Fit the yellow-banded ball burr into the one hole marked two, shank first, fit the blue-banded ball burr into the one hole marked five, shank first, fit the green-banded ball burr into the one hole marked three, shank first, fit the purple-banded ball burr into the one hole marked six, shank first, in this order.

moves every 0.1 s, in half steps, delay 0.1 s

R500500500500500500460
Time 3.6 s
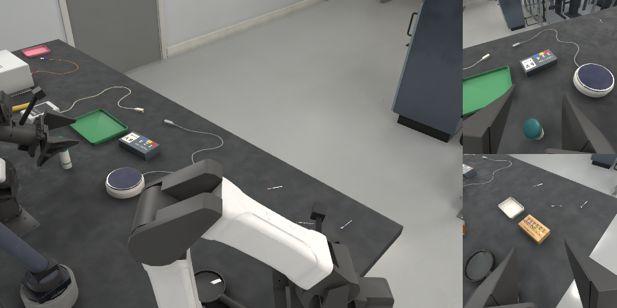C536 R532657387501563578597482513075 L396658492574551543535525410075

R498500503496492495460
R495498511489480487460
R493498519481464477469
R491500523475452468500
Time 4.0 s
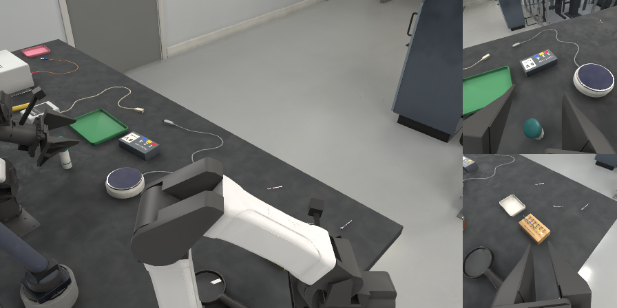C536 R532656389498567574594475525008 L396658492574551543535525410075

R489502526472446465500
R488502528472442462500
R488502528473442463500
R487504525475442464500
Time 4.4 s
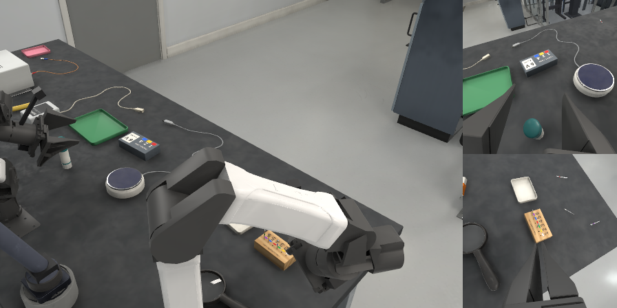C536 R530656395492580560571463560008 L396658492574551543535525410075

R487506525475440464500
R488508523476440462500
R490510524478440463500
R490512524480440464500
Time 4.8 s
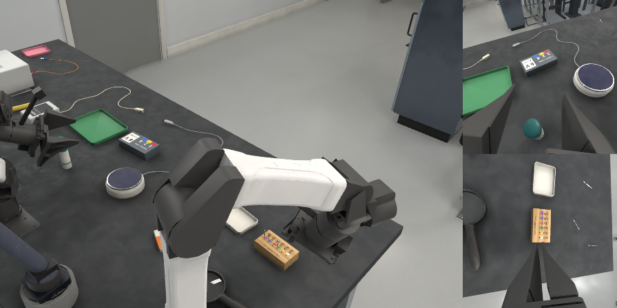C536 R529657399492588546538460583008 L396658492574551543535525410075

R489514526480440464500
R487516525480440464500
R489518526481438462500
R492518525481438462500
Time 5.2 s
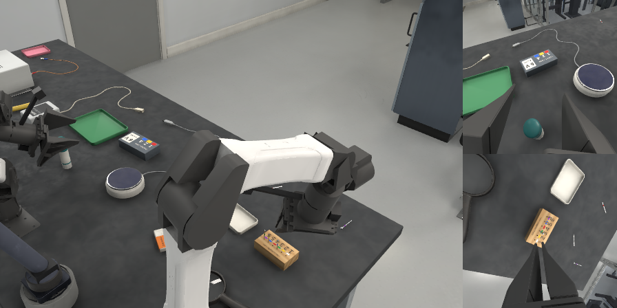C536 R526660405499595531490469595008 L396658492574551543535525410075

R492522528481438462500
R492522528482440464500
R494526529482440464500
R495528527483438462500
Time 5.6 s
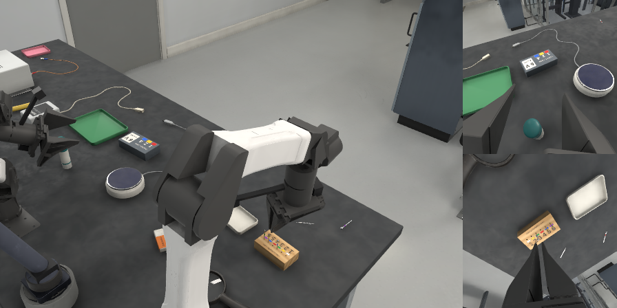C536 R524664410512597522448487585008 L396658492574551543535525410075

R494526525485446467500
R496520518488458474500
R497514512492472483500
R500508507
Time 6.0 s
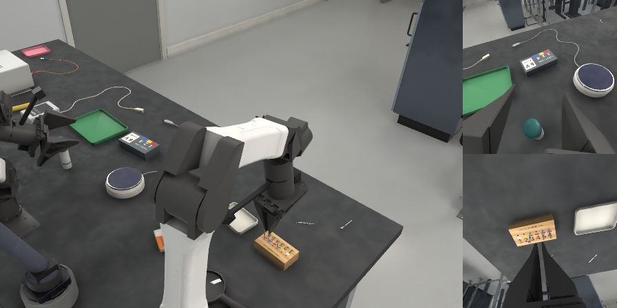C536 R523668414523595519426504567008 L396658492574551543535525410075

hold
hold
R503502502501500498500
R508508510505504496500
R514514516509508496500
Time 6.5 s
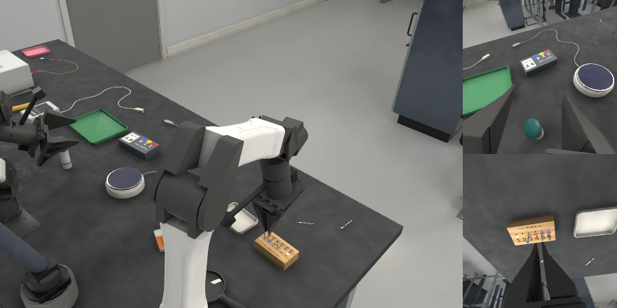C536 R523669415523595520425505566008 L396658492574551543535525410075

R512514514
hold
hold
R500502500500502500500
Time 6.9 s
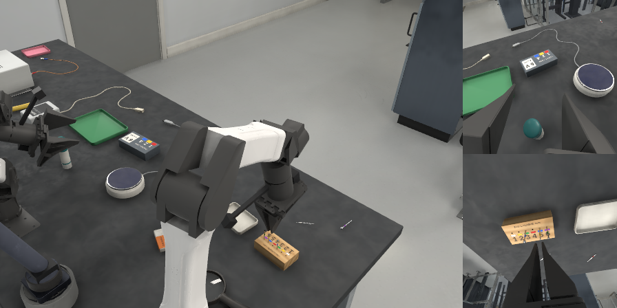C536 R525670417526594522427504568008 L396658492574551543535525410075

hold
hold
R496506502
R493512503502502501500
R496518502
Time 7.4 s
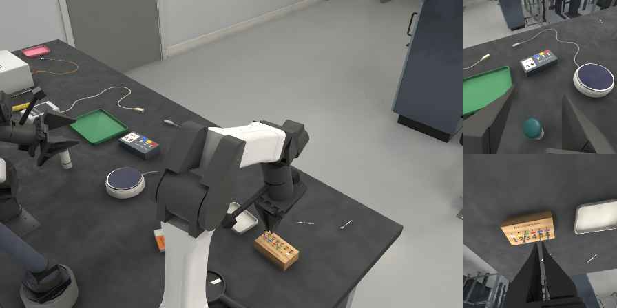C536 R524671417525594523427503568008 L396658492574551543535525410075

R499524502
R499528502
R499530502
R499524502
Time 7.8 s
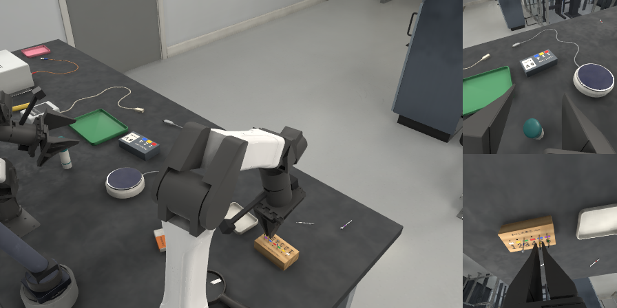C536 R524676417525594523427503569008 L396658492574551543535525410075

R499516502
R499510502
hold
hold
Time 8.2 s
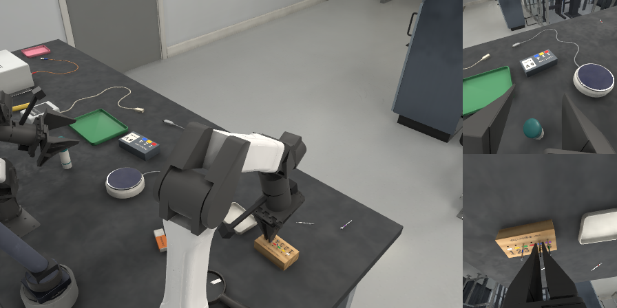C536 R524678417525594523427503569008 L396658492574551543535525410075

R499502502500500500492
hold
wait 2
R500492500
R500482500
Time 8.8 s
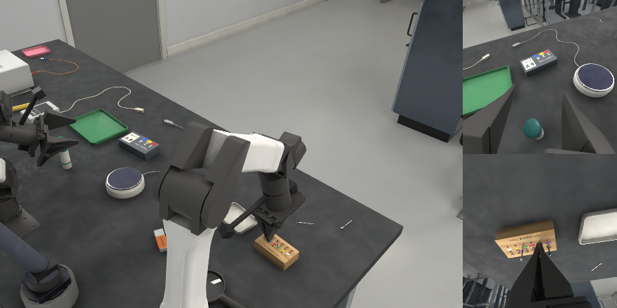C536 R524678417526594523427503569001 L396658492574551543535525410075

R500474500
R500472500
R498480499
hold
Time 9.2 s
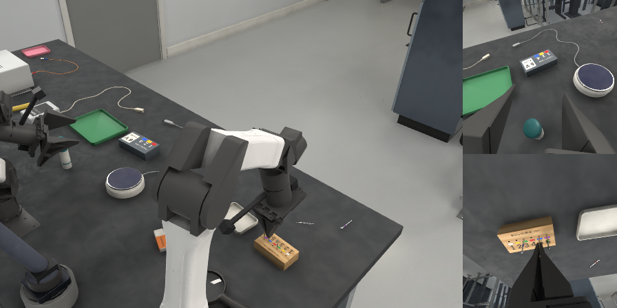C536 R524674417525594523427503569001 L396658492574551543535525410075

hold
hold
R502484501
R502472501
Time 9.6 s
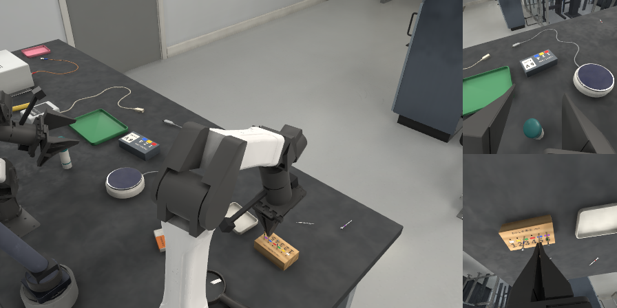C536 R524673417525594523427503569001 L396658492574551543535525410075

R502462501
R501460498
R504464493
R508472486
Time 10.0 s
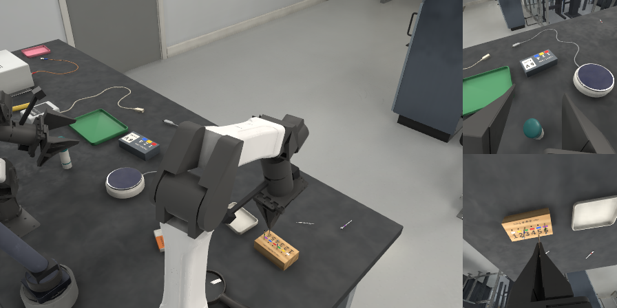C536 R525666417526594523428503569001 L396658492574551543535525410075

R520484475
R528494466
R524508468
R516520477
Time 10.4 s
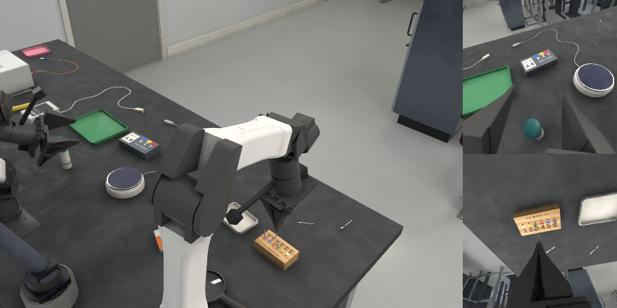C536 R529665411526594522427503569001 L396658492574551543535525410075

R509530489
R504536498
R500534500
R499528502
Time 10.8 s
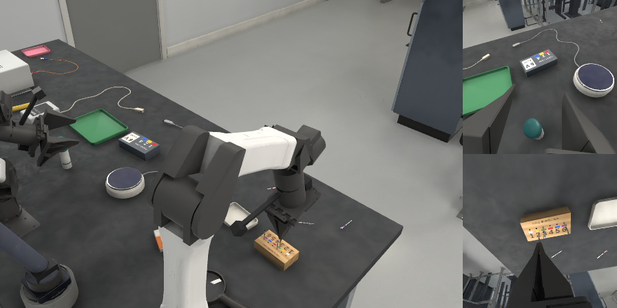C536 R530670410526594522428503569001 L396658492574551543535525410075

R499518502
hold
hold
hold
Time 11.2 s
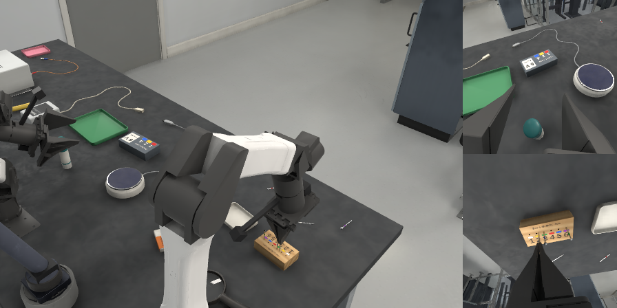C536 R530672410526594522428503569001 L396658492574551543535525410075

R504500498
R507500497500500500500
R507498497
hold
hold
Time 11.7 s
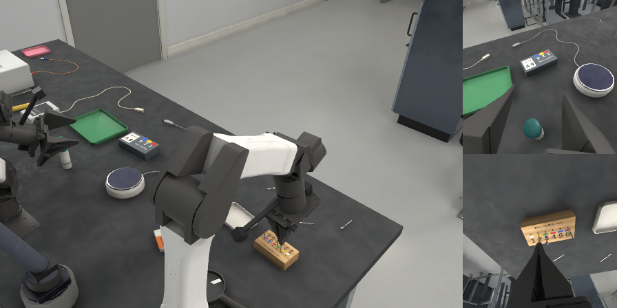C536 R531672409526594522428504569001 L396658492574551543535525410075

hold
R502502501
R502502501500500500500
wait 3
R501508503
R502514504
R501514503
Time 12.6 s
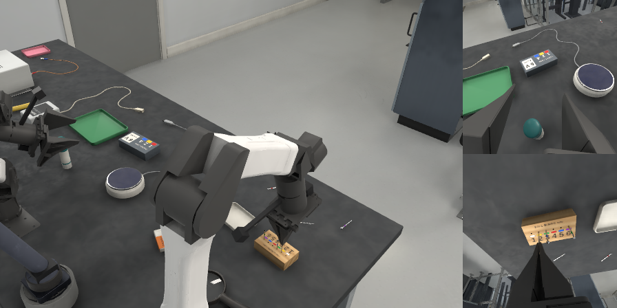C536 R531673409526594522428504569001 L396658492574551543535525410075

R501508503
hold
hold
R501506503
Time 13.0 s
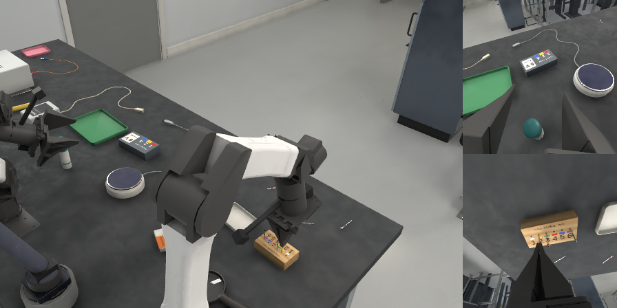C536 R531674409526594522428504569001 L396658492574551543535525410075

R499510502
R499510502
hold
hold
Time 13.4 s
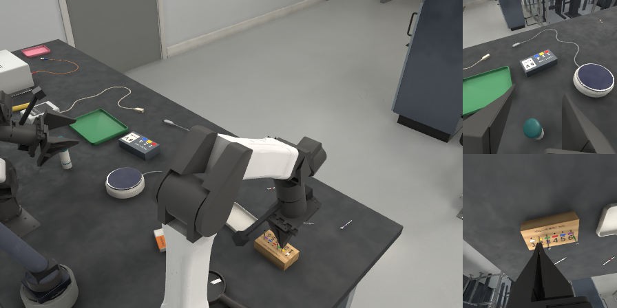C536 R531675410526594522428504569001 L396658492574551543535525410075

R502502501500500500500
hold
hold
R502506501
R502510501
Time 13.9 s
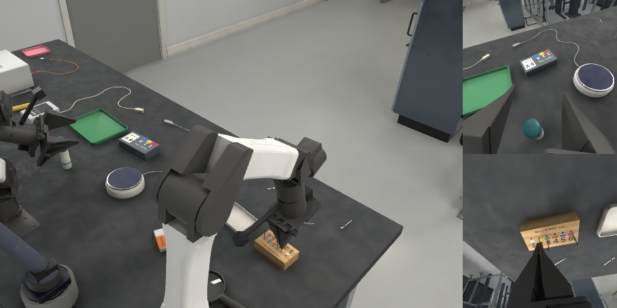C536 R531676409526594522428504569001 L396658492574551543535525410075

R502510501
hold
hold
R501504503500500500510
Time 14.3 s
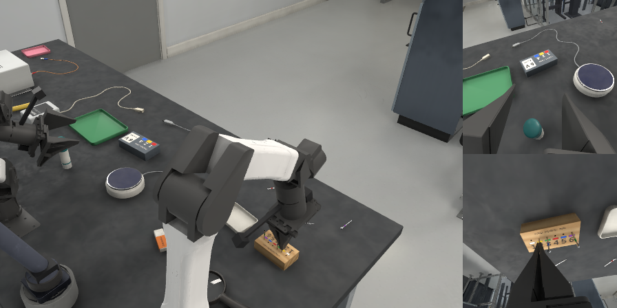C536 R531677409526594522428504569001 L396658492574551543535525410075

R501504503500500500507
hold
hold
hold
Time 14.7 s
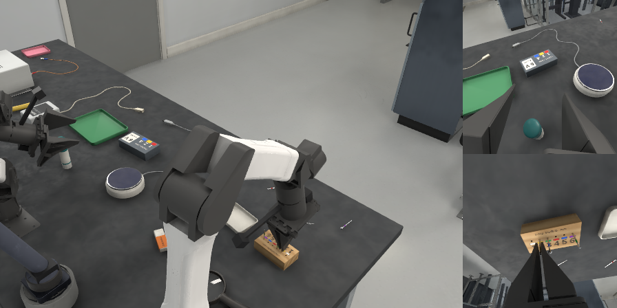C536 R531677409526594522428504569006 L396658492574551543535525410075

hold
R502500501
R501488503
R500474504503500499500
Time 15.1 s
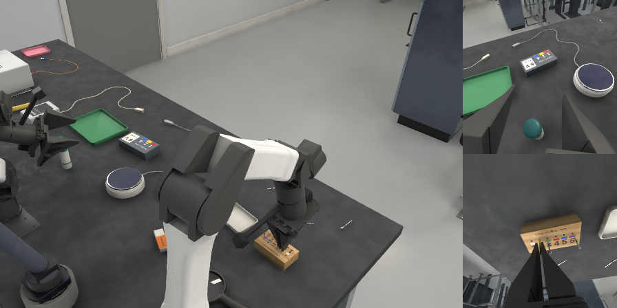C536 R531677409526594522428504569006 L396658492574551543535525410075

R501468503
R501470503502500501504
R497472505500500500500
R493476508500498500500
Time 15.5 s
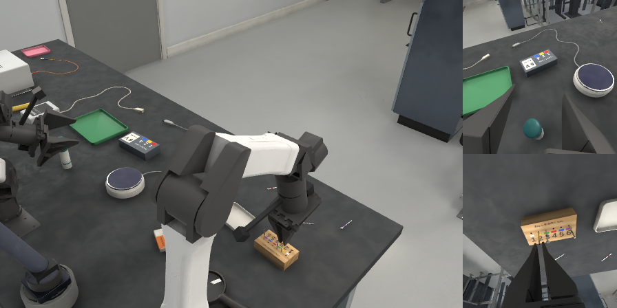C536 R531671410526594523428503569009 L396658492574551543535525410075

R488490512
R486500515500498500500
R491504511
hold
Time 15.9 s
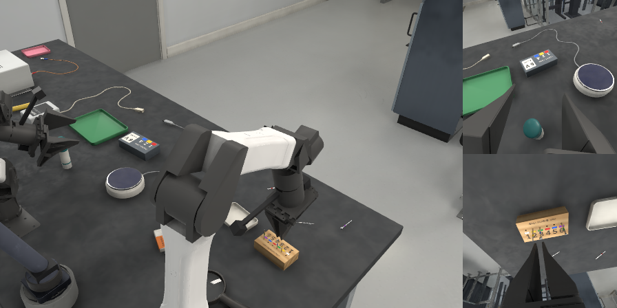C536 R529670412526594523427503568009 L396658492574551543535525410075

R501502503500500500500
R501500503
R501500503
R499504502
R497508501
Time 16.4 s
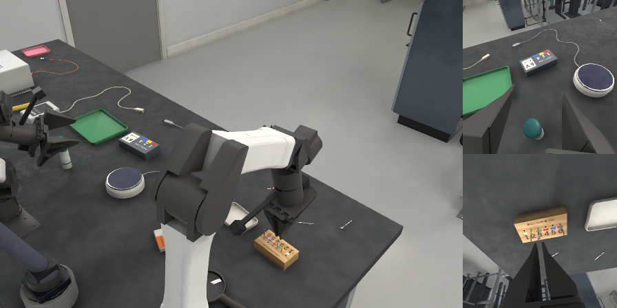C536 R529671413525594523427503568009 L396658492574551543535525410075

R496518500
R498524499
R501530498
R502528501
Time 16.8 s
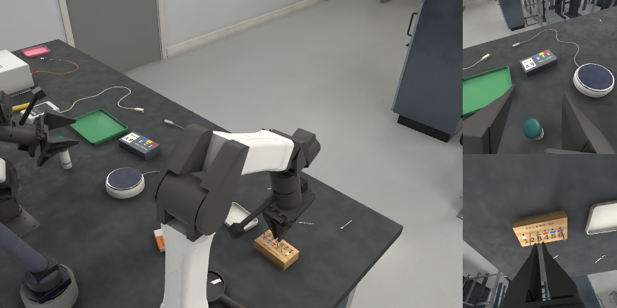C536 R529674412525594523427503568009 L396658492574551543535525410075

R500524500
R502516501
R501510498
hold
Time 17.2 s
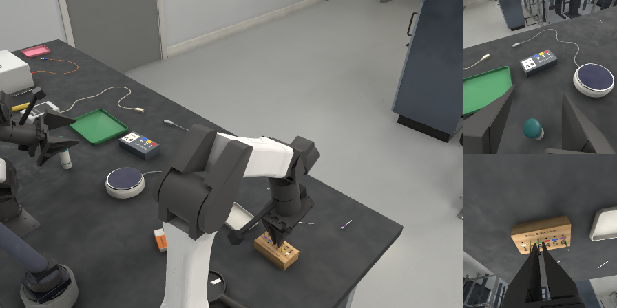C536 R529677412525594523427503568009 L396658492574551543535525410075

hold
R502502501500500500491
hold
hold
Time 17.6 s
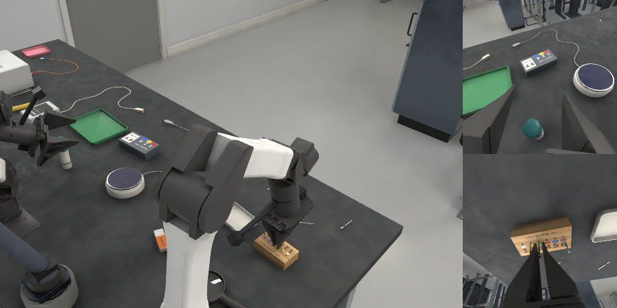C536 R529678412525594523427503568003 L396658492574551543535525410075

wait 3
R500492500
R500482500
R500472500
R500470500
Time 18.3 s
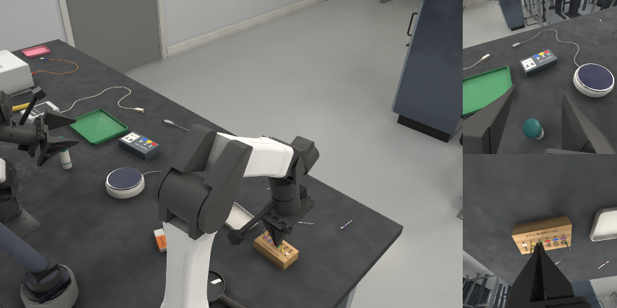C536 R529675412525594523427503568002 L396658492574551543535525410075

R500480500
hold
hold
hold
R498494503
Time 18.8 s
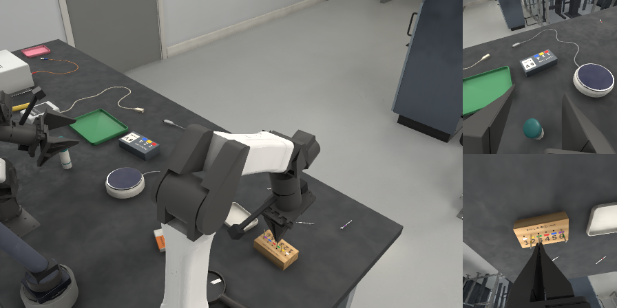C536 R529673412525594523427503568002 L396658492574551543535525410075

R495490509
R490490513
R485492517
R484498518
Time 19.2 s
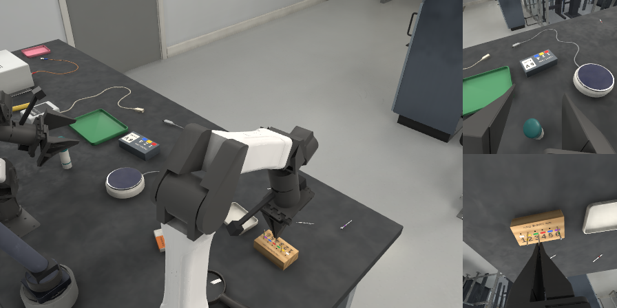C536 R527672415525594523426503568002 L396658492574551543535525410075

R485504517
R489508510
R496508507
hold
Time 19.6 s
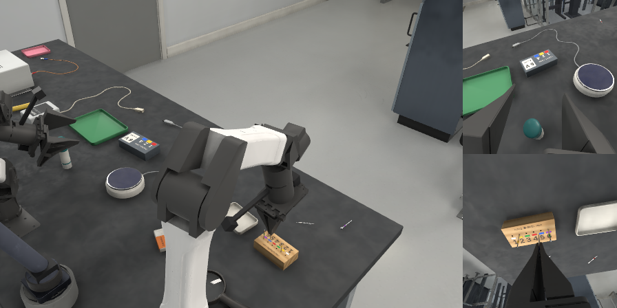C536 R525672417525594523426503568002 L396658492574551543535525410075

hold
hold
R497504501
R495508501
R495506501
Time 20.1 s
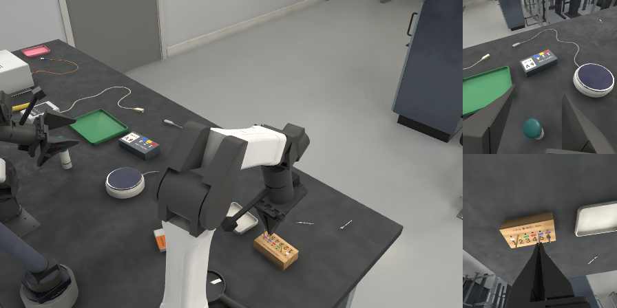C536 R524673417525594523426503568002 L396658492574551543535525410075

hold
hold
hold
R502508501501500498500
R502512501
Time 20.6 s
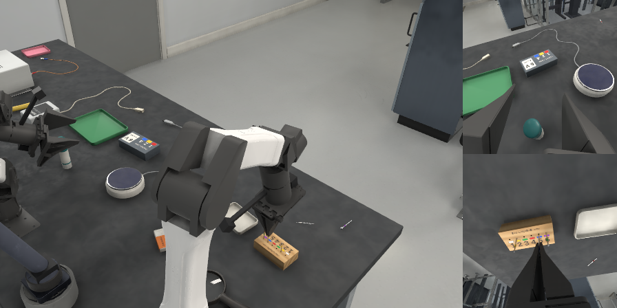C536 R524674417525594523426503568002 L396658492574551543535525410075

R502510501
hold
hold
hold
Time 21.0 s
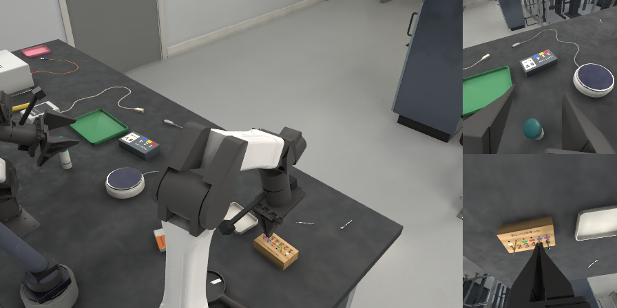C536 R524675417525594524426503567002 L396658492574551543535525410075

R502508501500500500509
R502512501
R500516500
R500516500501500498509
R500512500
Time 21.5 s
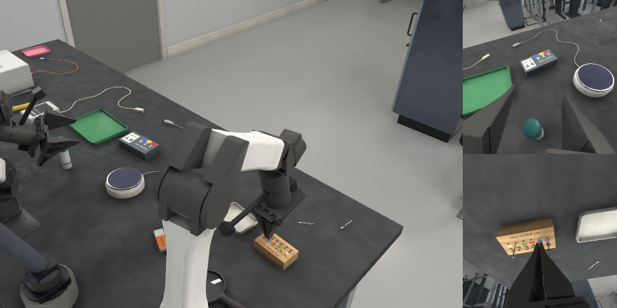C536 R524677417525594524426503568003 L396658492574551543535525410075

hold
hold
hold
R500502500498500499510
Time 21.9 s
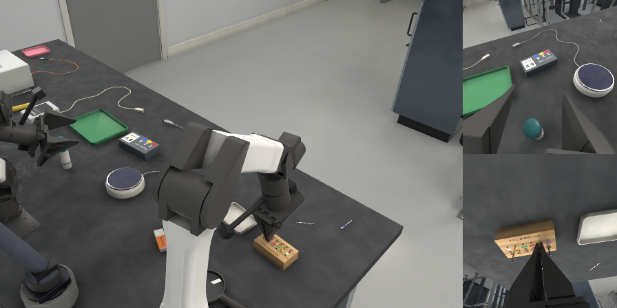C536 R524678417525594524426502568003 L396658492574551543535525410075

R500502500498500499506
hold
hold
hold
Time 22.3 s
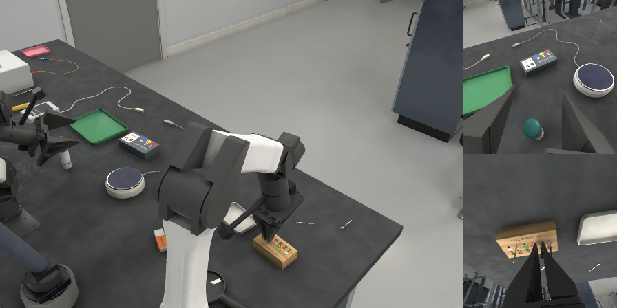C536 R524678417525594524426503567009 L396658492574551543535525410075

hold
R502484501500500500500
R501470503502500501500
R501462503
R499464502
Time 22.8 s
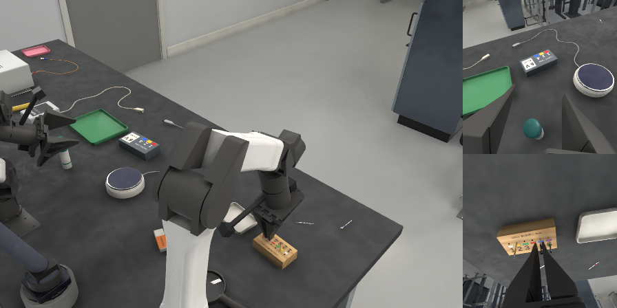C536 R524676418525594524426503567009 L396658492574551543535525410075

R496468502
R494474506500502500500
R488488512
R485500517498502499500
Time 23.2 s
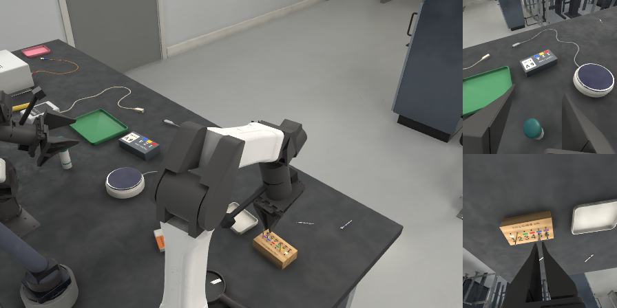C536 R523670419525594524426502568009 L396658492574551543535525410075

R488506512
hold
hold
hold
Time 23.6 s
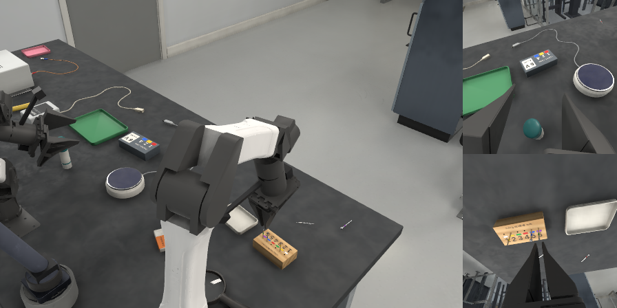C536 R521670420525594524427503568009 L396658492574551543535525410075

R497506501499502502500
R496512500499504502500
R497520501
R500526500
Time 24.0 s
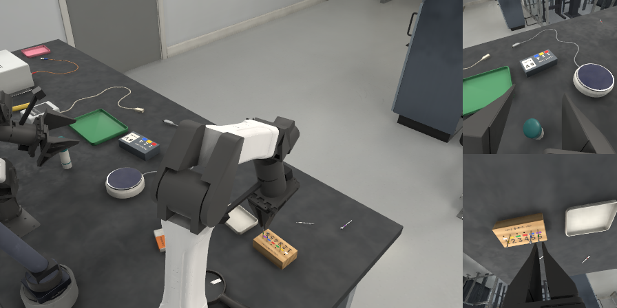C536 R521672420525594523427502569009 L396658492574551543535525410075

R500530500
R500530500
R500522500
R503516499
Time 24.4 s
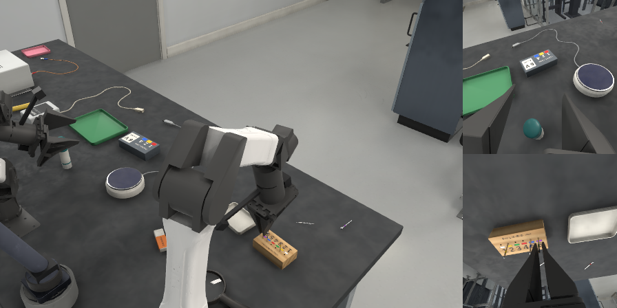C536 R521677420525594523427502569009 L396658492574551543535525410075

hold
hold
hold
R500502500501500498492
hold
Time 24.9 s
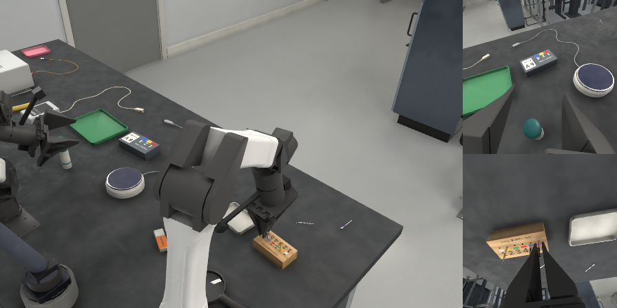C536 R521678420525594523428502569009 L396658492574551543535525410075

hold
hold
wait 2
R501492498
R499484497500500500500
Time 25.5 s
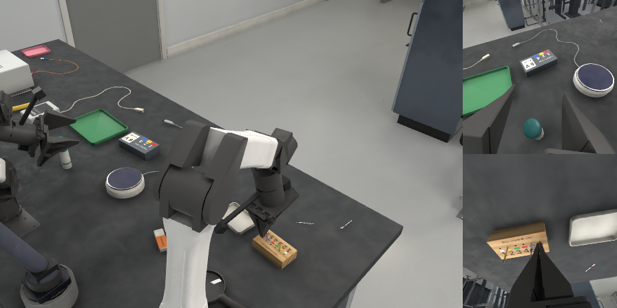C536 R521678420525594523427502569001 L396658492574551543535525410075

R498474499
R498472499
R500480500
R500490500
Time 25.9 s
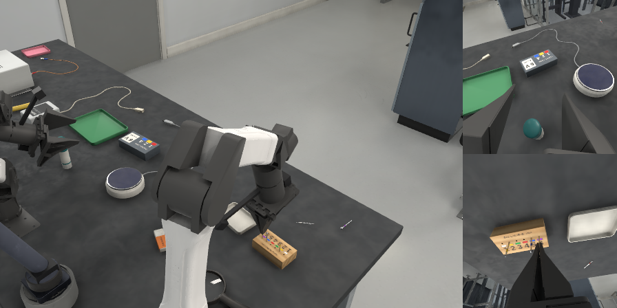C536 R520674420525594523427502569001 L396658492574551543535525410075

hold
hold
R501484498
R501472498
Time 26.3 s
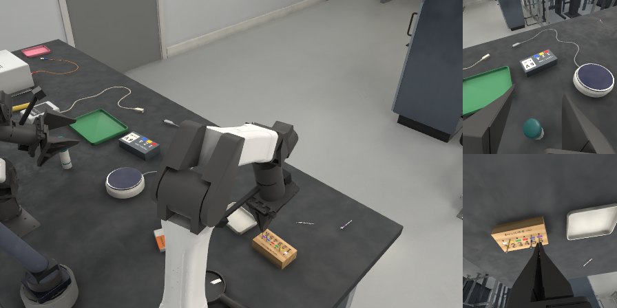C536 R520673420525594523427502569001 L396658492574551543535525410075

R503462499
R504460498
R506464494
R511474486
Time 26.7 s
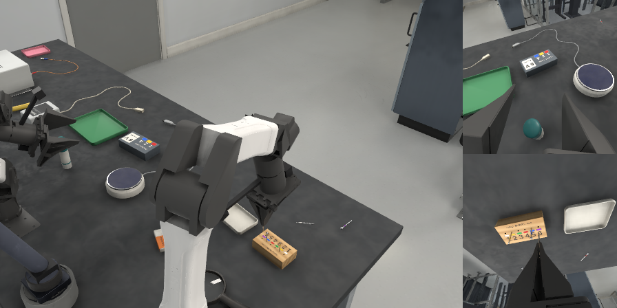C536 R521667420525594523428502569001 L396658492574551543535525410075

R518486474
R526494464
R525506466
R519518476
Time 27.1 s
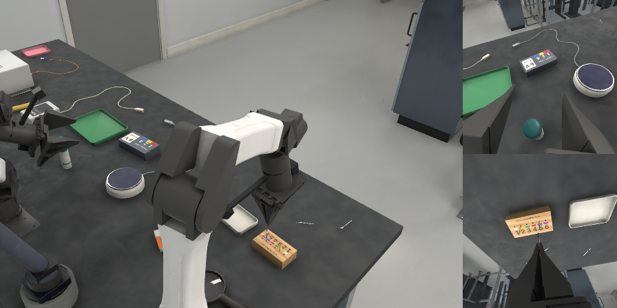C536 R525664415525594523428503569001 L396658492574551543535525410075

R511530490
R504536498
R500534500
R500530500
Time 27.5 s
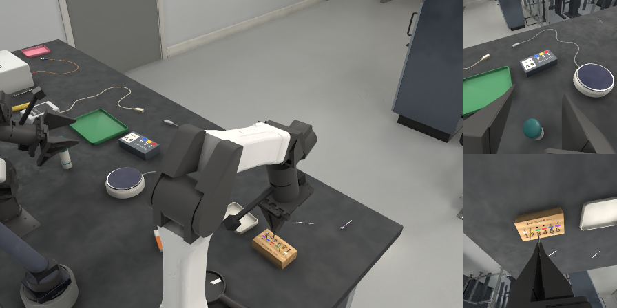C536 R527669413526594523428503569001 L396658492574551543535525410075

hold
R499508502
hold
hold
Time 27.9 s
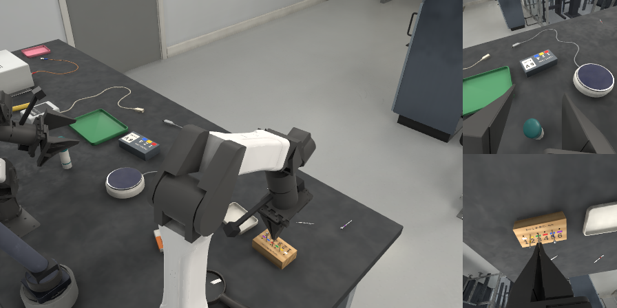C536 R527672413526594523428503569001 L396658492574551543535525410075

R502504501507498492500
R503504502514498485500
R506502501517500480500
R507500504517500480500
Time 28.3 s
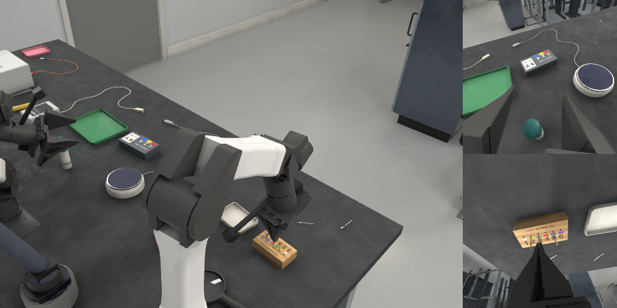C536 R527673413532590529428504569001 L396658492574551543535525410075

R505500503512500484500
hold
hold
R504498500
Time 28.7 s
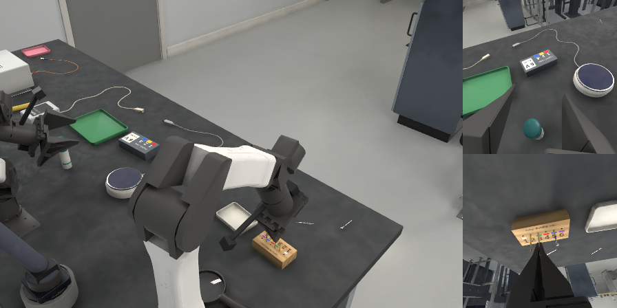C536 R528673413538586533428505569001 L396658492574551543535525410075

R504496500503500499500
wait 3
R502500501
R503500499
R503500499502500501500
hold
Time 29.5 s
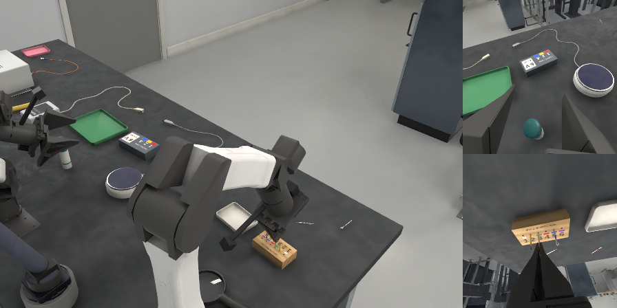C536 R528673412538586534428504570001 L396658492574551543535525410075

R501498503
hold
hold
R498498503500500500500
hold
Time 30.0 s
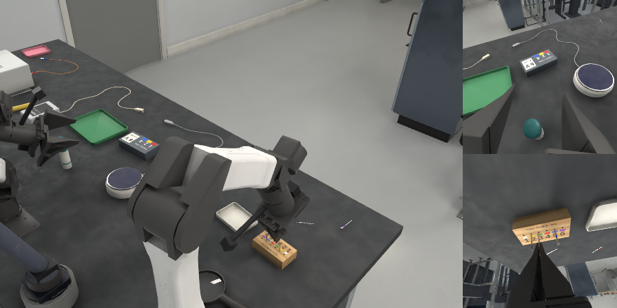C536 R528673413537586534428504570001 L396658492574551543535525410075

hold
R497500501
hold
hold
hold
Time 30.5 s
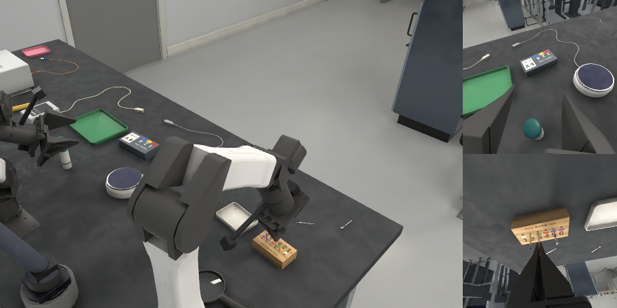C536 R528673413537586534429503570001 L396658492574551543535525410075

R502500497
R505500496
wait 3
R498508499
R496512500
R496512500
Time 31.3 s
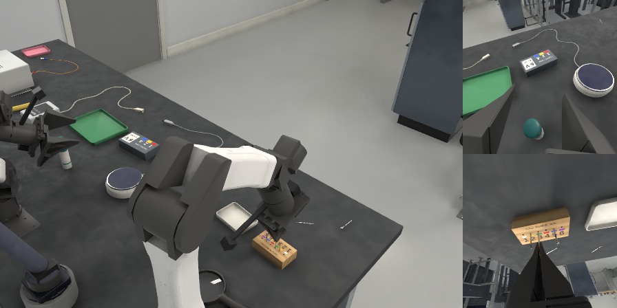C536 R528673413538586534429503570001 L396658492574551543535525410075

hold
R498510499500500500500
hold
R500508500
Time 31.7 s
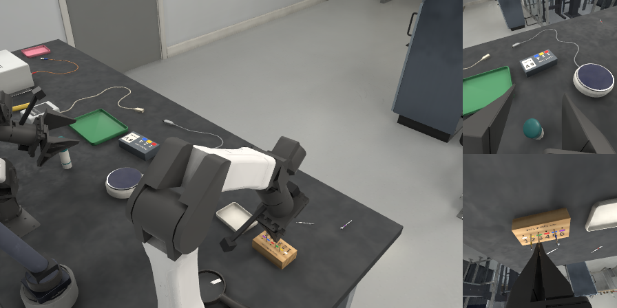C536 R528673413538586535428503570001 L396658492574551543535525410075

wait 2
R497508501
R496510500
R496510500
hold
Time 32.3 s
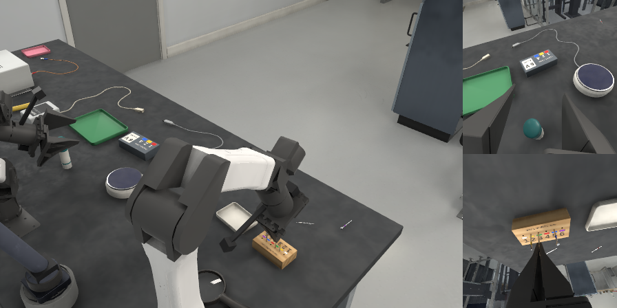C536 R528673413538586535428504570001 L396658492574551543535525410075

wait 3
R498502499
R502496497
hold
R500500500
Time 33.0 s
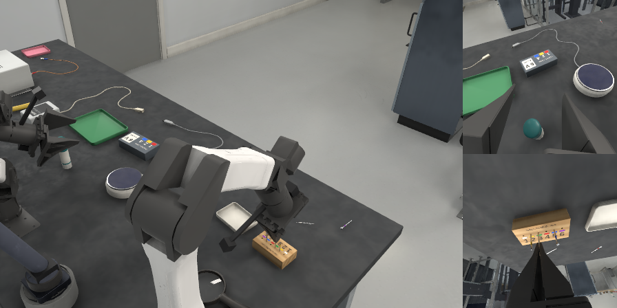C536 R528673412538586534429504570001 L396658492574551543535525410075

hold
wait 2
R498498503
hold
R498498503
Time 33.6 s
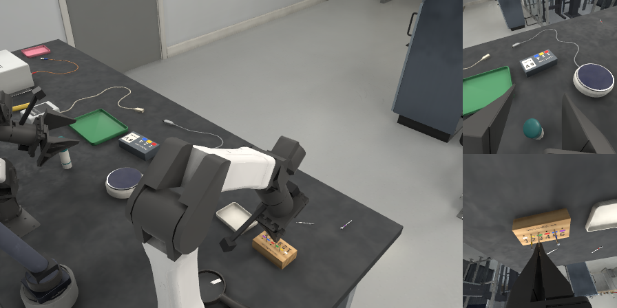C536 R528673413538586534429504570001 L396658492574551543535525410075

hold
hold
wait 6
R497508501
R497514501
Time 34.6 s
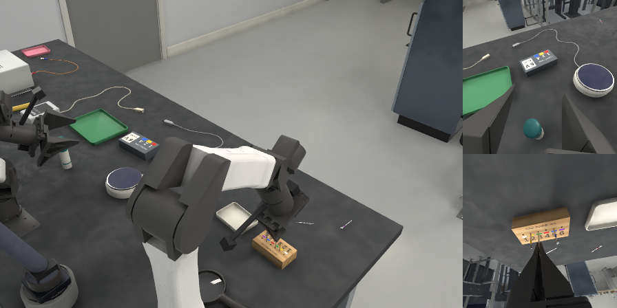C536 R528673413538586534428504570001 L396658492574551543535525410075

hold
R499506502
hold
hold
hold
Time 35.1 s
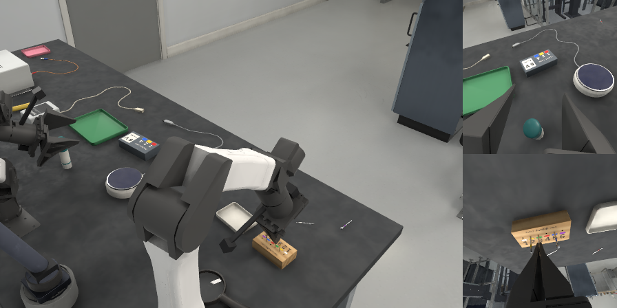C536 R528674413538586534428504570001 L396658492574551543535525410075

R502506501
R503512499
hold
hold
hold
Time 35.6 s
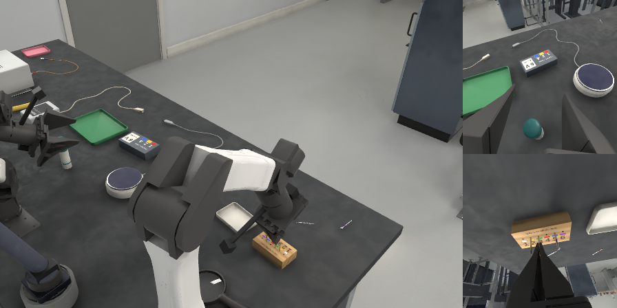C536 R528675413538586534429504570001 L396658492574551543535525410075

R499512502499500502509
R499518502498500503500
R499518502
hold
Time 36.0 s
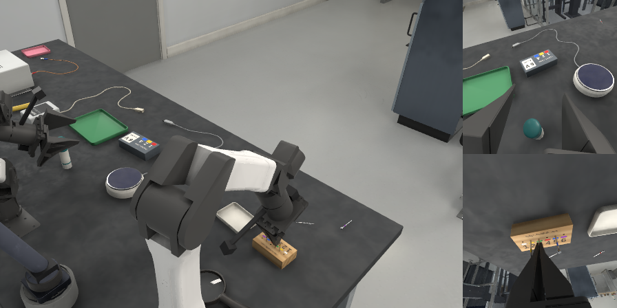C536 R528677413537587533428504570002 L396658492574551543535525410075

hold
hold
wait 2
R499504502502500501510
R499504502502500501507
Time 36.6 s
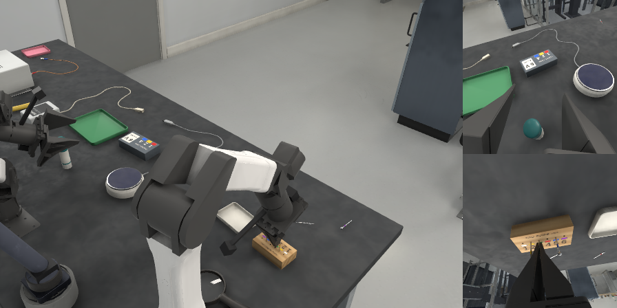C536 R528677413537587533428504570002 L396658492574551543535525410075

hold
R499502502499500502500
hold
hold
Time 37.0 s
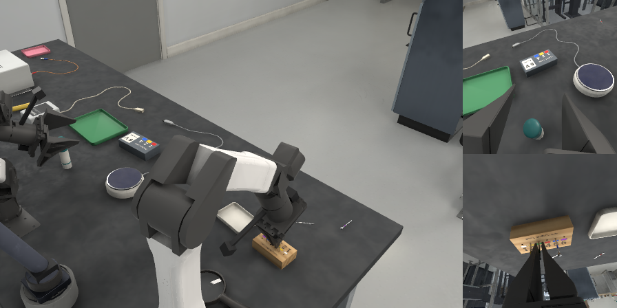C536 R528678413537587533428504570008 L396658492574551543535525410075

hold
R501476503500500500500 L512478491510510506460
R502448504501500498500 L524456484521520512460
R513426506 L535436477531530519460
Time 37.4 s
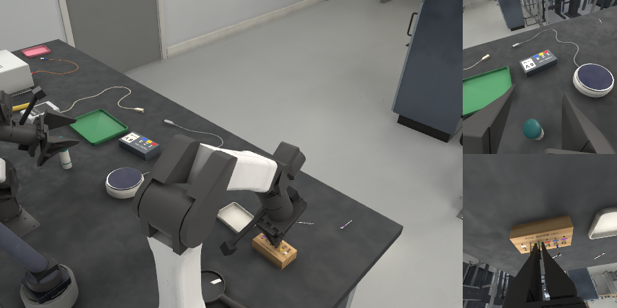C536 R528675413537587533428504569008 L398656492575551542531529410062

R524418510500500500505 L541430471536536522460
R550432521 L545436469541540525467
R575456531 L548450468543542526500
R589484538 L548462468544542524500
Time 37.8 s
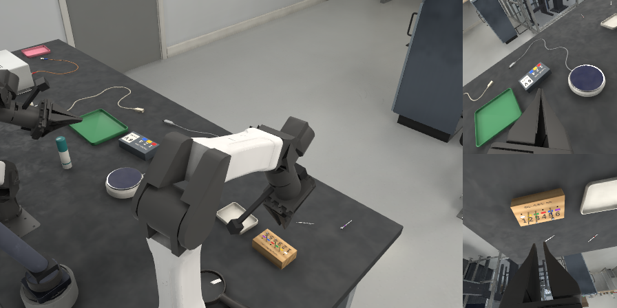C536 R535662416537586534428504570013 L405643487577552537505553415000

R592502542 L548470468543540522500
R588522540496500502500 L546478470544540520500
R587538539 L548484471547540519500
R581552535498498503500 L542488474542536516500
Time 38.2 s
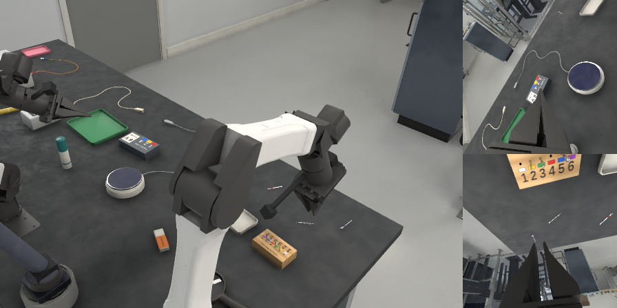C536 R550662423538586533428504570013 L413638482579552532481571432000

R575560531 L534492479537530513500
R559554526 L525494485529524510500
R542544519 L521496489522518506500
R524526510 L512496496514510504500
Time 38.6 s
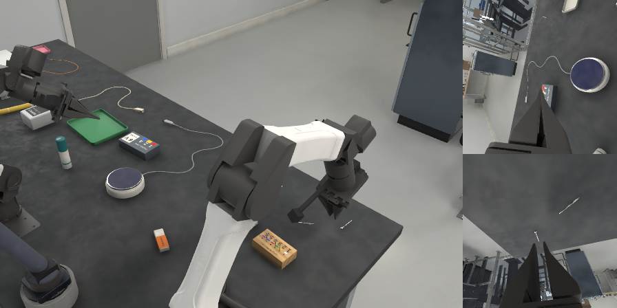C536 R565672430536587533428504569013 L421636477581552527461582458000

L505498499
R503504502
hold
R502504504
R509520505500500500500
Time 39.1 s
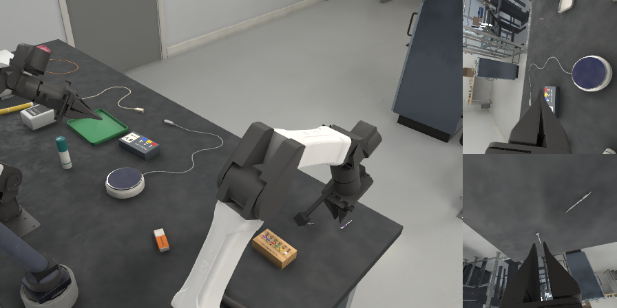C536 R567675430536587533428504569013 L422636477581552527460583462000

R513536506499502502500
R513540506
R510534506
R510524506
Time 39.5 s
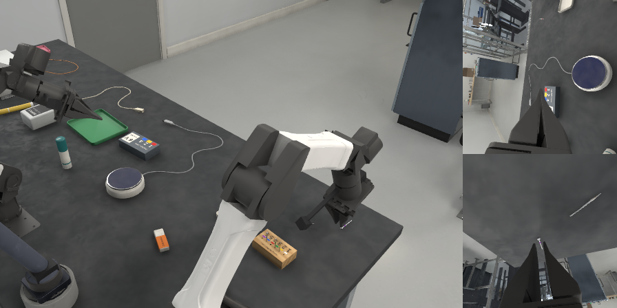C536 R569681431536588532429504570013 L422636477581552527460583462000

R510520506
R512514507
R514510508
R512508507
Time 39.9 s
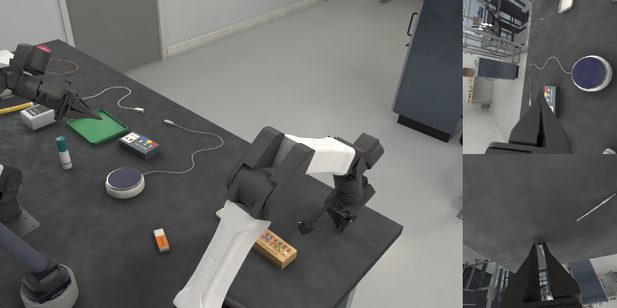C536 R570684432536588532429504570013 L422636477581552527460583462000

R510510506
R507510504
R506512506
hold
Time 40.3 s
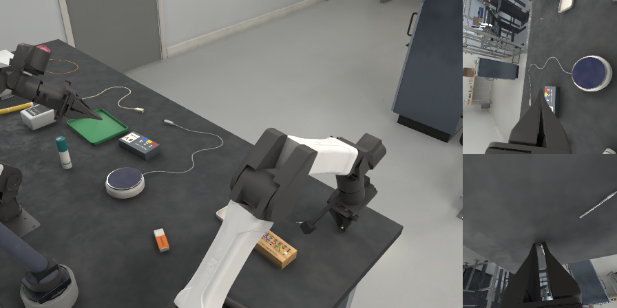C536 R571685432535588531429504570013 L422636477581552527460583462000

hold
R500504507502500497488
R495500509
R493502508504500500500
R493502508
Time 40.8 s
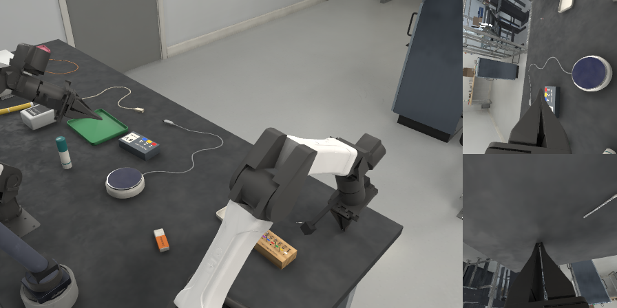C536 R571684433537587531429506570004 L422636477581552527460583462000

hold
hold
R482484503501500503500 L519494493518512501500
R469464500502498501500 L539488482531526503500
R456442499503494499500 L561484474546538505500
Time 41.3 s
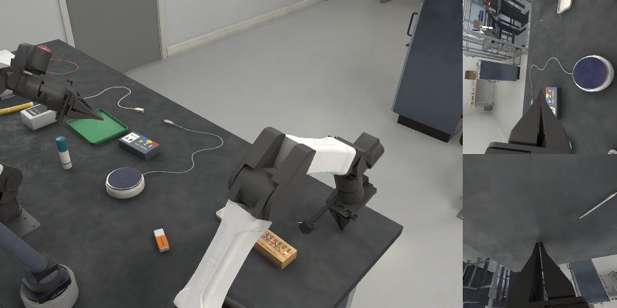C536 R569681433537588531429505570004 L425635475583550525457585472000

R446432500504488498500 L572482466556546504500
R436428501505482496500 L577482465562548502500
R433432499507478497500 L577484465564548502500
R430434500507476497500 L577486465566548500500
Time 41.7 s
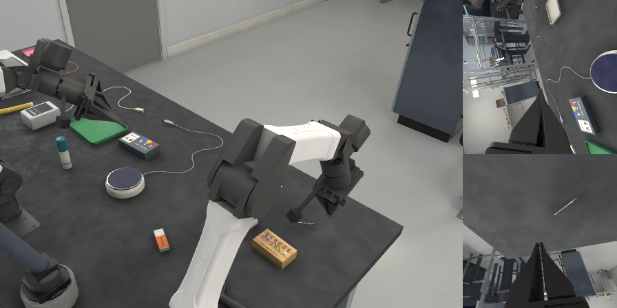C536 R558669433536586537423505563004 L439632469588544517453587517000

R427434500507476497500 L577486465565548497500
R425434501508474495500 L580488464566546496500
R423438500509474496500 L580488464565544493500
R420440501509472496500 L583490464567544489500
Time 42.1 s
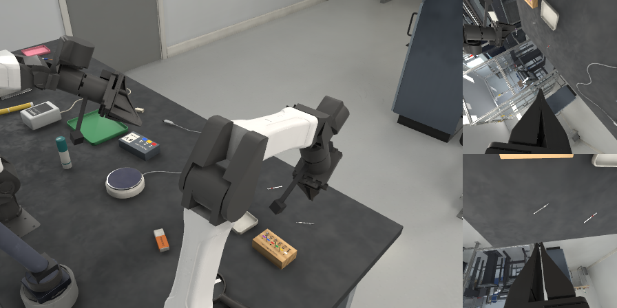C536 R545657433532583546414504551004 L453630462593537507467570563000

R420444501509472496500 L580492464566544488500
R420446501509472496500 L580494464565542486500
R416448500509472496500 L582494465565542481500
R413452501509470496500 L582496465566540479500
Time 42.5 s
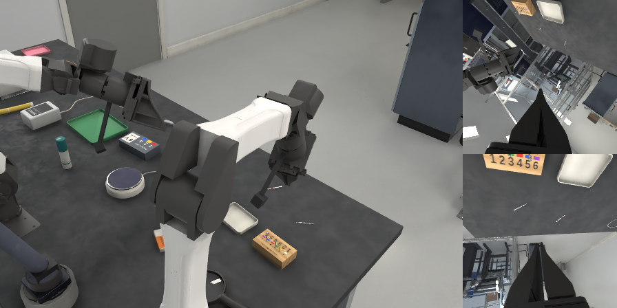C536 R530646434525579556407504535004 L468629455596528494494539592000

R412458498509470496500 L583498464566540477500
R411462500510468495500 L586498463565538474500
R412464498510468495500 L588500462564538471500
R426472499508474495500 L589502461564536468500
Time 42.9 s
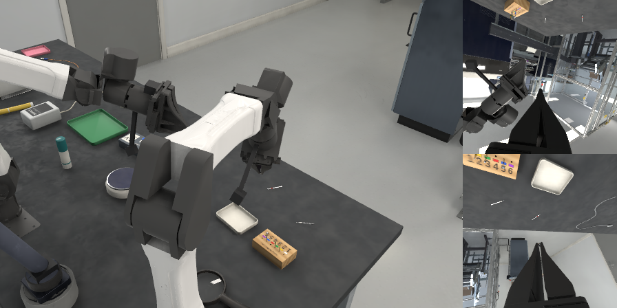C536 R514639434516574565402506517004 L484629449596518480520497598000

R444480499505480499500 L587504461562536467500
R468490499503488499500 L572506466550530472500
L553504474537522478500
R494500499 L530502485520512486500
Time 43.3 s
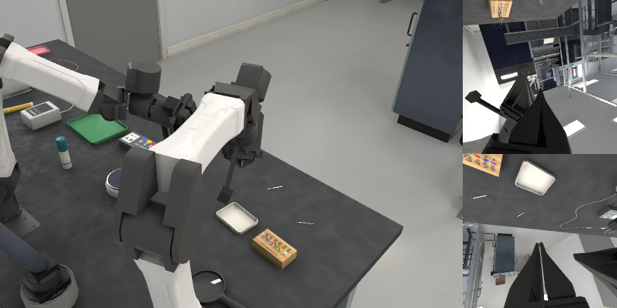C536 R507636434511572568401506509004 L496630443594510468534464587000

hold
hold
hold
R498500496500498500509 L512492488509502496500
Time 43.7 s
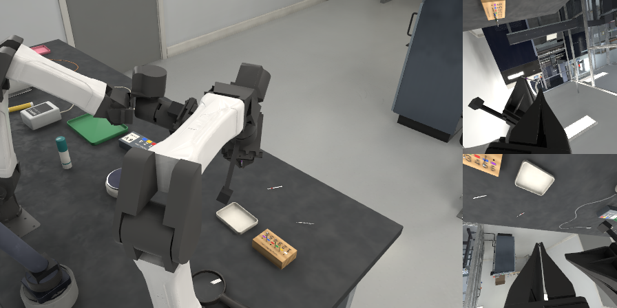C536 R507636434511572568401506509004 L499631442593509465535458584000

L523486477519502495500
R498500499500498500509 L531484472524502496500
R498502499500500500509 L533486473523500497500
L538494481
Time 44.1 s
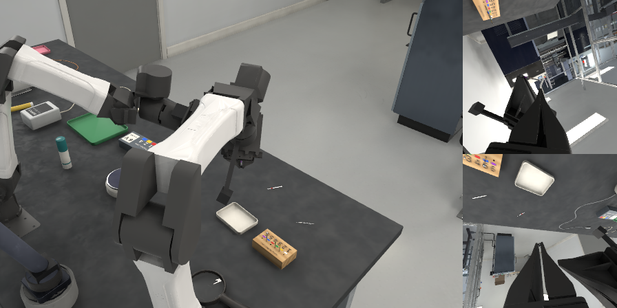C536 R507636434511572568401506509005 L503628438593510465534447578000

R500500500 L541500487
L533510496495500501500
L521520508484500504500
L511526509476500504500
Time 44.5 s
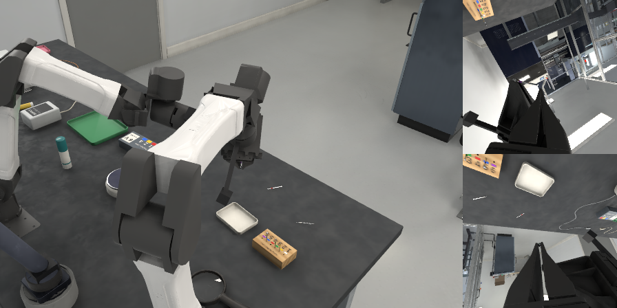C536 R507636433511572568401506509005 L509629437593510465535449579000

L505524508474500505500
L501526505474500505500
L499530502473500507500
L498532496473500507500
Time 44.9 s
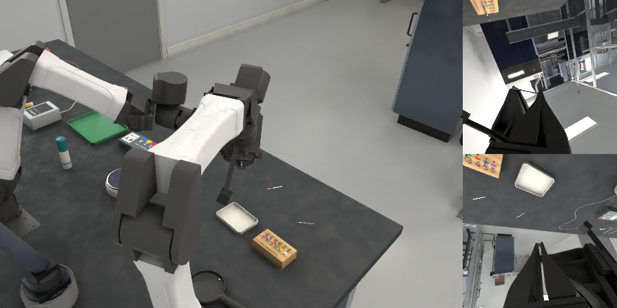C536 R507636433511572568401506509005 L510633438593507465535461585000

L499530490473502507500
L497528486474502505500
L495524481474502505500
L495520478472502504500
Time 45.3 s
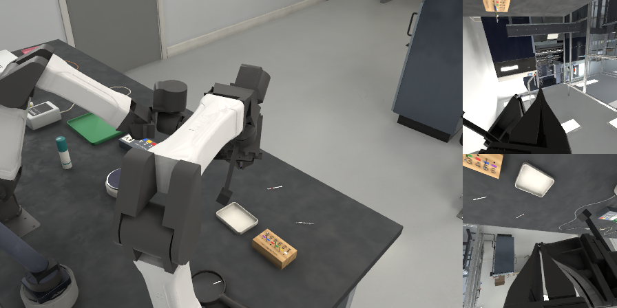C536 R507637433511573568401506509005 L510638437593504464536479591000

L497516475474502505500
L497510477482504503500
L498500485490504501500
L496496500
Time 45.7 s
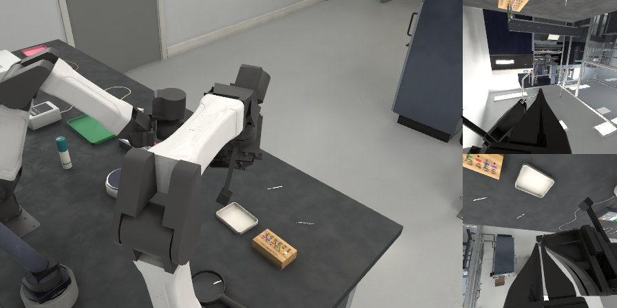C536 R507637433510573568401506509005 L509640434593502464536491593000

L488492509
L459488517
L432486524
L442490519
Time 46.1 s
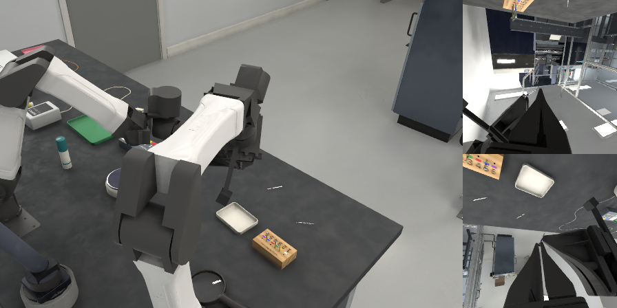C536 R507637433510573568401506509005 L505640437593503463537491593000

L470494507
hold
hold
L516490486
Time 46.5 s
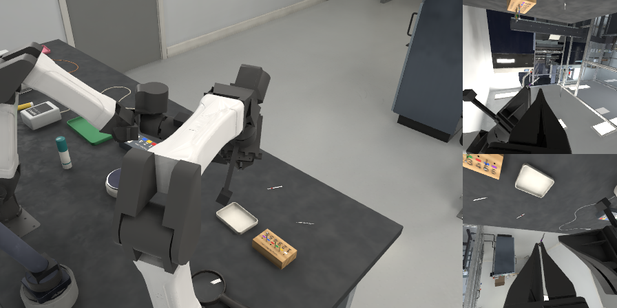C536 R507637433510573568401506509005 L499639439593503463537491593000

L533486476497500498500
L547490477
L546502481
L534512483496500502500
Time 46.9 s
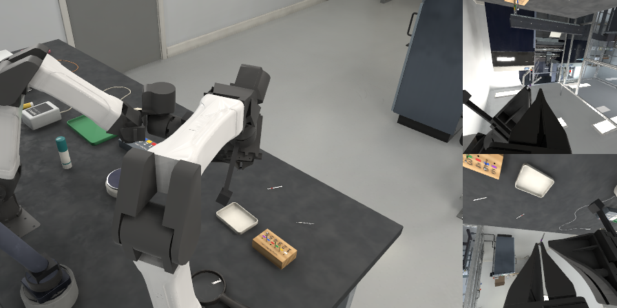C536 R507637433510573568401506509005 L506637435593501463537492593000

L516518482
L504518479493500503500
L499514478
L498510485
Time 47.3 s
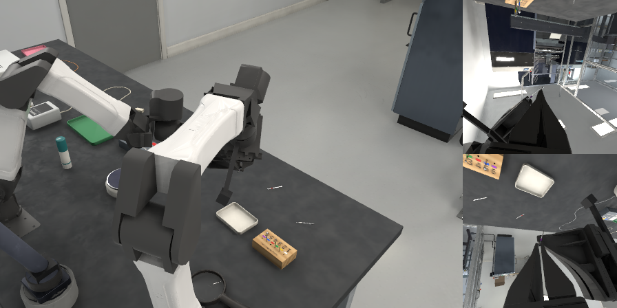C536 R507637433510573568401506509005 L508640431593501463537495593000

hold
L498500503497500501500
L488498512
L460494520
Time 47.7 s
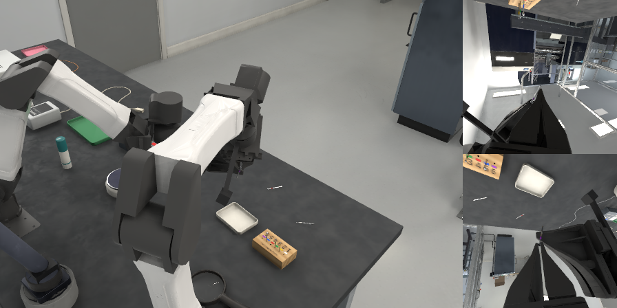C536 R507637433510573568401506509005 L508640431593501463537495593000

L433490525
L445490518
L471494508
hold
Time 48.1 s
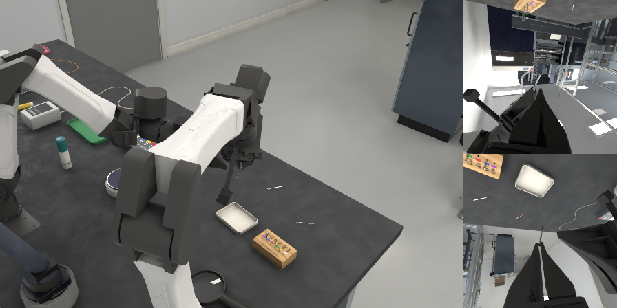C536 R507637433510573568401506509005 L498640435593501464536496593000

hold
R506498501497506501490 L459494513
R513502498492512502500 L422492528
R516506493489518503500 L400492537
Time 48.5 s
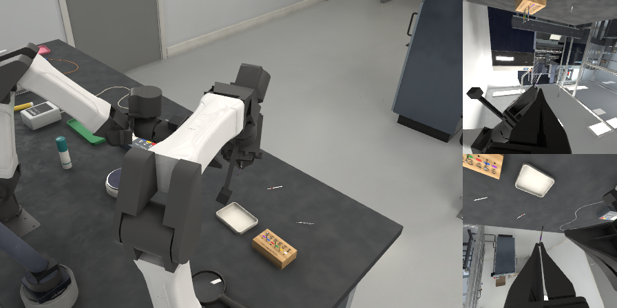C536 R507636433512573567401506511004 L494640437593502464536496593000

R518508490486520503500 L403496537
R520512486484526504500 L433498525
R522516483479532504500 L469498512
R525522478477536503500
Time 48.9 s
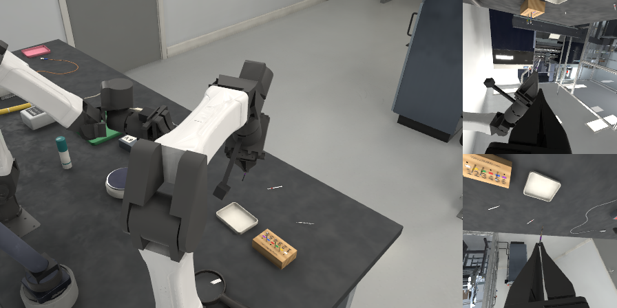C536 R511639431520581556404505526004 L479639443593501464537496593000

R526526476476538502500
R526534476477538500500
R526538476476538497500
R526546476477538495500
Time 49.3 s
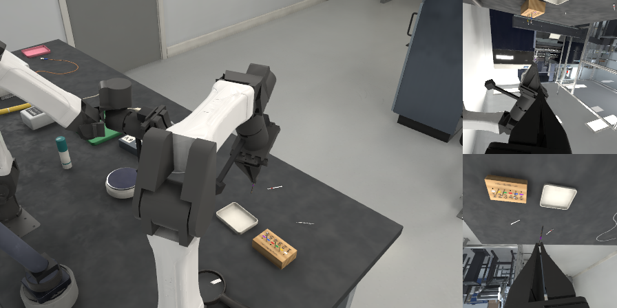C536 R516645427531588537412511547004 L479639443593501464536496593000

R527552474477538495500
R527558474478538494500
R526564476477534491500
R518568483484524492500
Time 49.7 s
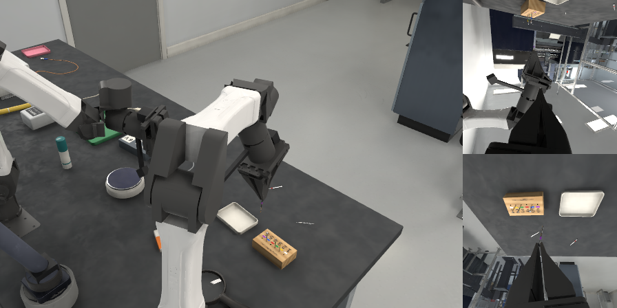C536 R520655423540590516426522564004 L479639443593501464536496593000

R511566490
R505554496
R503540499
R503522499
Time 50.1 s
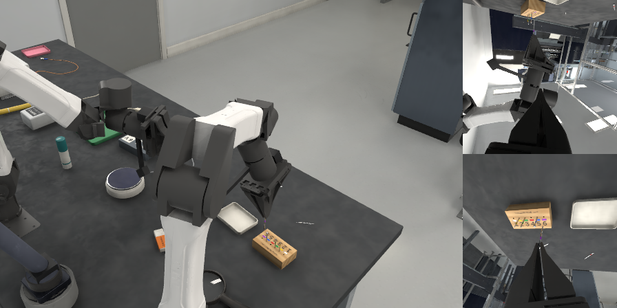C536 R521665421542590511430525567004 L479639443593501464536496593000

hold
hold
hold
R495510497503500495500
R490516494502500492500
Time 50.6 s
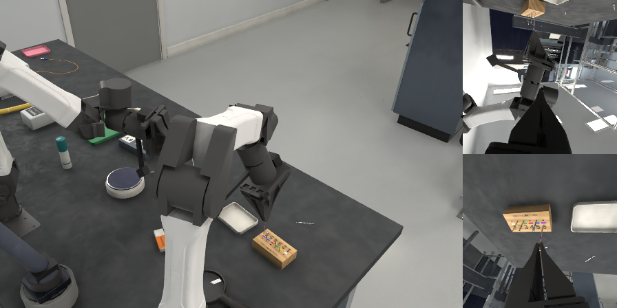C536 R521666421542590511430525566004 L479639443593501464536496593000

R492512493502500492500
hold
hold
R502498501
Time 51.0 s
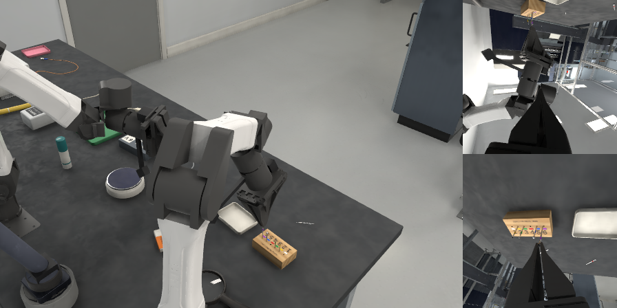C536 R520668420545588512430527566004 L479639443593501464536496593000

hold
hold
R501496503503502499500
R502496504
hold
R500496504502500501500
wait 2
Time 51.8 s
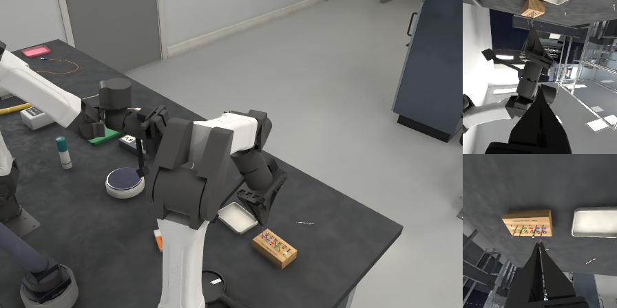C536 R520668421545588512431526567004 L479639443593501464536496593000

R500500500
hold
hold
R500502500500500500500
R501504498501500498500
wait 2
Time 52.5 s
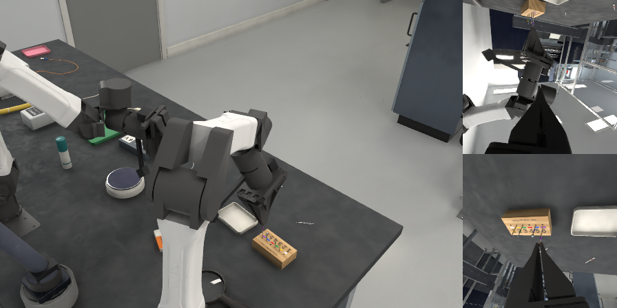C536 R520668421545588513431526567004 L479639443593501464536496593000

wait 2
R503504499
R504508498
hold
R503508499
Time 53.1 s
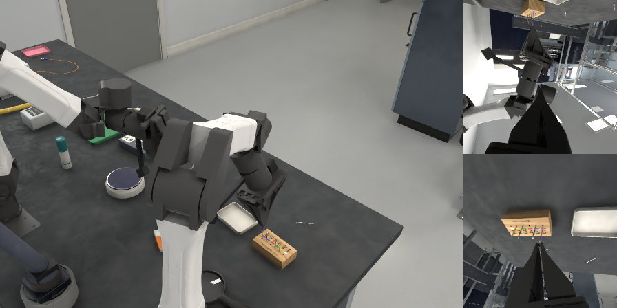C536 R520669420546588513431526567004 L479639443593501464536496593000

hold
hold
R501508498
R499508497
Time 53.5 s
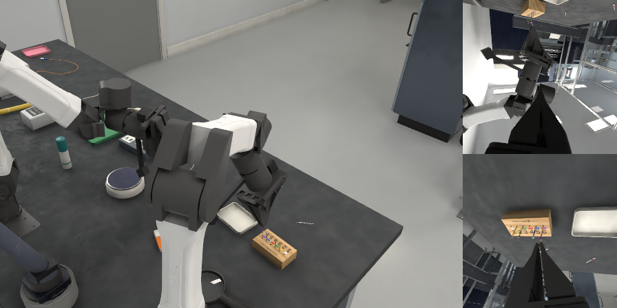C536 R520669420546588513431526567004 L479639443593501464536496593000

hold
hold
hold
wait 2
R497502501495500501500
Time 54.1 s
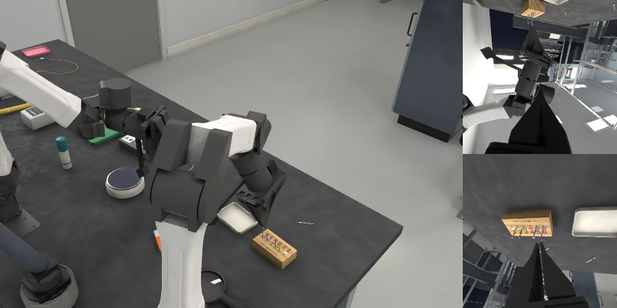C536 R520669420546588514431526567004 L479639443593501464536496593000

R496498502491500504500
R496498502
hold
hold
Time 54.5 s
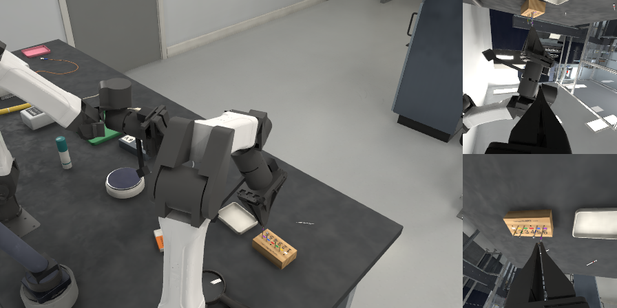C536 R520668420545589510430528566004 L479639443593501464536496593000

hold
R499508502
R498512503
R498512503500500500500
hold
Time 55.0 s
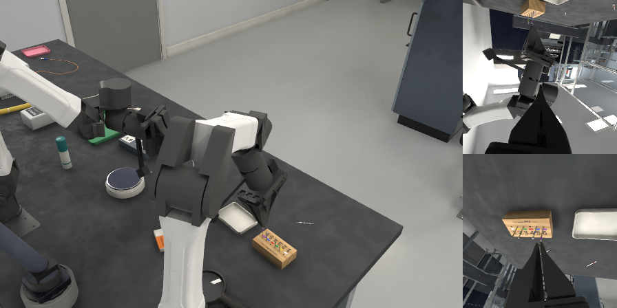C536 R520670421545589510430528566004 L479639443593501464536496593000

hold
hold
R499508502
R499512502500500500500
hold
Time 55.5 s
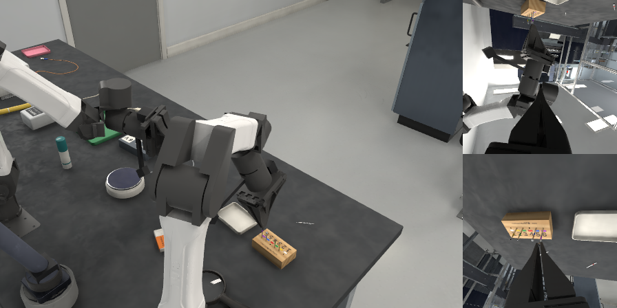C536 R520671421545589510430528566004 L479639443593501464536496593000

hold
R502502501
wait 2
R499508502501500498509
R499514502
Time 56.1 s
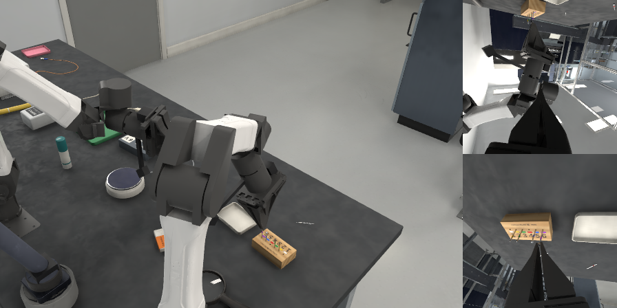C536 R520672421545589510430528566005 L479639443593501464536496593000

R502512501501500498509
R502506501
hold
hold
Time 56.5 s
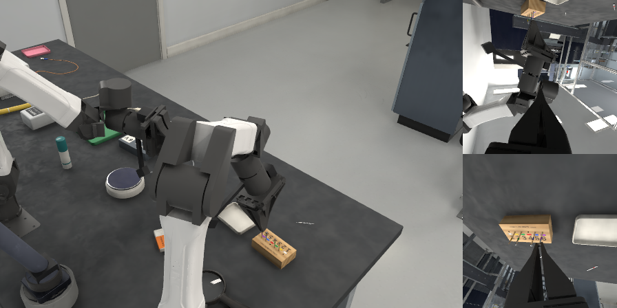C536 R520673421546588510430528566005 L479639443593501464536496593000

R499502502500500500510
R499502502500500500505
hold
hold
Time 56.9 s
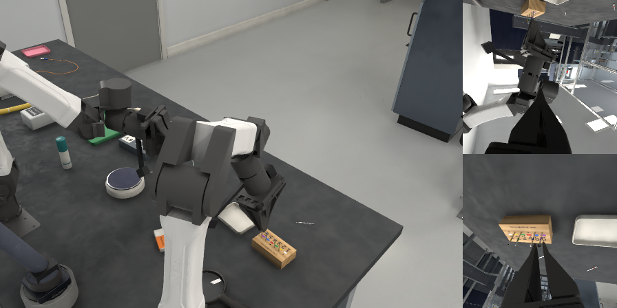C536 R520673421546588510430529566010 L479639443593501464536496593000

hold
hold
R500490500
R498476499
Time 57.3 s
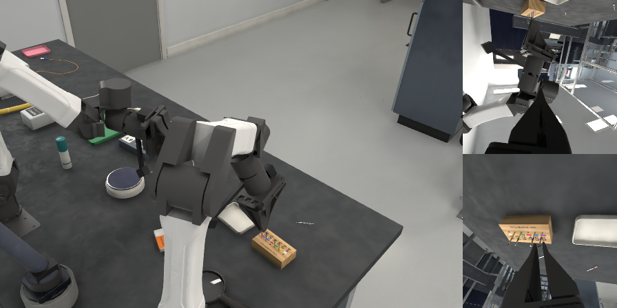C536 R520673421546588510430529566010 L479639443593501464536496593000

R491458492
R484448483500500500535
R482446480
R484452481
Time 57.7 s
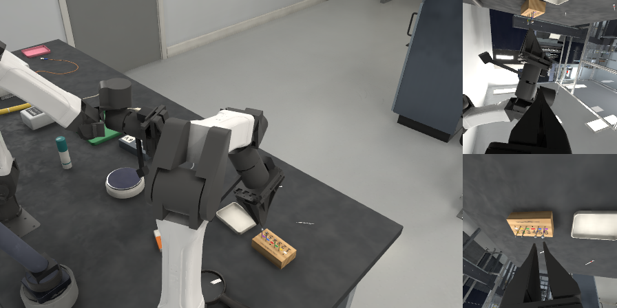C536 R517664418545589510430528565034 L479639443593501464536496593000

R488464486
R490474489
hold
R499492497
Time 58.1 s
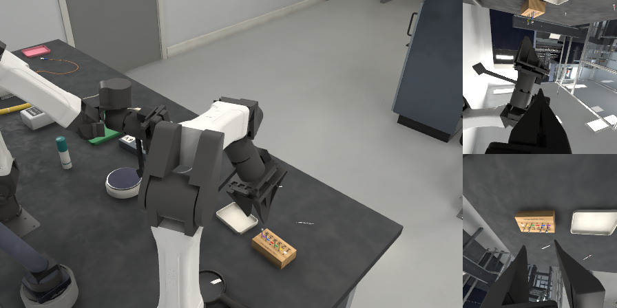C536 R515659416545589510430528565045 L479639443593501464536496593000

hold
hold
hold
hold
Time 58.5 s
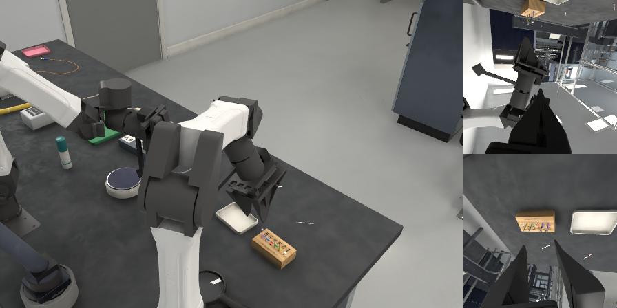C536 R515659416545589510430528565045 L479639443593501464536496593000

hold
hold
hold
hold
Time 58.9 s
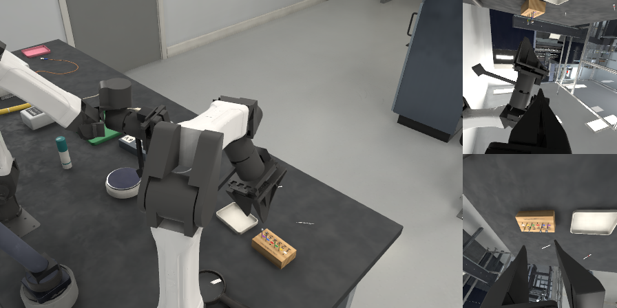C536 R515659416545589510430528565045 L479639443593501464536496593000

done
